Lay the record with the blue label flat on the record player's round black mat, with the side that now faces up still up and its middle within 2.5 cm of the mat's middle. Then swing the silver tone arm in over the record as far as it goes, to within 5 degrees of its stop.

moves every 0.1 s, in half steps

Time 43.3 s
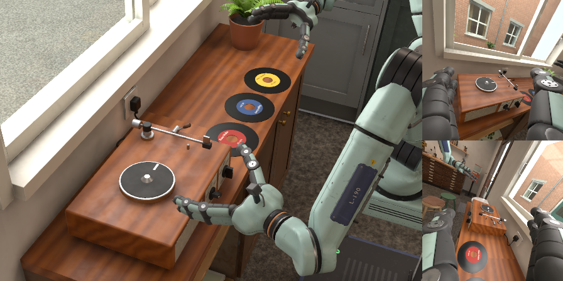C539 R557712643440507420425461553152t500408677i515590678m485590678e651636687 L510713485435507576570466563152t500592677i515409678m485409678e595642476

hold
R500504500503502497500t500504500i500497500m500497500
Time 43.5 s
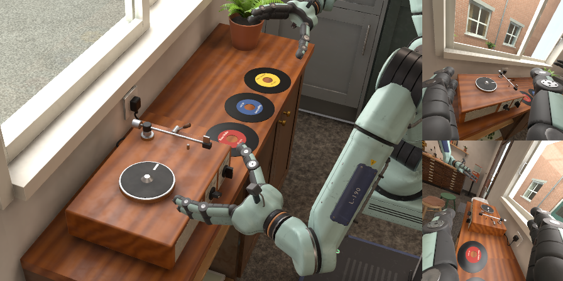C539 R557712643440507420425461553152t500408677i515590678m485590678e651636687 L510713485435507576570466563152t500592677i515409678m485409678e595642476

R501512502508504491500t500507500i500493500m500493500
R502522501514506485500t500509500i500490500m500490500
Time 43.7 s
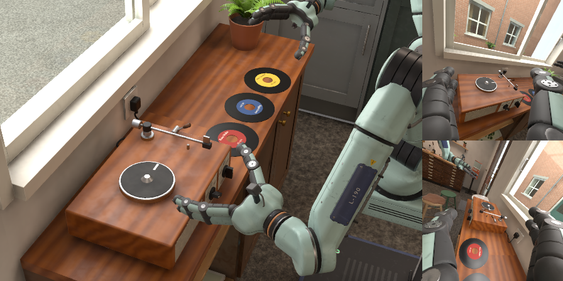C539 R557714644439512422424462553147t500414677i515584679m485584679e652635686 L510713485435507576570466563152t500592677i515409678m485409678e595642476

R502532501519508480500t500503501i500499501m500499501
R502538501522512477500t500512503i500492502m500492502
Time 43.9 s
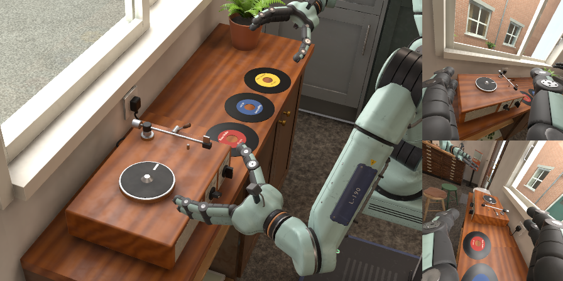C539 R557718644438523425423464553144t500417678i515583679m485583679e654633684 L510713485435507576570466563152t500592677i515409678m485409678e595642476

R505540503524514474500t500500499i500498499m500498499
R505542503524516474500t500500498i500499498m500499498
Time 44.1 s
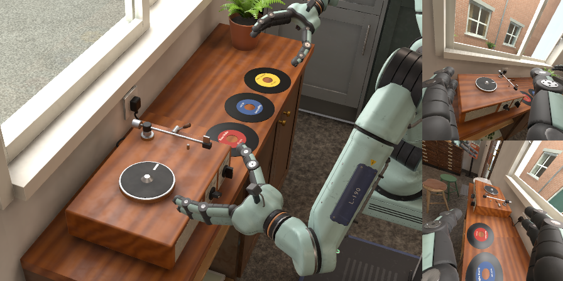C539 R558722644437534431423467554135t500421678i515578679m485578679e657631681 L510713485435507576570466563152t500592677i515409678m485409678e595642476

R505544503524516474500t500497499i500503499m500503499
R505546503523518472500t500512502i500491502m500491502
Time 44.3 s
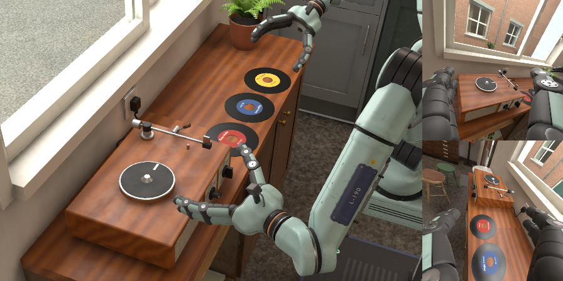C539 R558728645436546438423470556138t500419677i515580678m485580678e660629678 L510713485435507576570466563152t500592677i515409678m485409678e595642476

R505546503523520472500t500501500i500498500m500498500
R504548501524520474500t500504500i500497500m500497500
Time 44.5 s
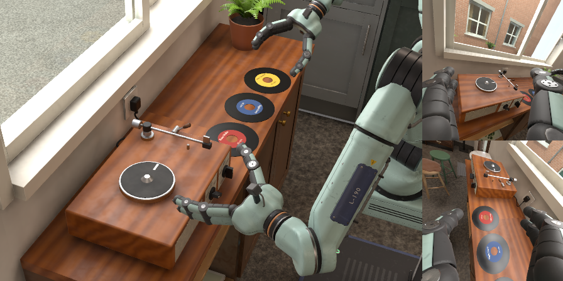C539 R559733645437557447425473560129t500424678i515575679m485575679e661628676 L510713485435507576570466563152t500592677i515409678m485409678e595642476

R504550501522520477500t500495498i500504498m500504498
R504552501522520477500
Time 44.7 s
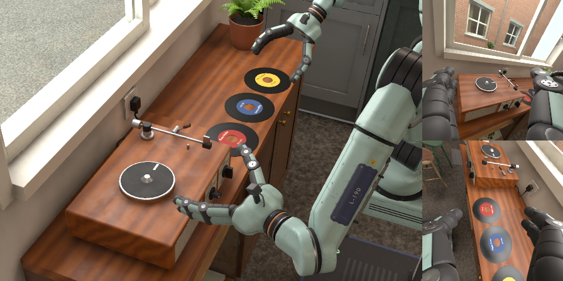C539 R559739645439565456427474563132t500422677i515577678m485577678e662627675 L510713485435507576570466563152t500592677i515409678m485409678e595642476

R504554501524520476500i500502499m500502499
R504556501525522478500
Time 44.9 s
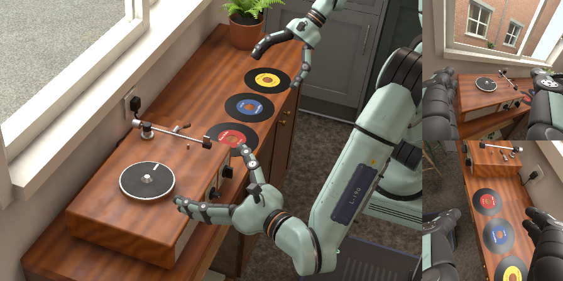C539 R560745646442574466429475566135t500421677i515578678m485578678e660627673 L510713485435507576570466563152t500592677i515409678m485409678e595642476

R504558501526522482500
R506552500525518484500e463506501
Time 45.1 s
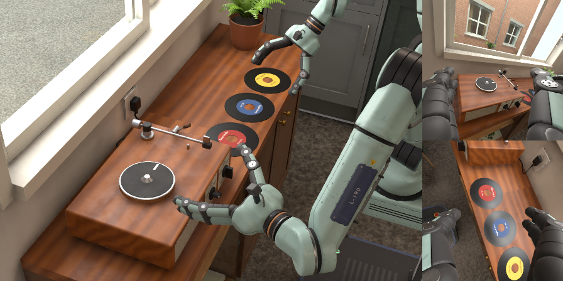C539 R560751646445580477433473569135t500421676i515578678m485578678e656627673 L510713485435507576570466563152t500592677i515409678m485409678e595642476

R504540501519514488500e467512514
R502530501514512492500e469512515
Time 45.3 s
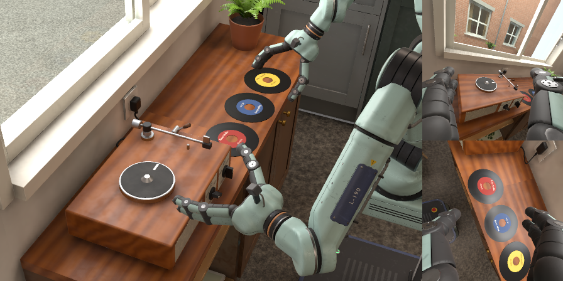C539 R561755646447583485435471571135t500421676i515578678m485578678e653628674 L510713485435507576570466563152t500592677i515409678m485409678e595642476

R502528501513510494500e467510508
R502534499517510493500e458512498
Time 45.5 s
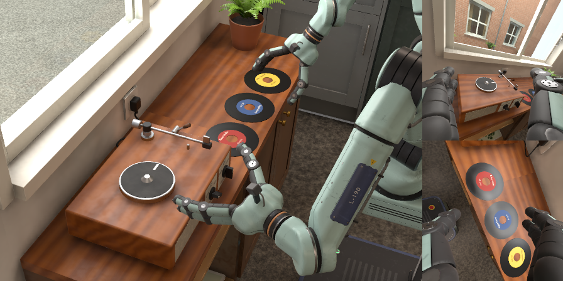C539 R561758647448585491437469572135t500421676i515578678m485578678e649629675 L510713485435507576570466563152t500592677i515409678m485409678e595642475

R502548499522512491500e433518493
R502560499528516490500e408526486
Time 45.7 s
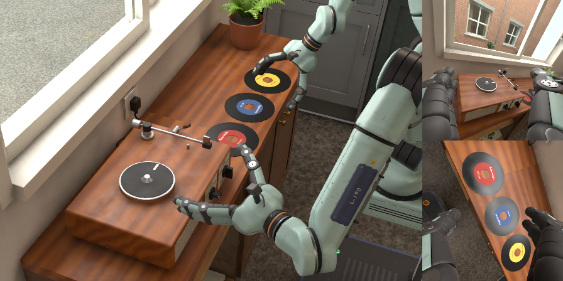C539 R561763647451587501440465572135t500421676i515578678m485578678e643631674 L510713485435507576570466563152t500592677i515409678m485409678e595642476

R501566502533518490500
R501568502536516494500
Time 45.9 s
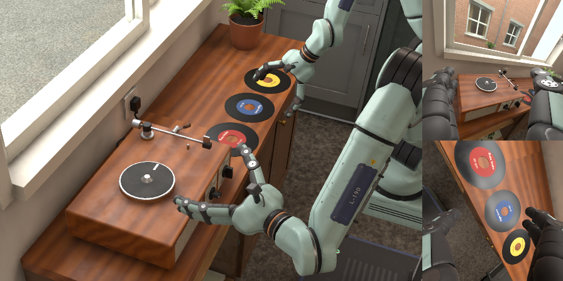C539 R561771647455588514443459571135t500421676i515578678m485578678e632634672 L510713485435507576570466563152t500592677i515409678m485409678e595642476

R499568502537512497500
R499566502535510500500
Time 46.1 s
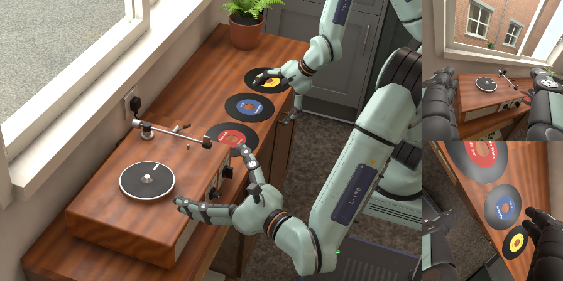C539 R561778648456585527445450567135t500421676i515578678m485578678e619639667 L510713485435507576570466563152t500592677i515409678m485409678e595642476

R499566502532510503500e388558417
R497566505531508505500e395560400
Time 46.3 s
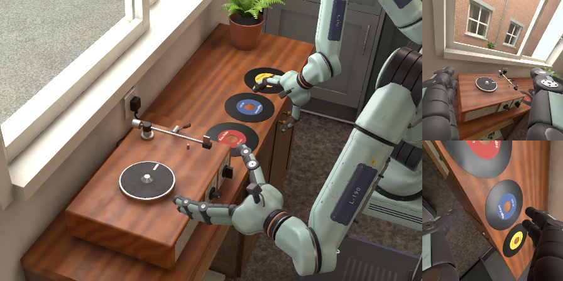C539 R561784649456581538448442563135t500421676i515578678m485578678e607645659 L510713485435507576570466563152t500592677i515409678m485409678e595642476

R495564506529506506500
R495562506528506508500
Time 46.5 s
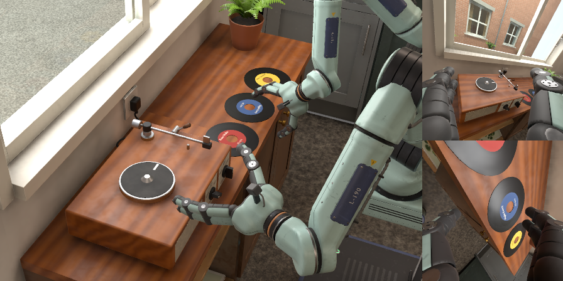C539 R560791649455576547451435558135t500421676i515578678m485578678e597652649 L510713484435507576570466563152t500592677i515409678m485409678e595642476

R496562507526504511500
R496552507520504511500
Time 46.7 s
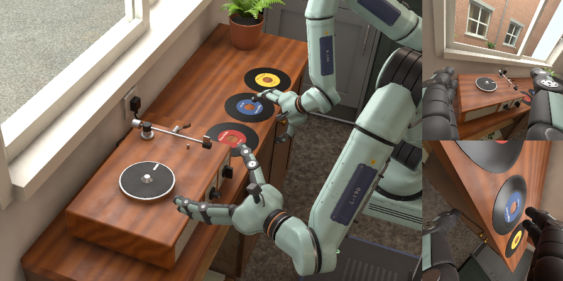C539 R560797650452569554455428553135t500421676i515578678m485578678e589661639 L510713485435507576570466563152t500592677i515409678m485409678e595642476

R495540506513502509500
R497522503507502504500
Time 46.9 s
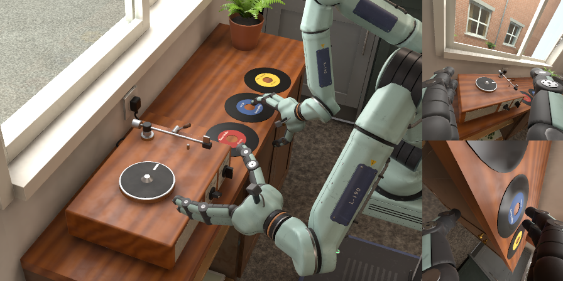C539 R559801651451566557457425550135t500421676i515578678m485578678e584668633 L510713485435507576570466563152t500592677i515409678m485409678e595642476

hold
R500500500500500500500
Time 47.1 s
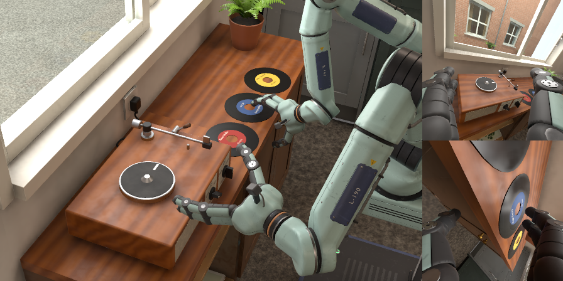C539 R559801651451566558458424550135t500421676i515578678m485578678e583670631 L510713485435507576570466563152t500592677i515409678m485409678e595642476

hold
hold
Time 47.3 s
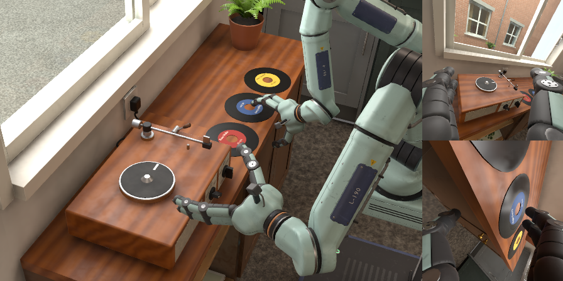C539 R559801651451566558458425550135t500421676i515578678m485578678e583670632 L510713485435507576570466563152t500592677i515409678m485409678e595642476

R500502500
R498512501
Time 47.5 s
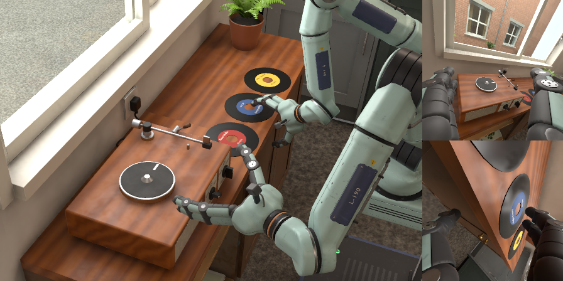C539 R559801651451566557458425550135t500421676i515578678m485578678e583670632 L510713485435507576570466563152t500592677i515409678m485409678e595642476

R495524504e485526506
R493528506
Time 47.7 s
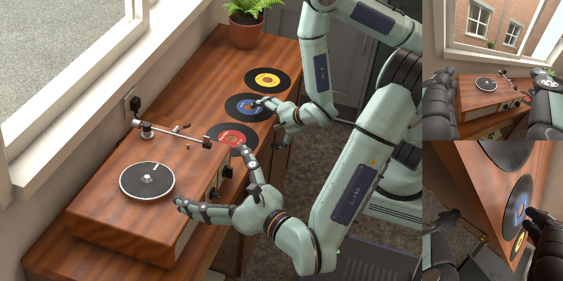C539 R558804651451566558458425550135t500421676i515578678m485578678e582672632 L510713484435507576570466563152t500592677i515409678m485409678e595642476

R495528506
R497522503
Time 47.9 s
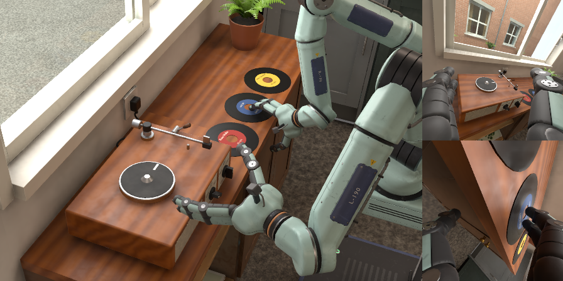C539 R558807652451566558458425550135t500421676i515578678m485578678e580675632 L510713485435507576570466563152t500592677i515409678m485409678e595642476

R502518499
R517510493
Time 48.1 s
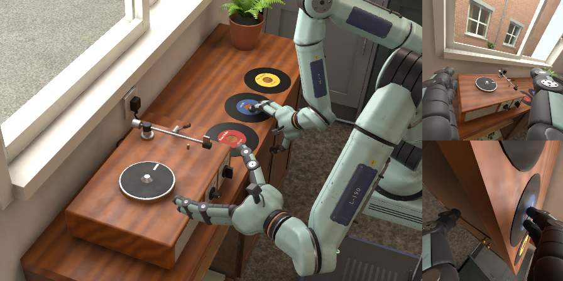C539 R558808652451565558458424550137t500421676i515581677m485580677e579677632 L510713485435507576570466563152t500592677i515409678m485409678e595642476

R531506486i500499501m500499501
R543502483i500497501m500497501
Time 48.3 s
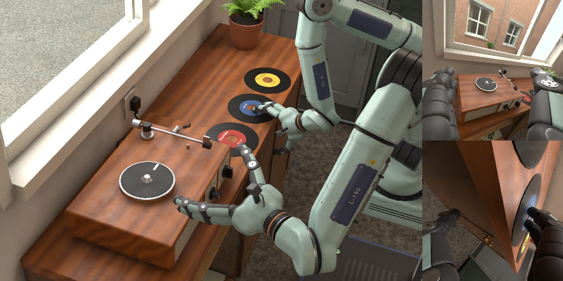C539 R562809650451565558458424550139t500420676i515582677m485582677e579678629 L510713485435507576570466563152t500592677i515409678m485409678e595642476

R547502484
R549502483i500495502m500495502e500508471
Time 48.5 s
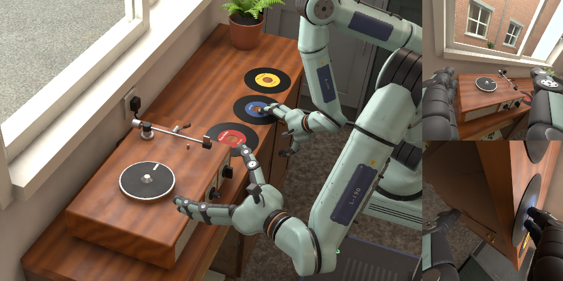C539 R567809648451565558458424550139t500420676i515582677m485582677e579679625 L510713485435507576570466563152t500592677i515409678m485409678e595642475

R547502482i500494502m500494502e500510471
R543502483e500510471
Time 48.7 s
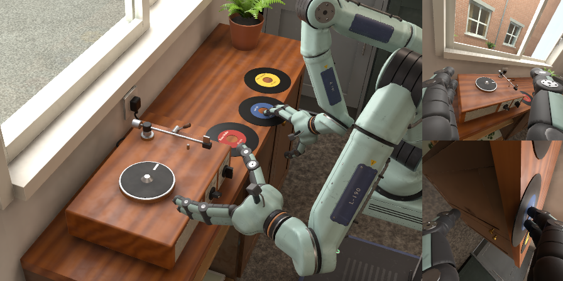C539 R571809646451565558458424550138t500420676i515581678m485581678e579680622 L510713485435507576570466563152t500592677i515409678m485409678e595642476

R538498487i500493502m500493502
R523486493
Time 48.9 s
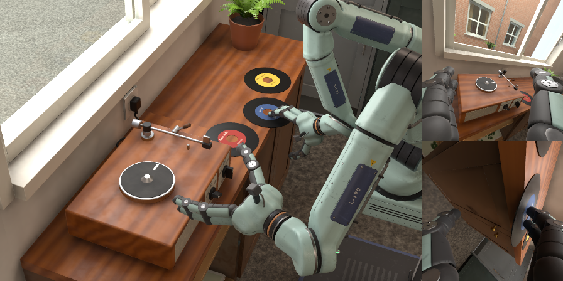C539 R575808645451565558458424550137t500420676i515580678m485580678e579680619 L510713484435507576570466563152t500592677i515409678m485409678e595642476

R506472500i500493501m500493501
R491458511i500497500m500497500
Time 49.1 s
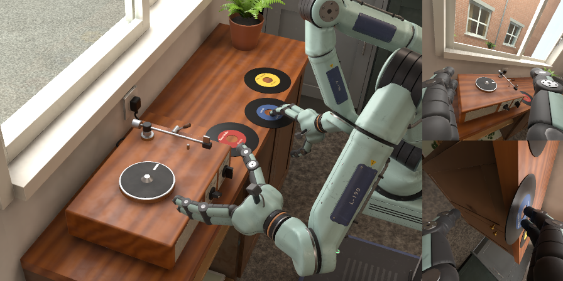C539 R575805645451566557458424550132t500420676i515575679m485575679e581677619 L510713485435507576570466563152t500592677i515409678m485409678e595642476

R482450522497500497500i500502499m500502499
R475450528497500497500i500504499m500504499e529434575
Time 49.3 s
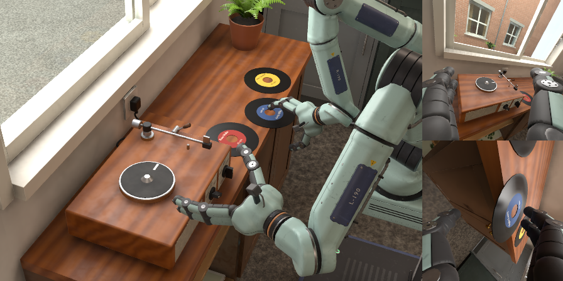C539 R572799648452567557457426551133t500420676i515576678m485576678e583670624 L510713484435507576570466563152t500592677i515409678m485409678e595642476

R476454530497500497500
R480464525
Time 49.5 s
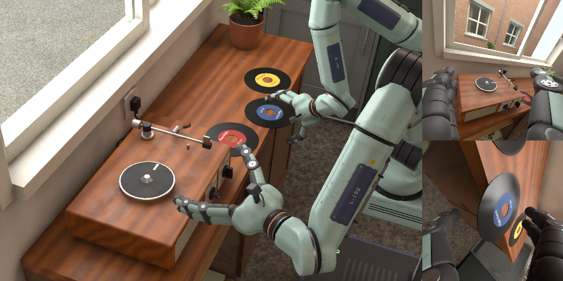C539 R570795651452568556456427552134t500420676i515578678m485578678e587664632 L510713485435507576570466563152t500592677i515409678m485409678e595642475

R484472517
R492486509
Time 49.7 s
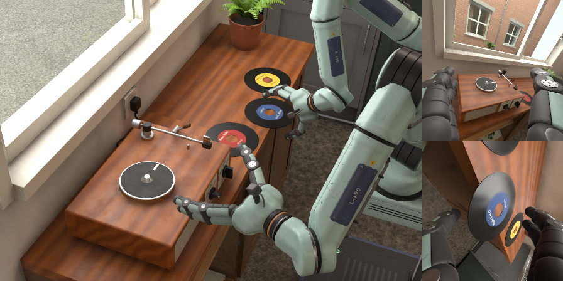C539 R568792652452568556456427552134t500421676i515578678m485578678e589660636 L510713485435507576570466563152t500592677i515409678m485409678e595642475

hold
R500500500
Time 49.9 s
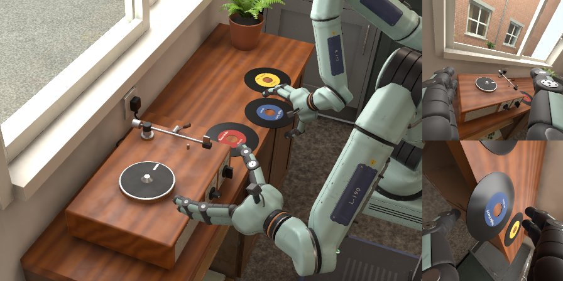C539 R568792653452568556456427551135t500420676i515578678m485578678e590660636 L510713485435507576570466563152t500592677i515409678m485409678e595642476

hold
hold
Rt500514502i500485502m500485502
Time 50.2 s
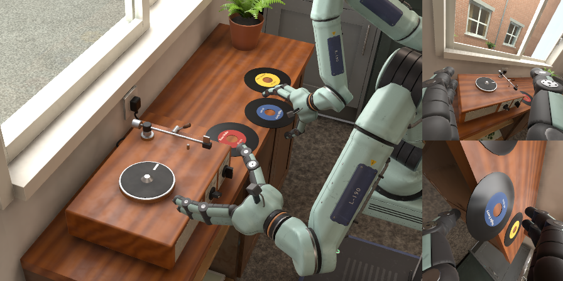C539 R568792652452568556456426551135t500420676i515578678m485578678e590660636 L510713485435507576570466563152t500592677i515409678m485409678e595642476

Ri500479503m500479503
Rt500512501i500479502m500479502
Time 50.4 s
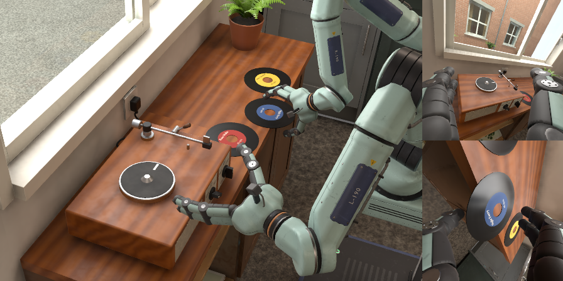C539 R568792652452568556456426551112t500431678i515566680m485566680e590660636 L510713485435507576570466563152t500592677i515409678m485409678e595642476

Rt500508500i500479501m500479501
Rt500507499i500480499m500480499
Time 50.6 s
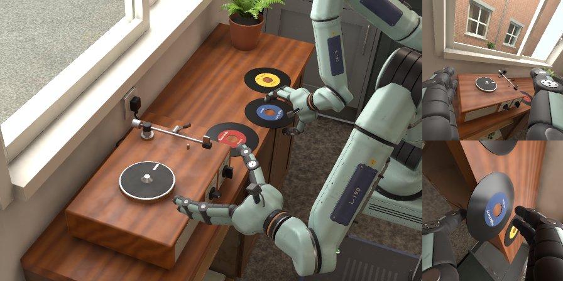C539 R568792652452568556456426551095t500436678i515553681m485553681e590660636 L510713485435507576570466563152t500592677i515409678m485409678e595642476

Rt500507499i500480499m500480499
Rt500506499i500480497m500480497
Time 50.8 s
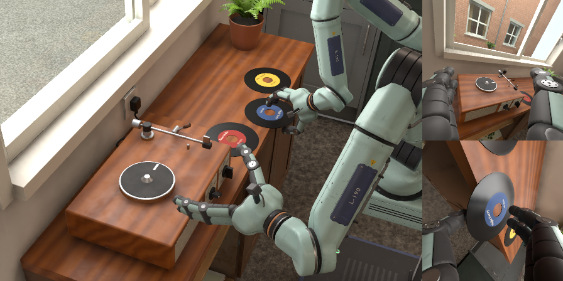C539 R568792652452568556456426551077t500440678i515540680m485540680e590660636 L510713485435507576570466563152t500592677i515409678m485409678e595642476

Ri500480496m500480496
Ri500481495m500481495
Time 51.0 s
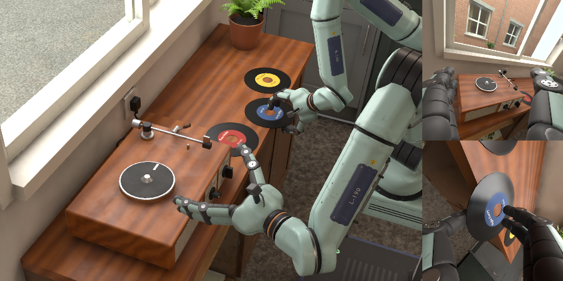C539 R568792652452568556456426551062t500443677i515528678m485528678e590660636 L510713485435507576570466563152t500592677i515409678m485409678e595642476

Ri500481494m500481494
Ri500482493m500482493
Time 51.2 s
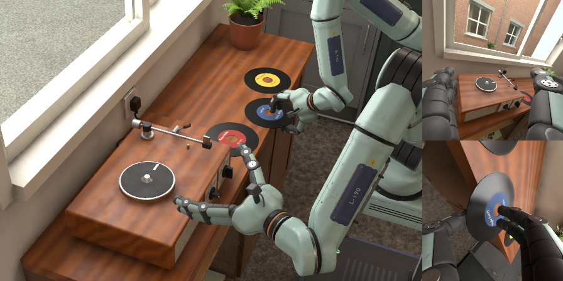C539 R568792652452568556456426551050t500444677i515516674m485516674e590660636 L510713485435507576570466563152t500592677i515409678m485409678e595642476

Ri500483492m500483492
hold
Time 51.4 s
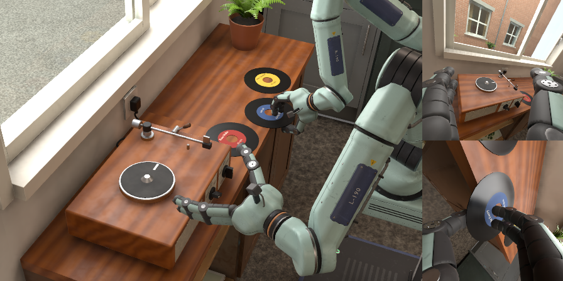C539 R568792652452568556456426551038t500444677i515505670m485505670e590660636 L510713485435507576570466563152t500592677i515409678m485409678e595642476

R500500500498502499500i500489494m500489494
Ri500490493m500490493
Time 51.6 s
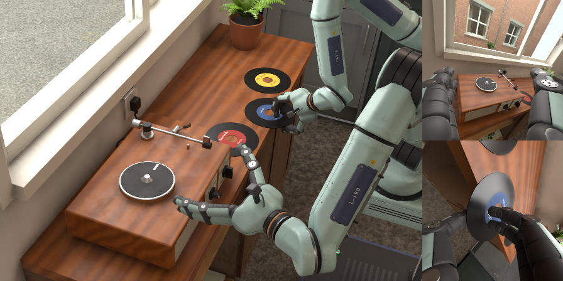C539 R568792652453568556456427552032t500444677i515499666m485499666e590660636 L510713485435507576570466563152t500592677i515409678m485409678e595642476

Ri500490493m500490493
R501502502i500491493m500491493
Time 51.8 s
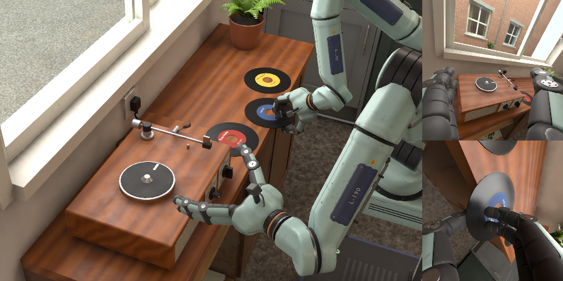C539 R568792652453569556456427553025t500444677i515492661m485492661e590659637 L510713485435507576570466563152t500592677i515409678m485409678e595642476

Ri500493494m500493494
R500502500i500495495m500495495
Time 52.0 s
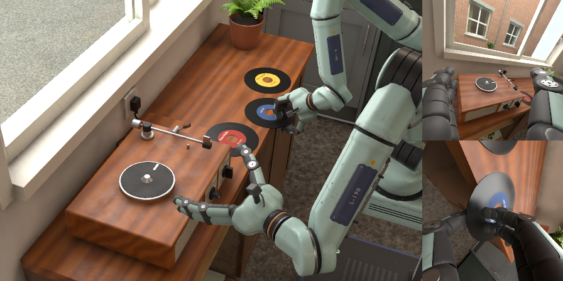C539 R568792653453569556456427553020t500445677i515487658m485487658e590660637 L510713485435507576570466563152t500592677i515409678m485409678e595642476

R502502499t500502499i500497496m500497496
R502504499t500501499i500498496m500498496
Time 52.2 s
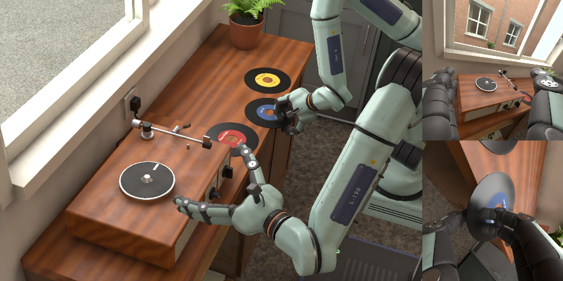C539 R568792652453569556456427553017t500445677i515485655m485485655e590660637 L510713485435507576570466563152t500592677i515409678m485409678e595642476

R500508500t500500499i500499497m500499497
R500510500t500499499
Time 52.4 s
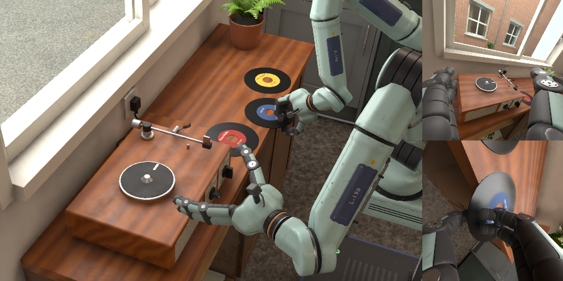C539 R568793652453569556456427553015t500446676i515484652m485484652e589661636 L510713485435507576570466563152t500592677i515409678m485409678e595642476

Rt500500499
R500502500
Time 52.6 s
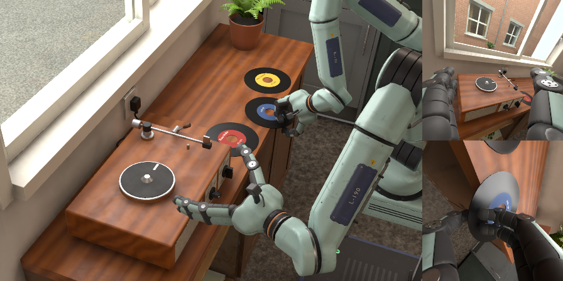C539 R568794652453569556456427553016t500445675i515484652m485484652e589661636 L510713485435507576570466563152t500592677i515409678m485409678e595642476

Rt500501499i500500499
Rt500502499
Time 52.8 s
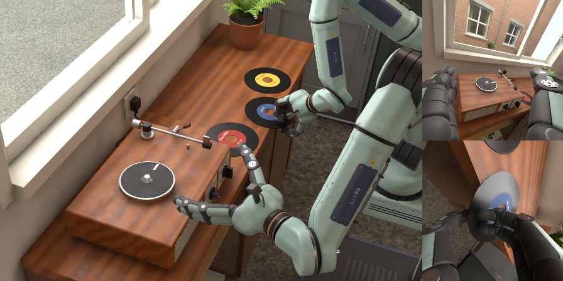C539 R568794652453569556456427553015t500446675i515484652m485484652e589661636 L510713485435507576570466563152t500592677i515409678m485409678e595642476

Rt500499499
Rt500516500
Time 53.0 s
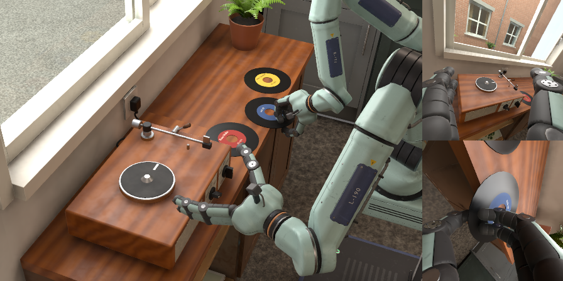C539 R568794652453569556456427553014t500447674i515484651m485484652e589661636 L510713485435507576570466563152t500592677i515409678m485409678e595642476

Rt500516500i500499500
Rt500516500
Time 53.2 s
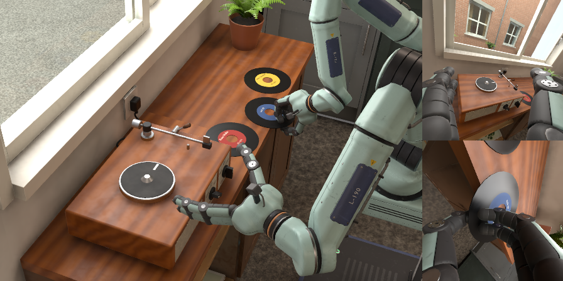C539 R568794652453569556456427553003t500458675i515484651m485484652e589661636 L510713485435507576570466563152t500592677i515409678m485409678e595642476

Rt500516498i500500501
Rt500516498
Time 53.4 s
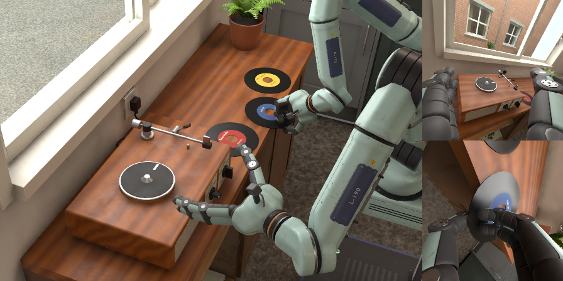C539 R568794652453569556456427553000t500466674i515484651m485484652e589661636 L510713485435507576570466563152t500592677i515409678m485409678e595642476

Rt500516497i500500501
Rt500516496
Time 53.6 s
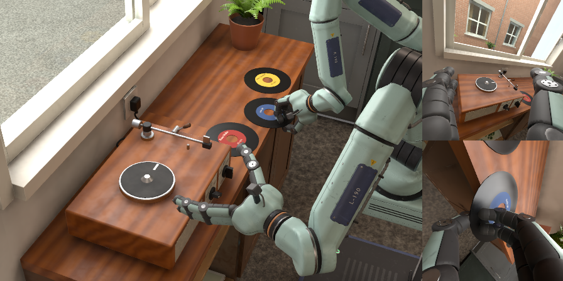C539 R568794652453569556456427553000t500472674i515485652m485485652e589661636 L510713485435507576570466563152t500592677i515409678m485409678e595642476

R501502502t500516496i500497499m500497498
Ri500496498m500495497
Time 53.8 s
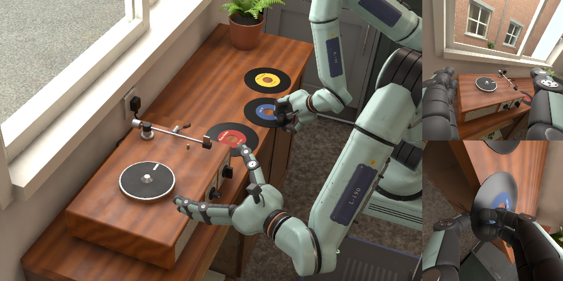C539 R568794652453568556456427553000t500474674i515487653m485486653e589661636 L510713485435507576570466563152t500592677i515409678m485409678e595642476

Rt500515496i500496499m500493496
hold
hold
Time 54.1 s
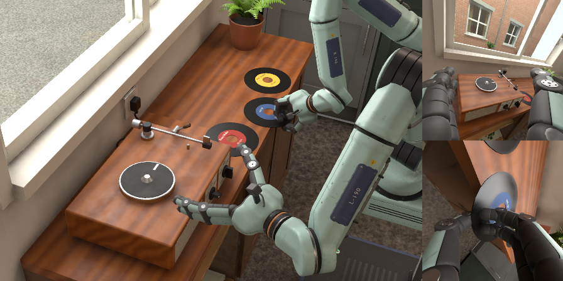C539 R568794652453568556456427552000t500474675i515487653m485486653e588661636 L510713485435507576570466563152t500592677i515409678m485409678e595642476

R496482501
R492460502
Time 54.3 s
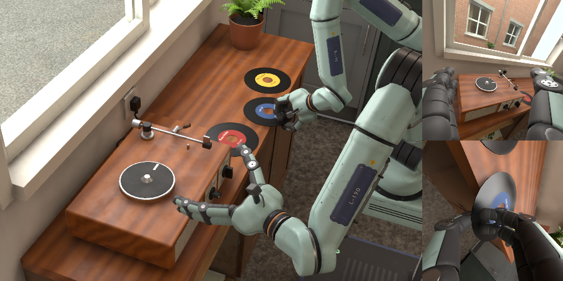C539 R568791653453568556456427552000t500474675i515486654m485485652e589660636 L510713485435507576570466563152t500592677i515409678m485409678e595642476

R484444503e545446531
R474440504500498500500
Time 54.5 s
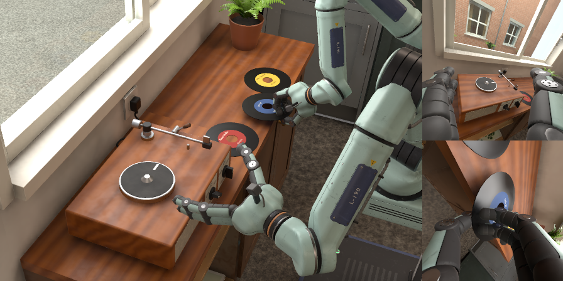C539 R566785653453569556456427552000t500473675i515486653m485484651e594654639 L510713485435507576570466563152t500592677i515409678m485409678e595642475

R454440505501496504500
R436442502504494505500m500497500
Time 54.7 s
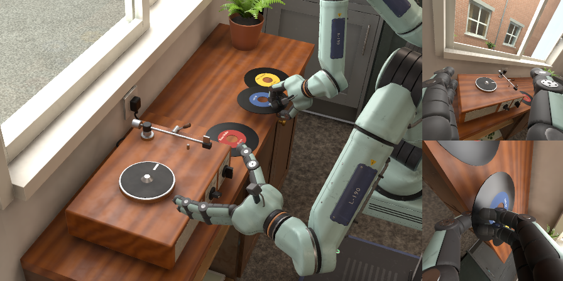C539 R561779653451567555456426551000t500473675i515486653m485483650e599649642 L510713485435507576570466563152t500592677i515409678m485409678e595642475

R425444499506492505500
R421444501506492505500
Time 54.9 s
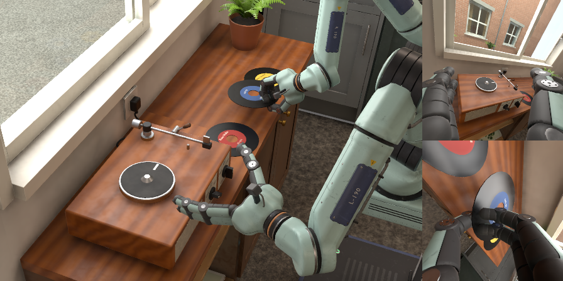C539 R552773653449566555455425548000t500473676i515486653m485483651e603646644 L510713485435507576570466563152t500592677i515409678m485409678e595642475

R421444501506492505500m500498500
R421444501506492507500e518488518
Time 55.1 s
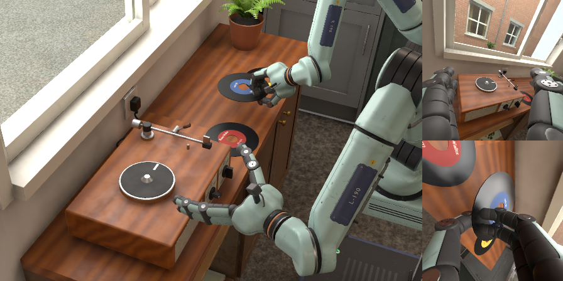C539 R544767653446564555455423546000t500473676i515486653m485483651e605643645 L510713485435507576570466563152t500592677i515409678m485409678e595642475

R425448501506492507500
R434454501504492505500
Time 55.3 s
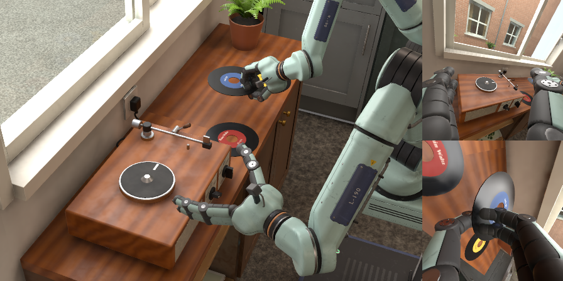C539 R536762653443562555456421543000t500474676i515486653m485483651e607643647 L510713485435507576570466563152t500592677i515409678m485409678e595642476

R448464501503494503500
R465474500503496503500
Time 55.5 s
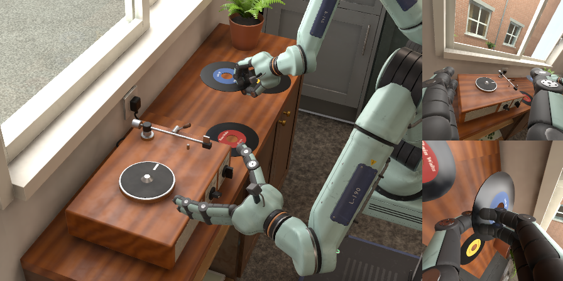C539 R531758653442561554456421541000t500474676i515486653m485483651e608642648 L510713485435507576570466563152t500592677i515409678m485409678e595642476

R484488501
R494496500501498502500
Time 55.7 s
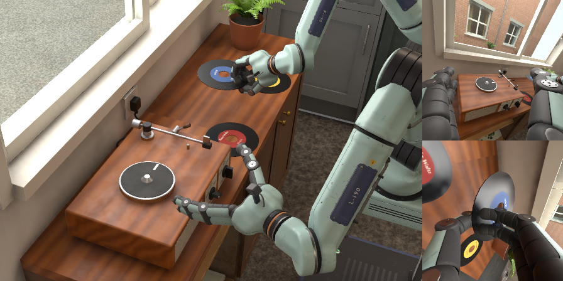C539 R529757653441560554456420541000t500474676i515486653m485483651e608642648 L510713485435507576570466563152t500592677i515409678m485409678e595642476

hold
hold
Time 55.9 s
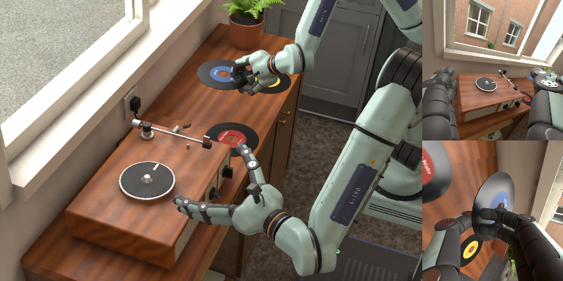C539 R529757653441560554456420540000t500474676i515486653m485483651e608642648 L510713485435507576570466563152t500592677i515409678m485409678e595642476

hold
R495490485500496500500
R488478468500494500500
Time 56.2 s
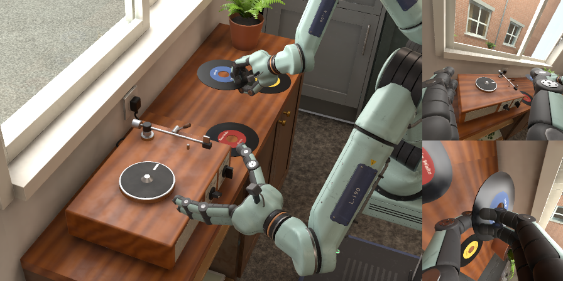C539 R529757652440560553455420540000t500474676i515486653m485483651e608642648 L510713485435507576570466563152t500592677i515409678m485409678e595642476

R480464447500490500500
R473458431500488500500
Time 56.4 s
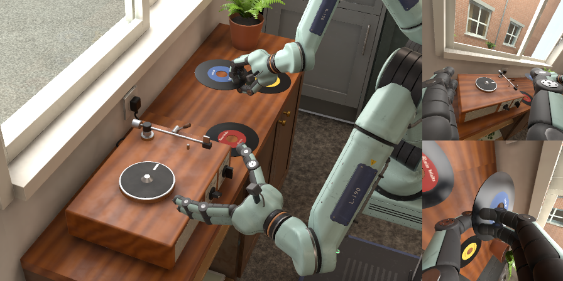C539 R527753647439560551454420538000t500474676i515486653m485483651e610640646 L510713485435507576570466563152t500592677i515409678m485409678e595642476

R469452424501486502500
R468448420501486502500
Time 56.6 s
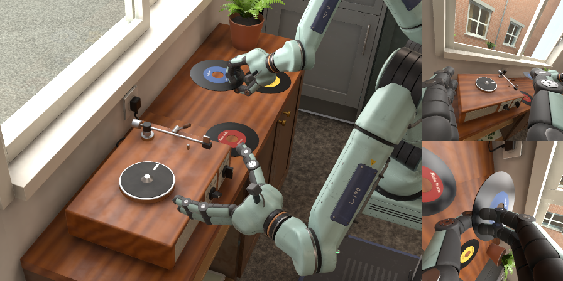C539 R524748639436560548452420536000t500474676i515486653m485483651e611639643 L510713485435507576570466563152t500592677i515409678m485409678e595642476

R467450416500486500500e507494481
R466456414500484500500e499498482
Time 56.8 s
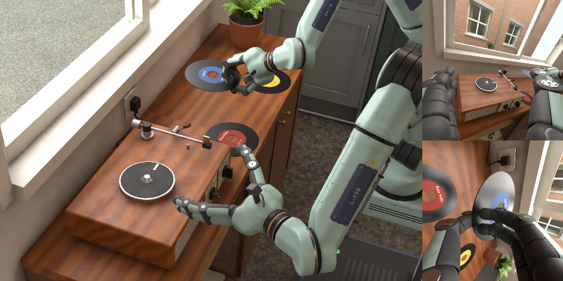C539 R520743630434560545451420534000t500474676i515486653m485483651e612638641 L510713485435507576570466563152t500592677i515409678m485409678e595642476

R464466413500482500500e493504477
R463474411500482500500e488508472
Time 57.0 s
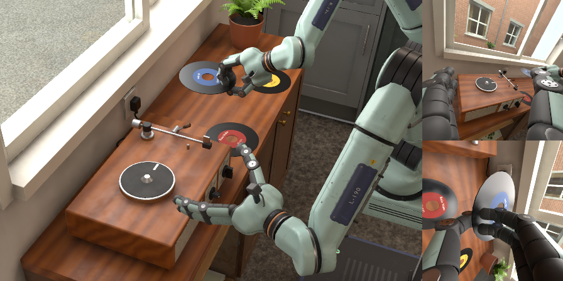C539 R516739621431560541449420530000t500474676i515486653m485483651e611638638 L510713485435507576570466563152t500592677i515409678m485409678e595642476

R463484411500484500500
R460490408498482501500
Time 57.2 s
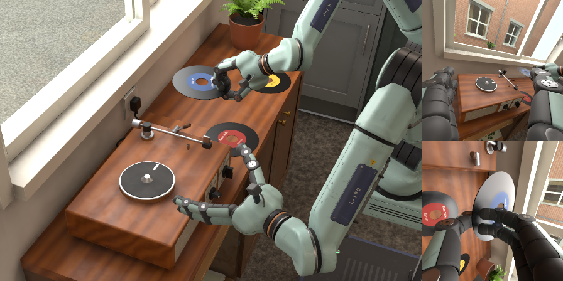C539 R512737611429560537447420527000t500474676i515486653m485483651e609640635 L510713485435507576570466563152t500592677i515409678m485409678e595642476

R460498408498482499500
R461500409499482498500
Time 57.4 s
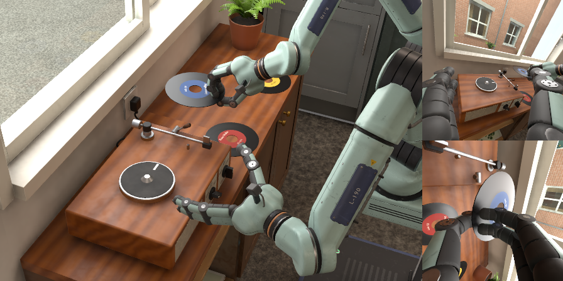C539 R508737601427561532444420524000t500474676i515486653m485483651e607642631 L510713485435507576570466563152t500592677i515409678m485409678e595642476

R461502409500482500500
R461502409498482501500
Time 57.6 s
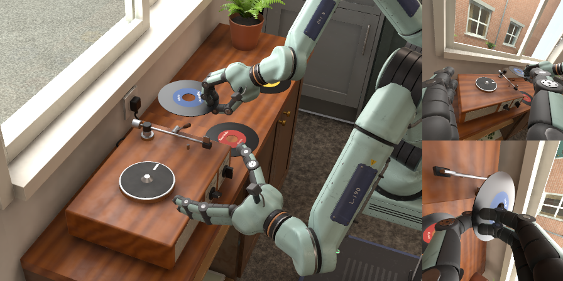C539 R503737591426561528443421521000t500474676i515486653m485483651e604645627 L510713485435507576570466563152t500592677i515409678m485409678e595642476

R460502408498482499500e469534472
R460502408499482498500e467538472
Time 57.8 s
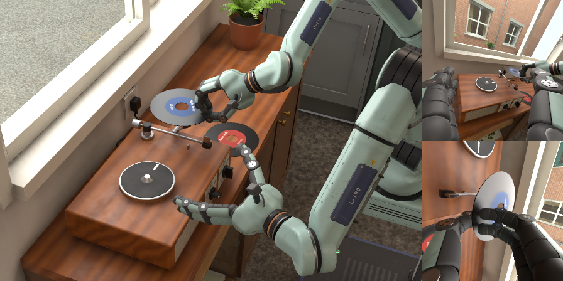C539 R499737581425562523441421518000t500474676i515486653m485483651e600648624 L510713485435507576570466563152t500592677i515409678m485409678e595642476

R459502410500482500500
R459502410498480501500
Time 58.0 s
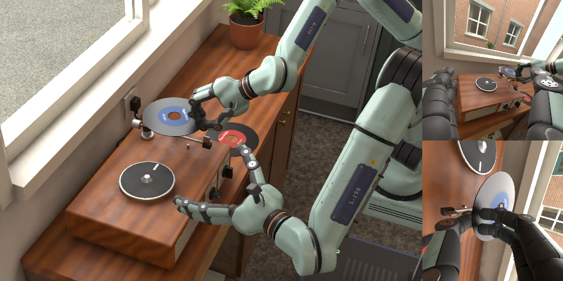C539 R495738571424562518439422514000t500474676i515486653m485483651e597653620 L510713485435507576570466563152t500592677i515409678m485409678e595642476

R461506409498480499500
R459512412499482498500
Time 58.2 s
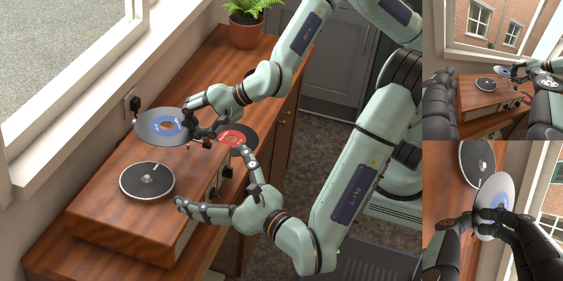C539 R490738561423563512438422510000t500474676i515486653m485483651e594657616 L510713485435507576570466563152t500592677i515409678m485409678e595642476

R461522418499484496500
R463530425498484492500
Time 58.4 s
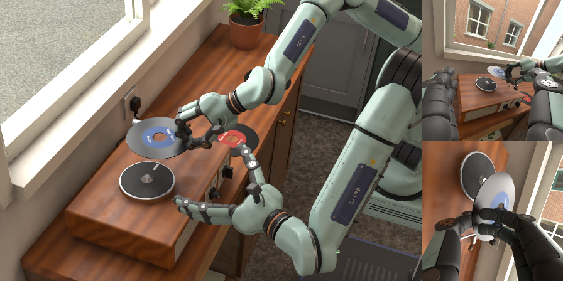C539 R486740552424564508436423506000t500474676i515486653m485483651e591663611 L510713484435507576570466563152t500592677i515409678m485409678e595642476

R467538437498486488500
R468542449497490484500
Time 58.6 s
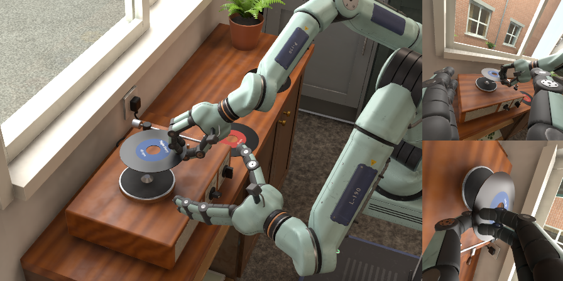C539 R483744545427568504432427503000t500474676i515486653m485483651e587670608 L510713485435507576570466563152t500592677i515409678m485409678e595642476

R476540461498492486500
R484530474498494492500
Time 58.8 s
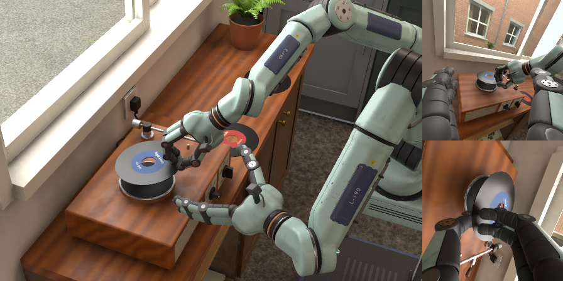C539 R480749540431572502428431502000t500474676i515486653m485483651e584677604 L510713484435507576570466563152t500592677i515409678m485409678e595642476

R492514488499496496500
R497504497
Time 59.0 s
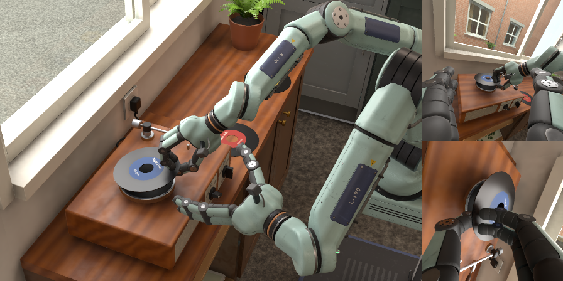C539 R479751539432573501427432501000t500474676i515486653m485483651e583680603 L510713485435507576570466563152t500592677i515409678m485409678e595642476

hold
hold
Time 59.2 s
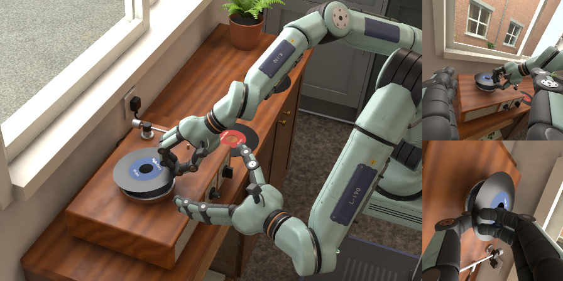C539 R479751539432574501426432501000t500474676i515486653m485483651e583681603 L510713485435507576570466563152t500592677i515409678m485409678e595642476

hold
R499506502499500496500
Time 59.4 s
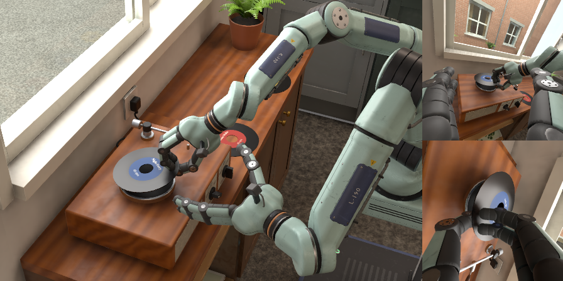C539 R479751539432573501427432501000t500474676i515486653m485483651e583680603 L510713485435507576570466563152t500592677i515409678m485409678e595642476

R495514504498500492500
R495518504500500494500
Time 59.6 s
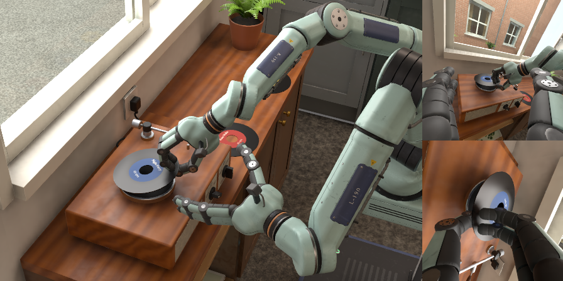C539 R479752539434575500425434501000t500474676i515486653m485483651e583682603 L510713485435507576570466563152t500592677i515409678m485409678e595642476

R496516501
R498514501500500500500
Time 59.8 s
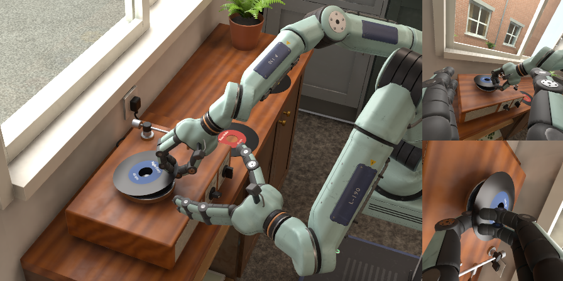C539 R478754539435576501424435501000t500474676i515486653m485483651e582684603 L510713485435507576570466563152t500592677i515409678m485409678e595642476

R500516500
hold
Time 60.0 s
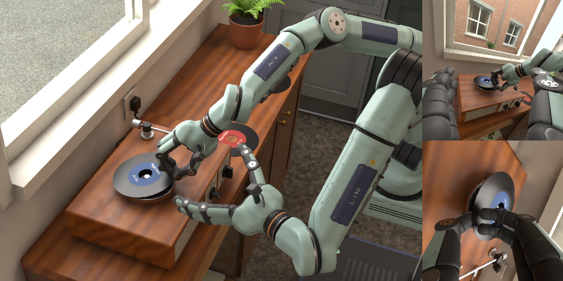C539 R478756539435576501424435501000t500474676i515486653m485483651e582685603 L510713485435507576570466563152t500592677i515409678m485409678e595642476

hold
hold
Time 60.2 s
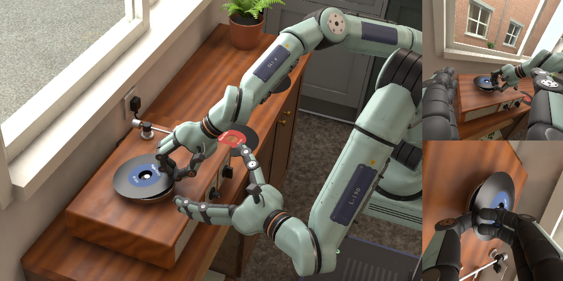C539 R478756539435576501424435501000t500474676i515486653m485483651e582685603 L510713484435507576570466563152t500592677i515409678m485409678e595642476

hold
Rt500495499
Rt500493499
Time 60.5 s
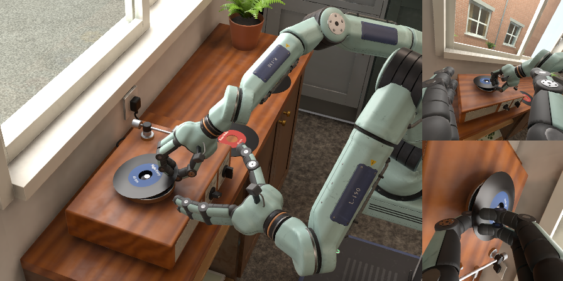C539 R478756539435576501424435501000t500472676i515485653m485483650e582685603 L510713485435507576570466563152t500592677i515409678m485409678e595642476

hold
Rt500496499
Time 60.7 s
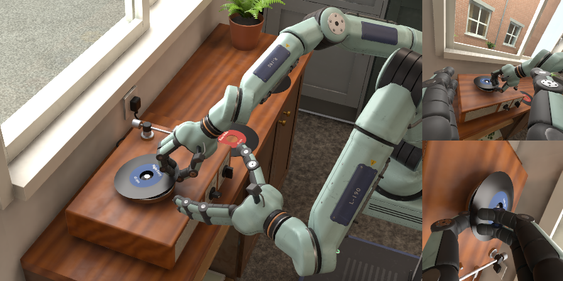C539 R478756539435576501424435501000t500467675i515483652m485482651e582685603 L510713485435507576570466563152t500592677i515409678m485409678e595642476

Ri500499500
Rt500498500
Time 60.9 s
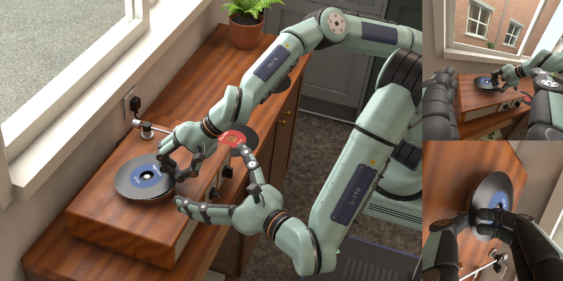C539 R478756539435576501424435501000t500465674i515482652m485481651e582685603 L510713485435507576570466563152t500592677i515409678m485409678e595642476

Rt500497500
Rt500496500
Rt500496499
Rt500496499
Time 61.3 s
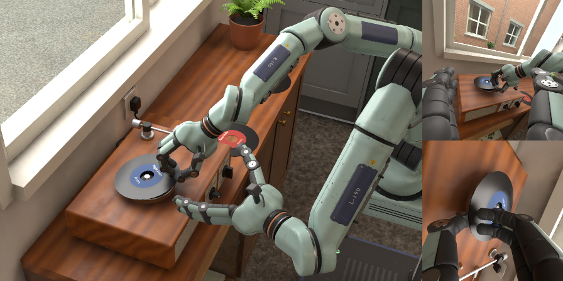C539 R478756539435576501424435501000t500464674i515482652m485481651e582685603 L510713485435507576570466563152t500592677i515409678m485409678e595642476

Rt500496499
Rt500495500
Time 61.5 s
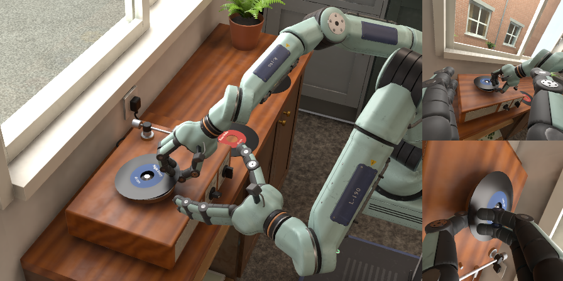C539 R478756539435576501424435501000t500462672i515482652m485481651e582685603 L510713485435507576570466563152t500592677i515409678m485409678e595642476

R502502501t500470505i500526518m500526519
R511502501t500464504i500553526m500554527
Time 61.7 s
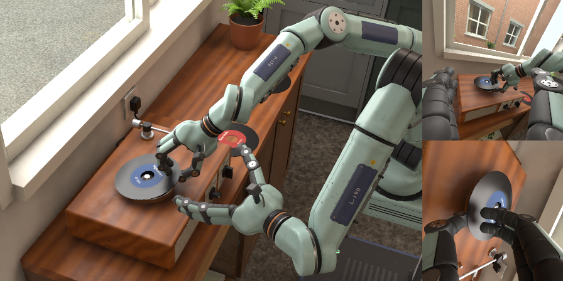C539 R478755539435576500424435501016t500456675i515495663m485495663e582684603 L510713485435507576570466563152t500592677i515409678m485409678e595642476

R523508499t500470503
R527520498t500478500m500530509
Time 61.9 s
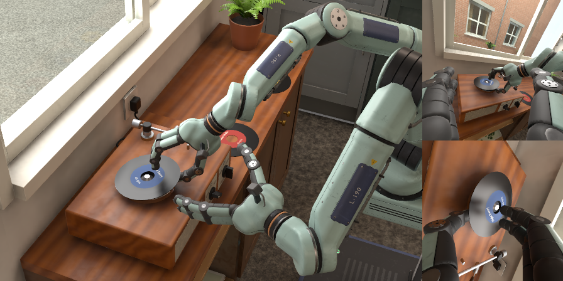C539 R481755539435576500424435501065t500441677i515529677m485529677e582682604 L510713485435507576570466563152t500592677i515409678m485409678e595642475

R524526497t500477500m500510502
R518514499t500485501i500500499m500499500
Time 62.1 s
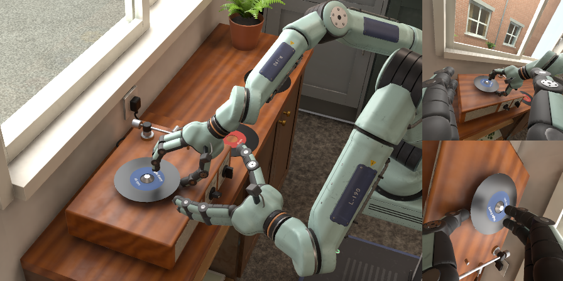C539 R483756539435576501424435501071t500440678i515534678m485534678e583681604 L510713484435507576570466563152t500592677i515409678m485409678e595642475

R523520499t500491502i500493498m500493498
R527522498501500498500t500497502i500488497m500488497
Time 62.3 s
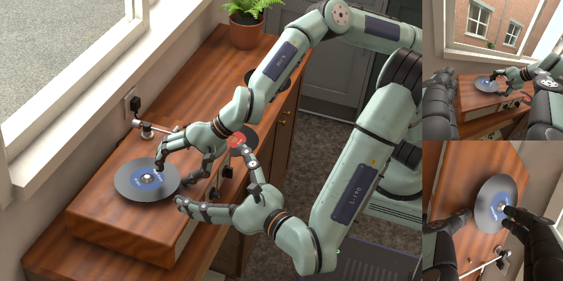C539 R485757539435576500424435501060t500446680i515530677m485529677e583679605 L510713485435507576570466563152t500592677i515409678m485409678e595642476

R530522497t500498500i500489498m500490498
R537508497500500500500t500497499i500494499
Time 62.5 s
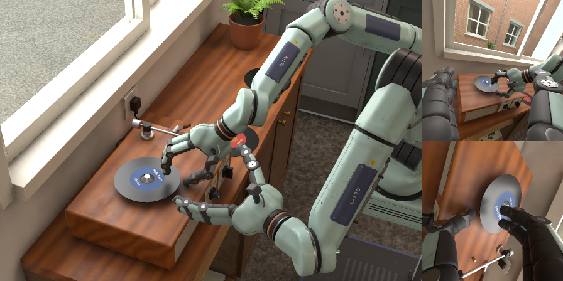C539 R488758539435576501424435501047t500453680i515523675m485523675e584678605 L510713485435507576570466563152t500592677i515409678m485409678e595642475

R537486499501500502500t500496498
R529454500500502506500t500497498
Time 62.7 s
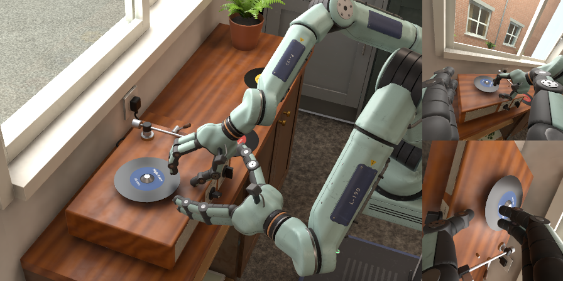C539 R492756539435576501424435501050t500448679i515522675m485521675e585674606 L510713485435507576570466563152t500592677i515409678m485409678e595642476

R520426504501504510500t500502499
R521420527502506512500t500505499
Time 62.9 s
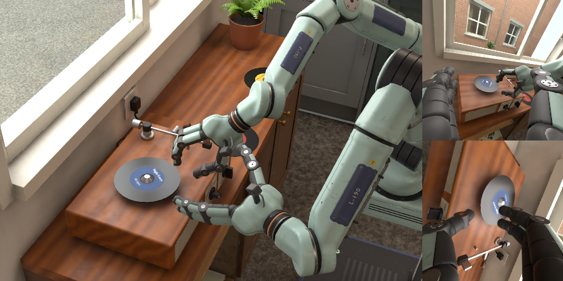C539 R494747540431573502427431502049t500450678i515522675m485521675e588669607 L510713484435507576570466563152t500592677i515409678m485409678e595642476

R525430555501506510500t500501499i500513503m500514503
R526456580500504508500t500503499
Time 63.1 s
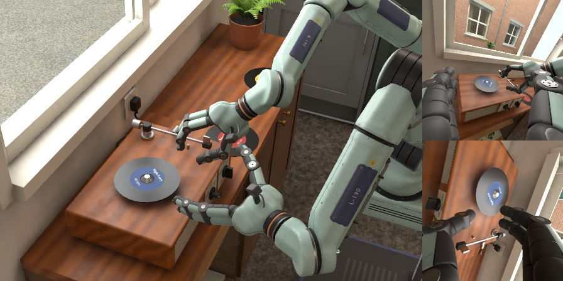C539 R496740546428570503430428503054t500452677i515528677m485528677e592661611 L510713484435507576570466563152t500592677i515409678m485409678e595642475

R526478595500504506500t500505499
R526494601502504506500t500509500
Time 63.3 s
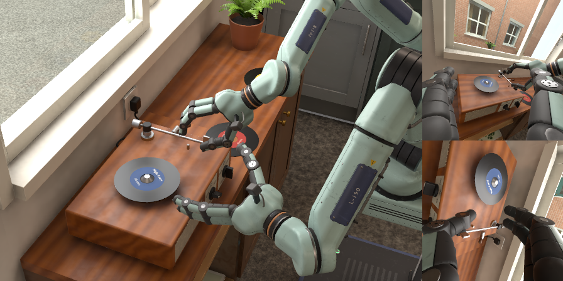C539 R499739557427568504432427504056t500455677i515534678m485534678e595655618 L510713485435507576570466563152t500592677i515409678m485409678e595642476

R525496599502502506500t500501500i500501500m500501500
R524500595501502504500t500507499i500495499m500494499e524466566
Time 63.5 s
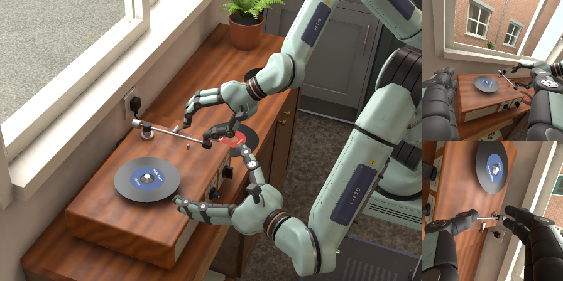C539 R502739567425566505434425504054t500458677i515534678m485535678e599650625 L510713484435507576570466563152t500592677i515409678m485409678e595642476

R520504588501504504500t500502500i500501500m500501500e520476559
R514524562t500505500m500501500
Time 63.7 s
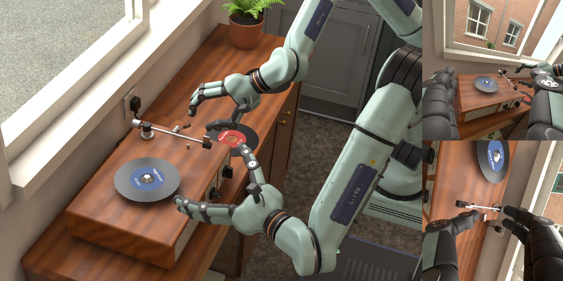C539 R504739576424565506435424505049t500461676i515533678m485533678e601647631 L510713485435507576570466563152t500592677i515409678m485409678e595642475

R510540535501502502500
R504546513
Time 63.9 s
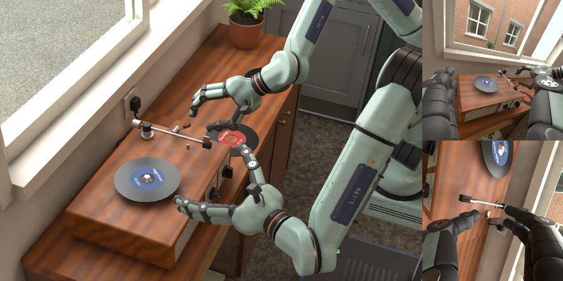C539 R505744579424564506436424505049t500463677i515534678m485534678e601647633 L510713485435507576570466563152t500592677i515409678m485409678e595642476

R501542504
R500524500
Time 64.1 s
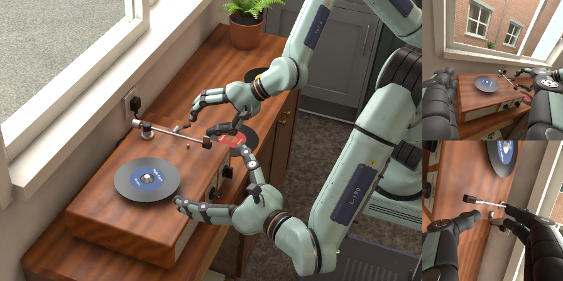C539 R504748579424565506436424505049t500463677i515535678m485534678e599649632 L510713485435507576570466563152t500592677i515409678m485409678e595642476

R500508500
hold
hold
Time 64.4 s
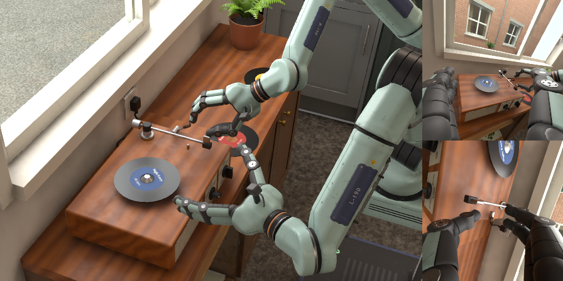C539 R504749579424564506436424505049t500463677i515535678m485534678e598650632 L510713485435507576570466563152t500592677i515409678m485409678e595642476

R496500487
R490498474
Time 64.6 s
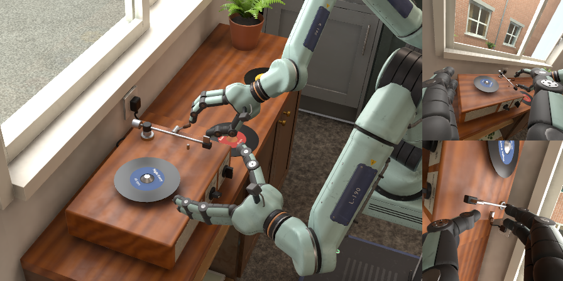C539 R504749578424565506436424505049t500463677i515535678m485534678e598650631 L510713485435507576570466563152t500592677i515409678m485409678e595642476

R486498460
R482500455
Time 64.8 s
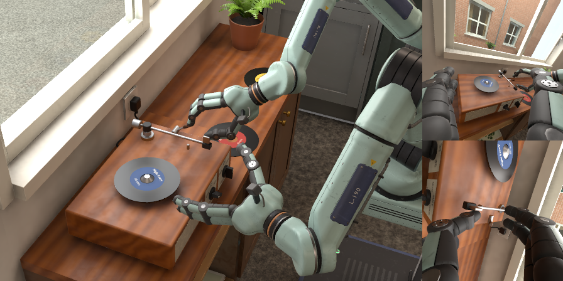C539 R503748574424565506436424505049t500463677i515535678m485534678e597651628 L510713485435507576570466563152t500592677i515409678m485409678e595642476

R477500452
R474498449
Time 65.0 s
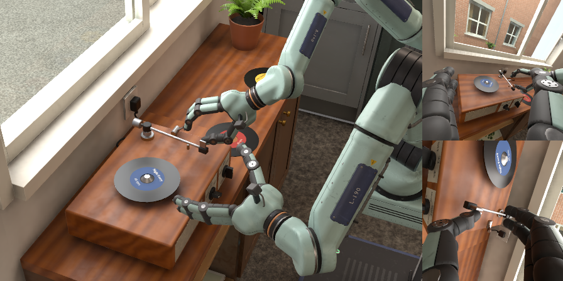C539 R500749569424565507436424505049t500463677i515535678m485534678e596653624 L510713485435507576570466563152t500592677i515409678m485409678e595642476

R470500448
R467500451e478532469
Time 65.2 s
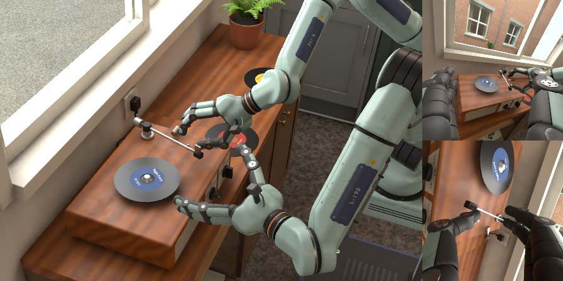C539 R497749563424565507435424505049t500463677i515535678m485534678e594656620 L510713485435507576570466563152t500592677i515409678m485409678e595642476

R464500455e477536473
R460500458
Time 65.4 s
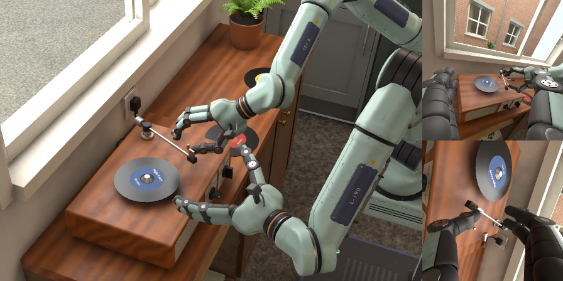C539 R493749559424565507435424505049t500463677i515535678m485534678e591660617 L510713485435507576570466563152t500592677i515409678m485409678e595642476

R462500463
R466498469
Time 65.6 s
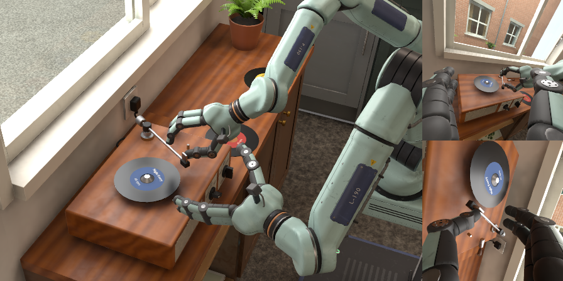C539 R489749555424565507435424505049t500463677i515535678m485534678e589664614 L510713484435507576570466563152t500592677i515409678m485409678e595642476

R475500478
R481500487
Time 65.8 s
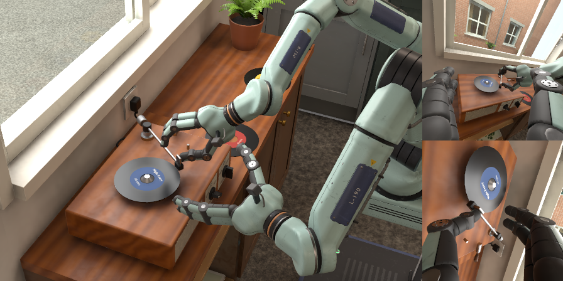C539 R486749552424565507435424505049t500463677i515535678m485534678e588667611 L510713485435507576570466563152t500592677i515409678m485409678e595642476

R485498492
R487498491
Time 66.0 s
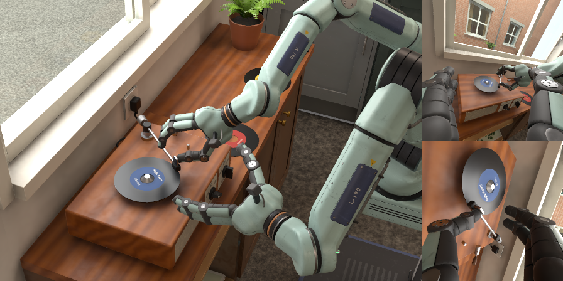C539 R485749551424565507435424505048t500463676i515535678m485534678e588668611 L510713485435507576570466563152t500592677i515409678m485409678e595642476

R492500494
hold
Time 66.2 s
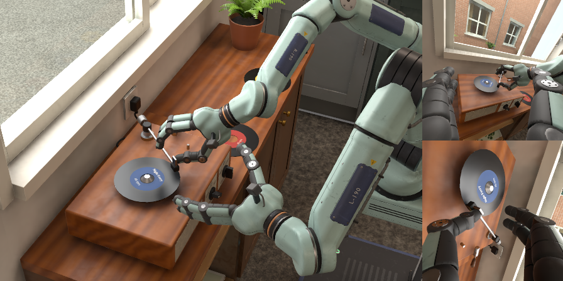C539 R484749550424565507435424505049t500463676i515535678m485534678e587669610 L510713485435507576570466563152t500592677i515409678m485409678e595642476

hold
Rt500501500
R501498502t500499500i500503500m500503500
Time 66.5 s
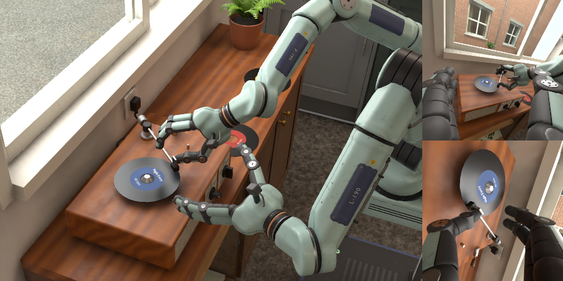C539 R484749550424565506435424505049t500463677i515535678m485534678e587669610 L510713485435507576570466563152t500592677i515409678m485409678e595642476

R515490508t500495500i500506500m500506500
R532478517t500490500i500509500m500509500
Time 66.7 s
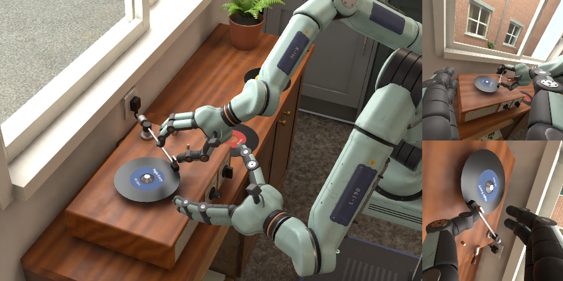C539 R486747551424565506436424505056t500460677i515539678m485538678e588668611 L510713484435507576570466563152t500592677i515409678m485409678e595642476

R552468528t500488500i500510500m500511500
R565460537501502502500t500489500i500511500m500512500
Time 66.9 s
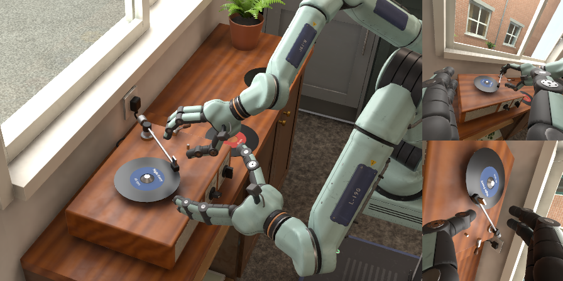C539 R492744554423564506436423505070t500452677i515545678m485545678e591662614 L510713484435507576570466563152t500592677i515409678m485409678e595642475

R577454540501504504500t500490500i500512500m500512500
R585450541501506504500t500490500i500512500m500511500
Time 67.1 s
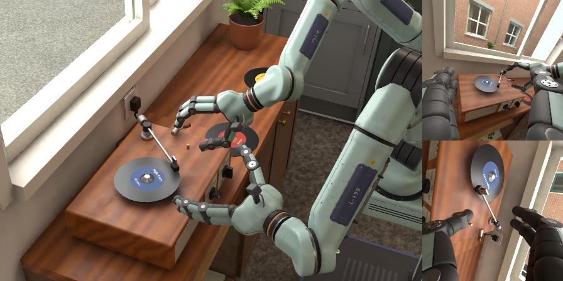C539 R500739559422563507438422506084t500446677i515552678m485552678e596654617 L510713485435507576570466563152t500592677i515409678m485409678e595642475

R588448545501506504500t500489500i500512500m500511500
R588448545501506504500t500489500i500511500m500511500
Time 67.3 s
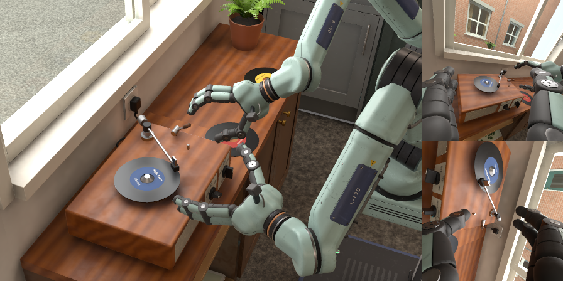C539 R509733563421561508439421507098t500439677i515560678m485559678e603646621 L510713485435507576570466563152t500592677i515409678m485409678e595642475

R588448545501506504500t500489500i500511500m500511500
R586448545501508504500t500489500i500511500m500511500
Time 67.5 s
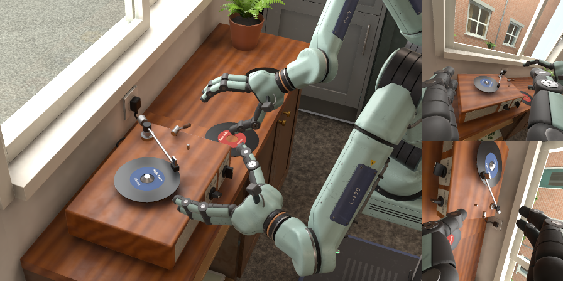C539 R518728568420559510441420508111t500432677i515566678m485566678e610640624 L510713485435507576570466563152t500592677i515409678m485409678e595642475

R582452543t500488500i500511500m500511500
R573458537501506502500t500490500i500511500m500512500e560460532
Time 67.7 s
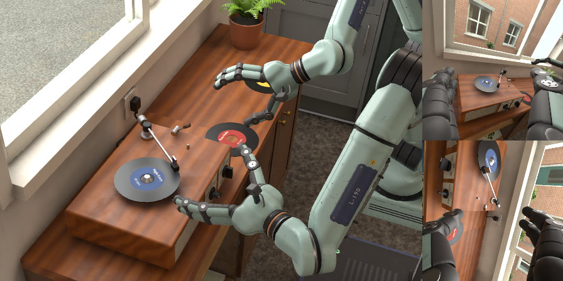C539 R527723572420559511442419509126t500424677i515573678m485573678e618634628 L510713485435507576570466563152t500592677i515409678m485409678e595642475

R557468529t500490500i500511500m500511500
R539478520502504501500t500490500i500511500m500511500
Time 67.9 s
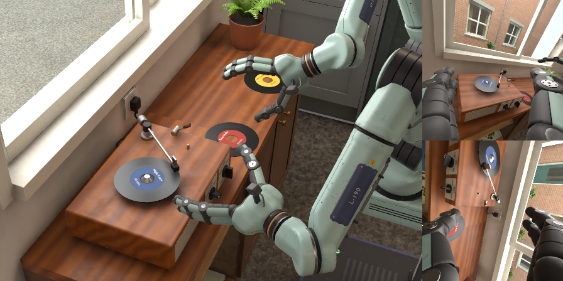C539 R532720575419558512443418510140t500418677i515581678m485581678e623631631 L510713485435507576570466563152t500592677i515409678m485409678e595642475

R519488509t500491501i500511500m500510500
Rt500492500m500508500
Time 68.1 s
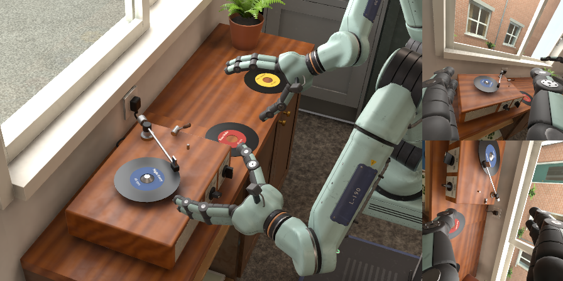C539 R534719576419557513443418509152t500411677i515589678m485588678e625629632 L510713485435507576570466563152t500592677i515409678m485409678e595642476

Rm500504500
hold
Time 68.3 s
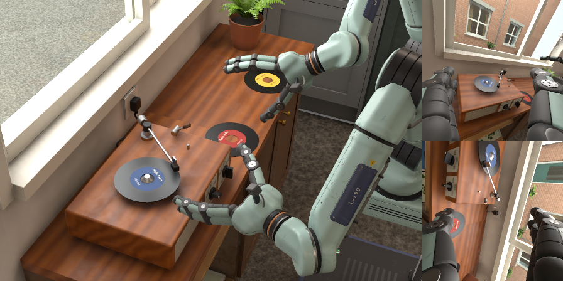C539 R534719576419558513443418509152t500408677i515590678m485591678e625629631 L510713485435507576570466563152t500592677i515409678m485409678e595642476

hold
hold
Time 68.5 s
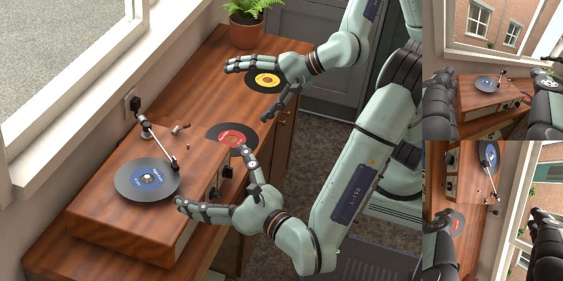C539 R534719576419558514443418509152t500408677i515590678m485591678e625629631 L510713485435507576570466563152t500592677i515409678m485409678e595642476

hold
hold
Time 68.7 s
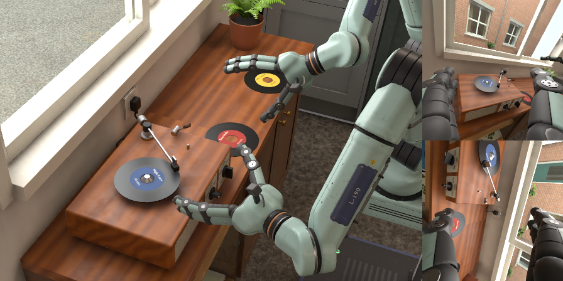C539 R534719576419558514443418509152t500408677i515590678m485591678e625629631 L510713485435507576570466563152t500592677i515409678m485409678e595642476

hold
hold
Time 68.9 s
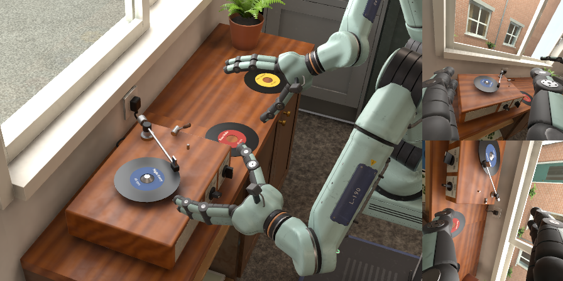C539 R534719576419558514443418509152t500408677i515590678m485591678e625629631 L510713485435507576570466563152t500592677i515409678m485409678e595642476

done
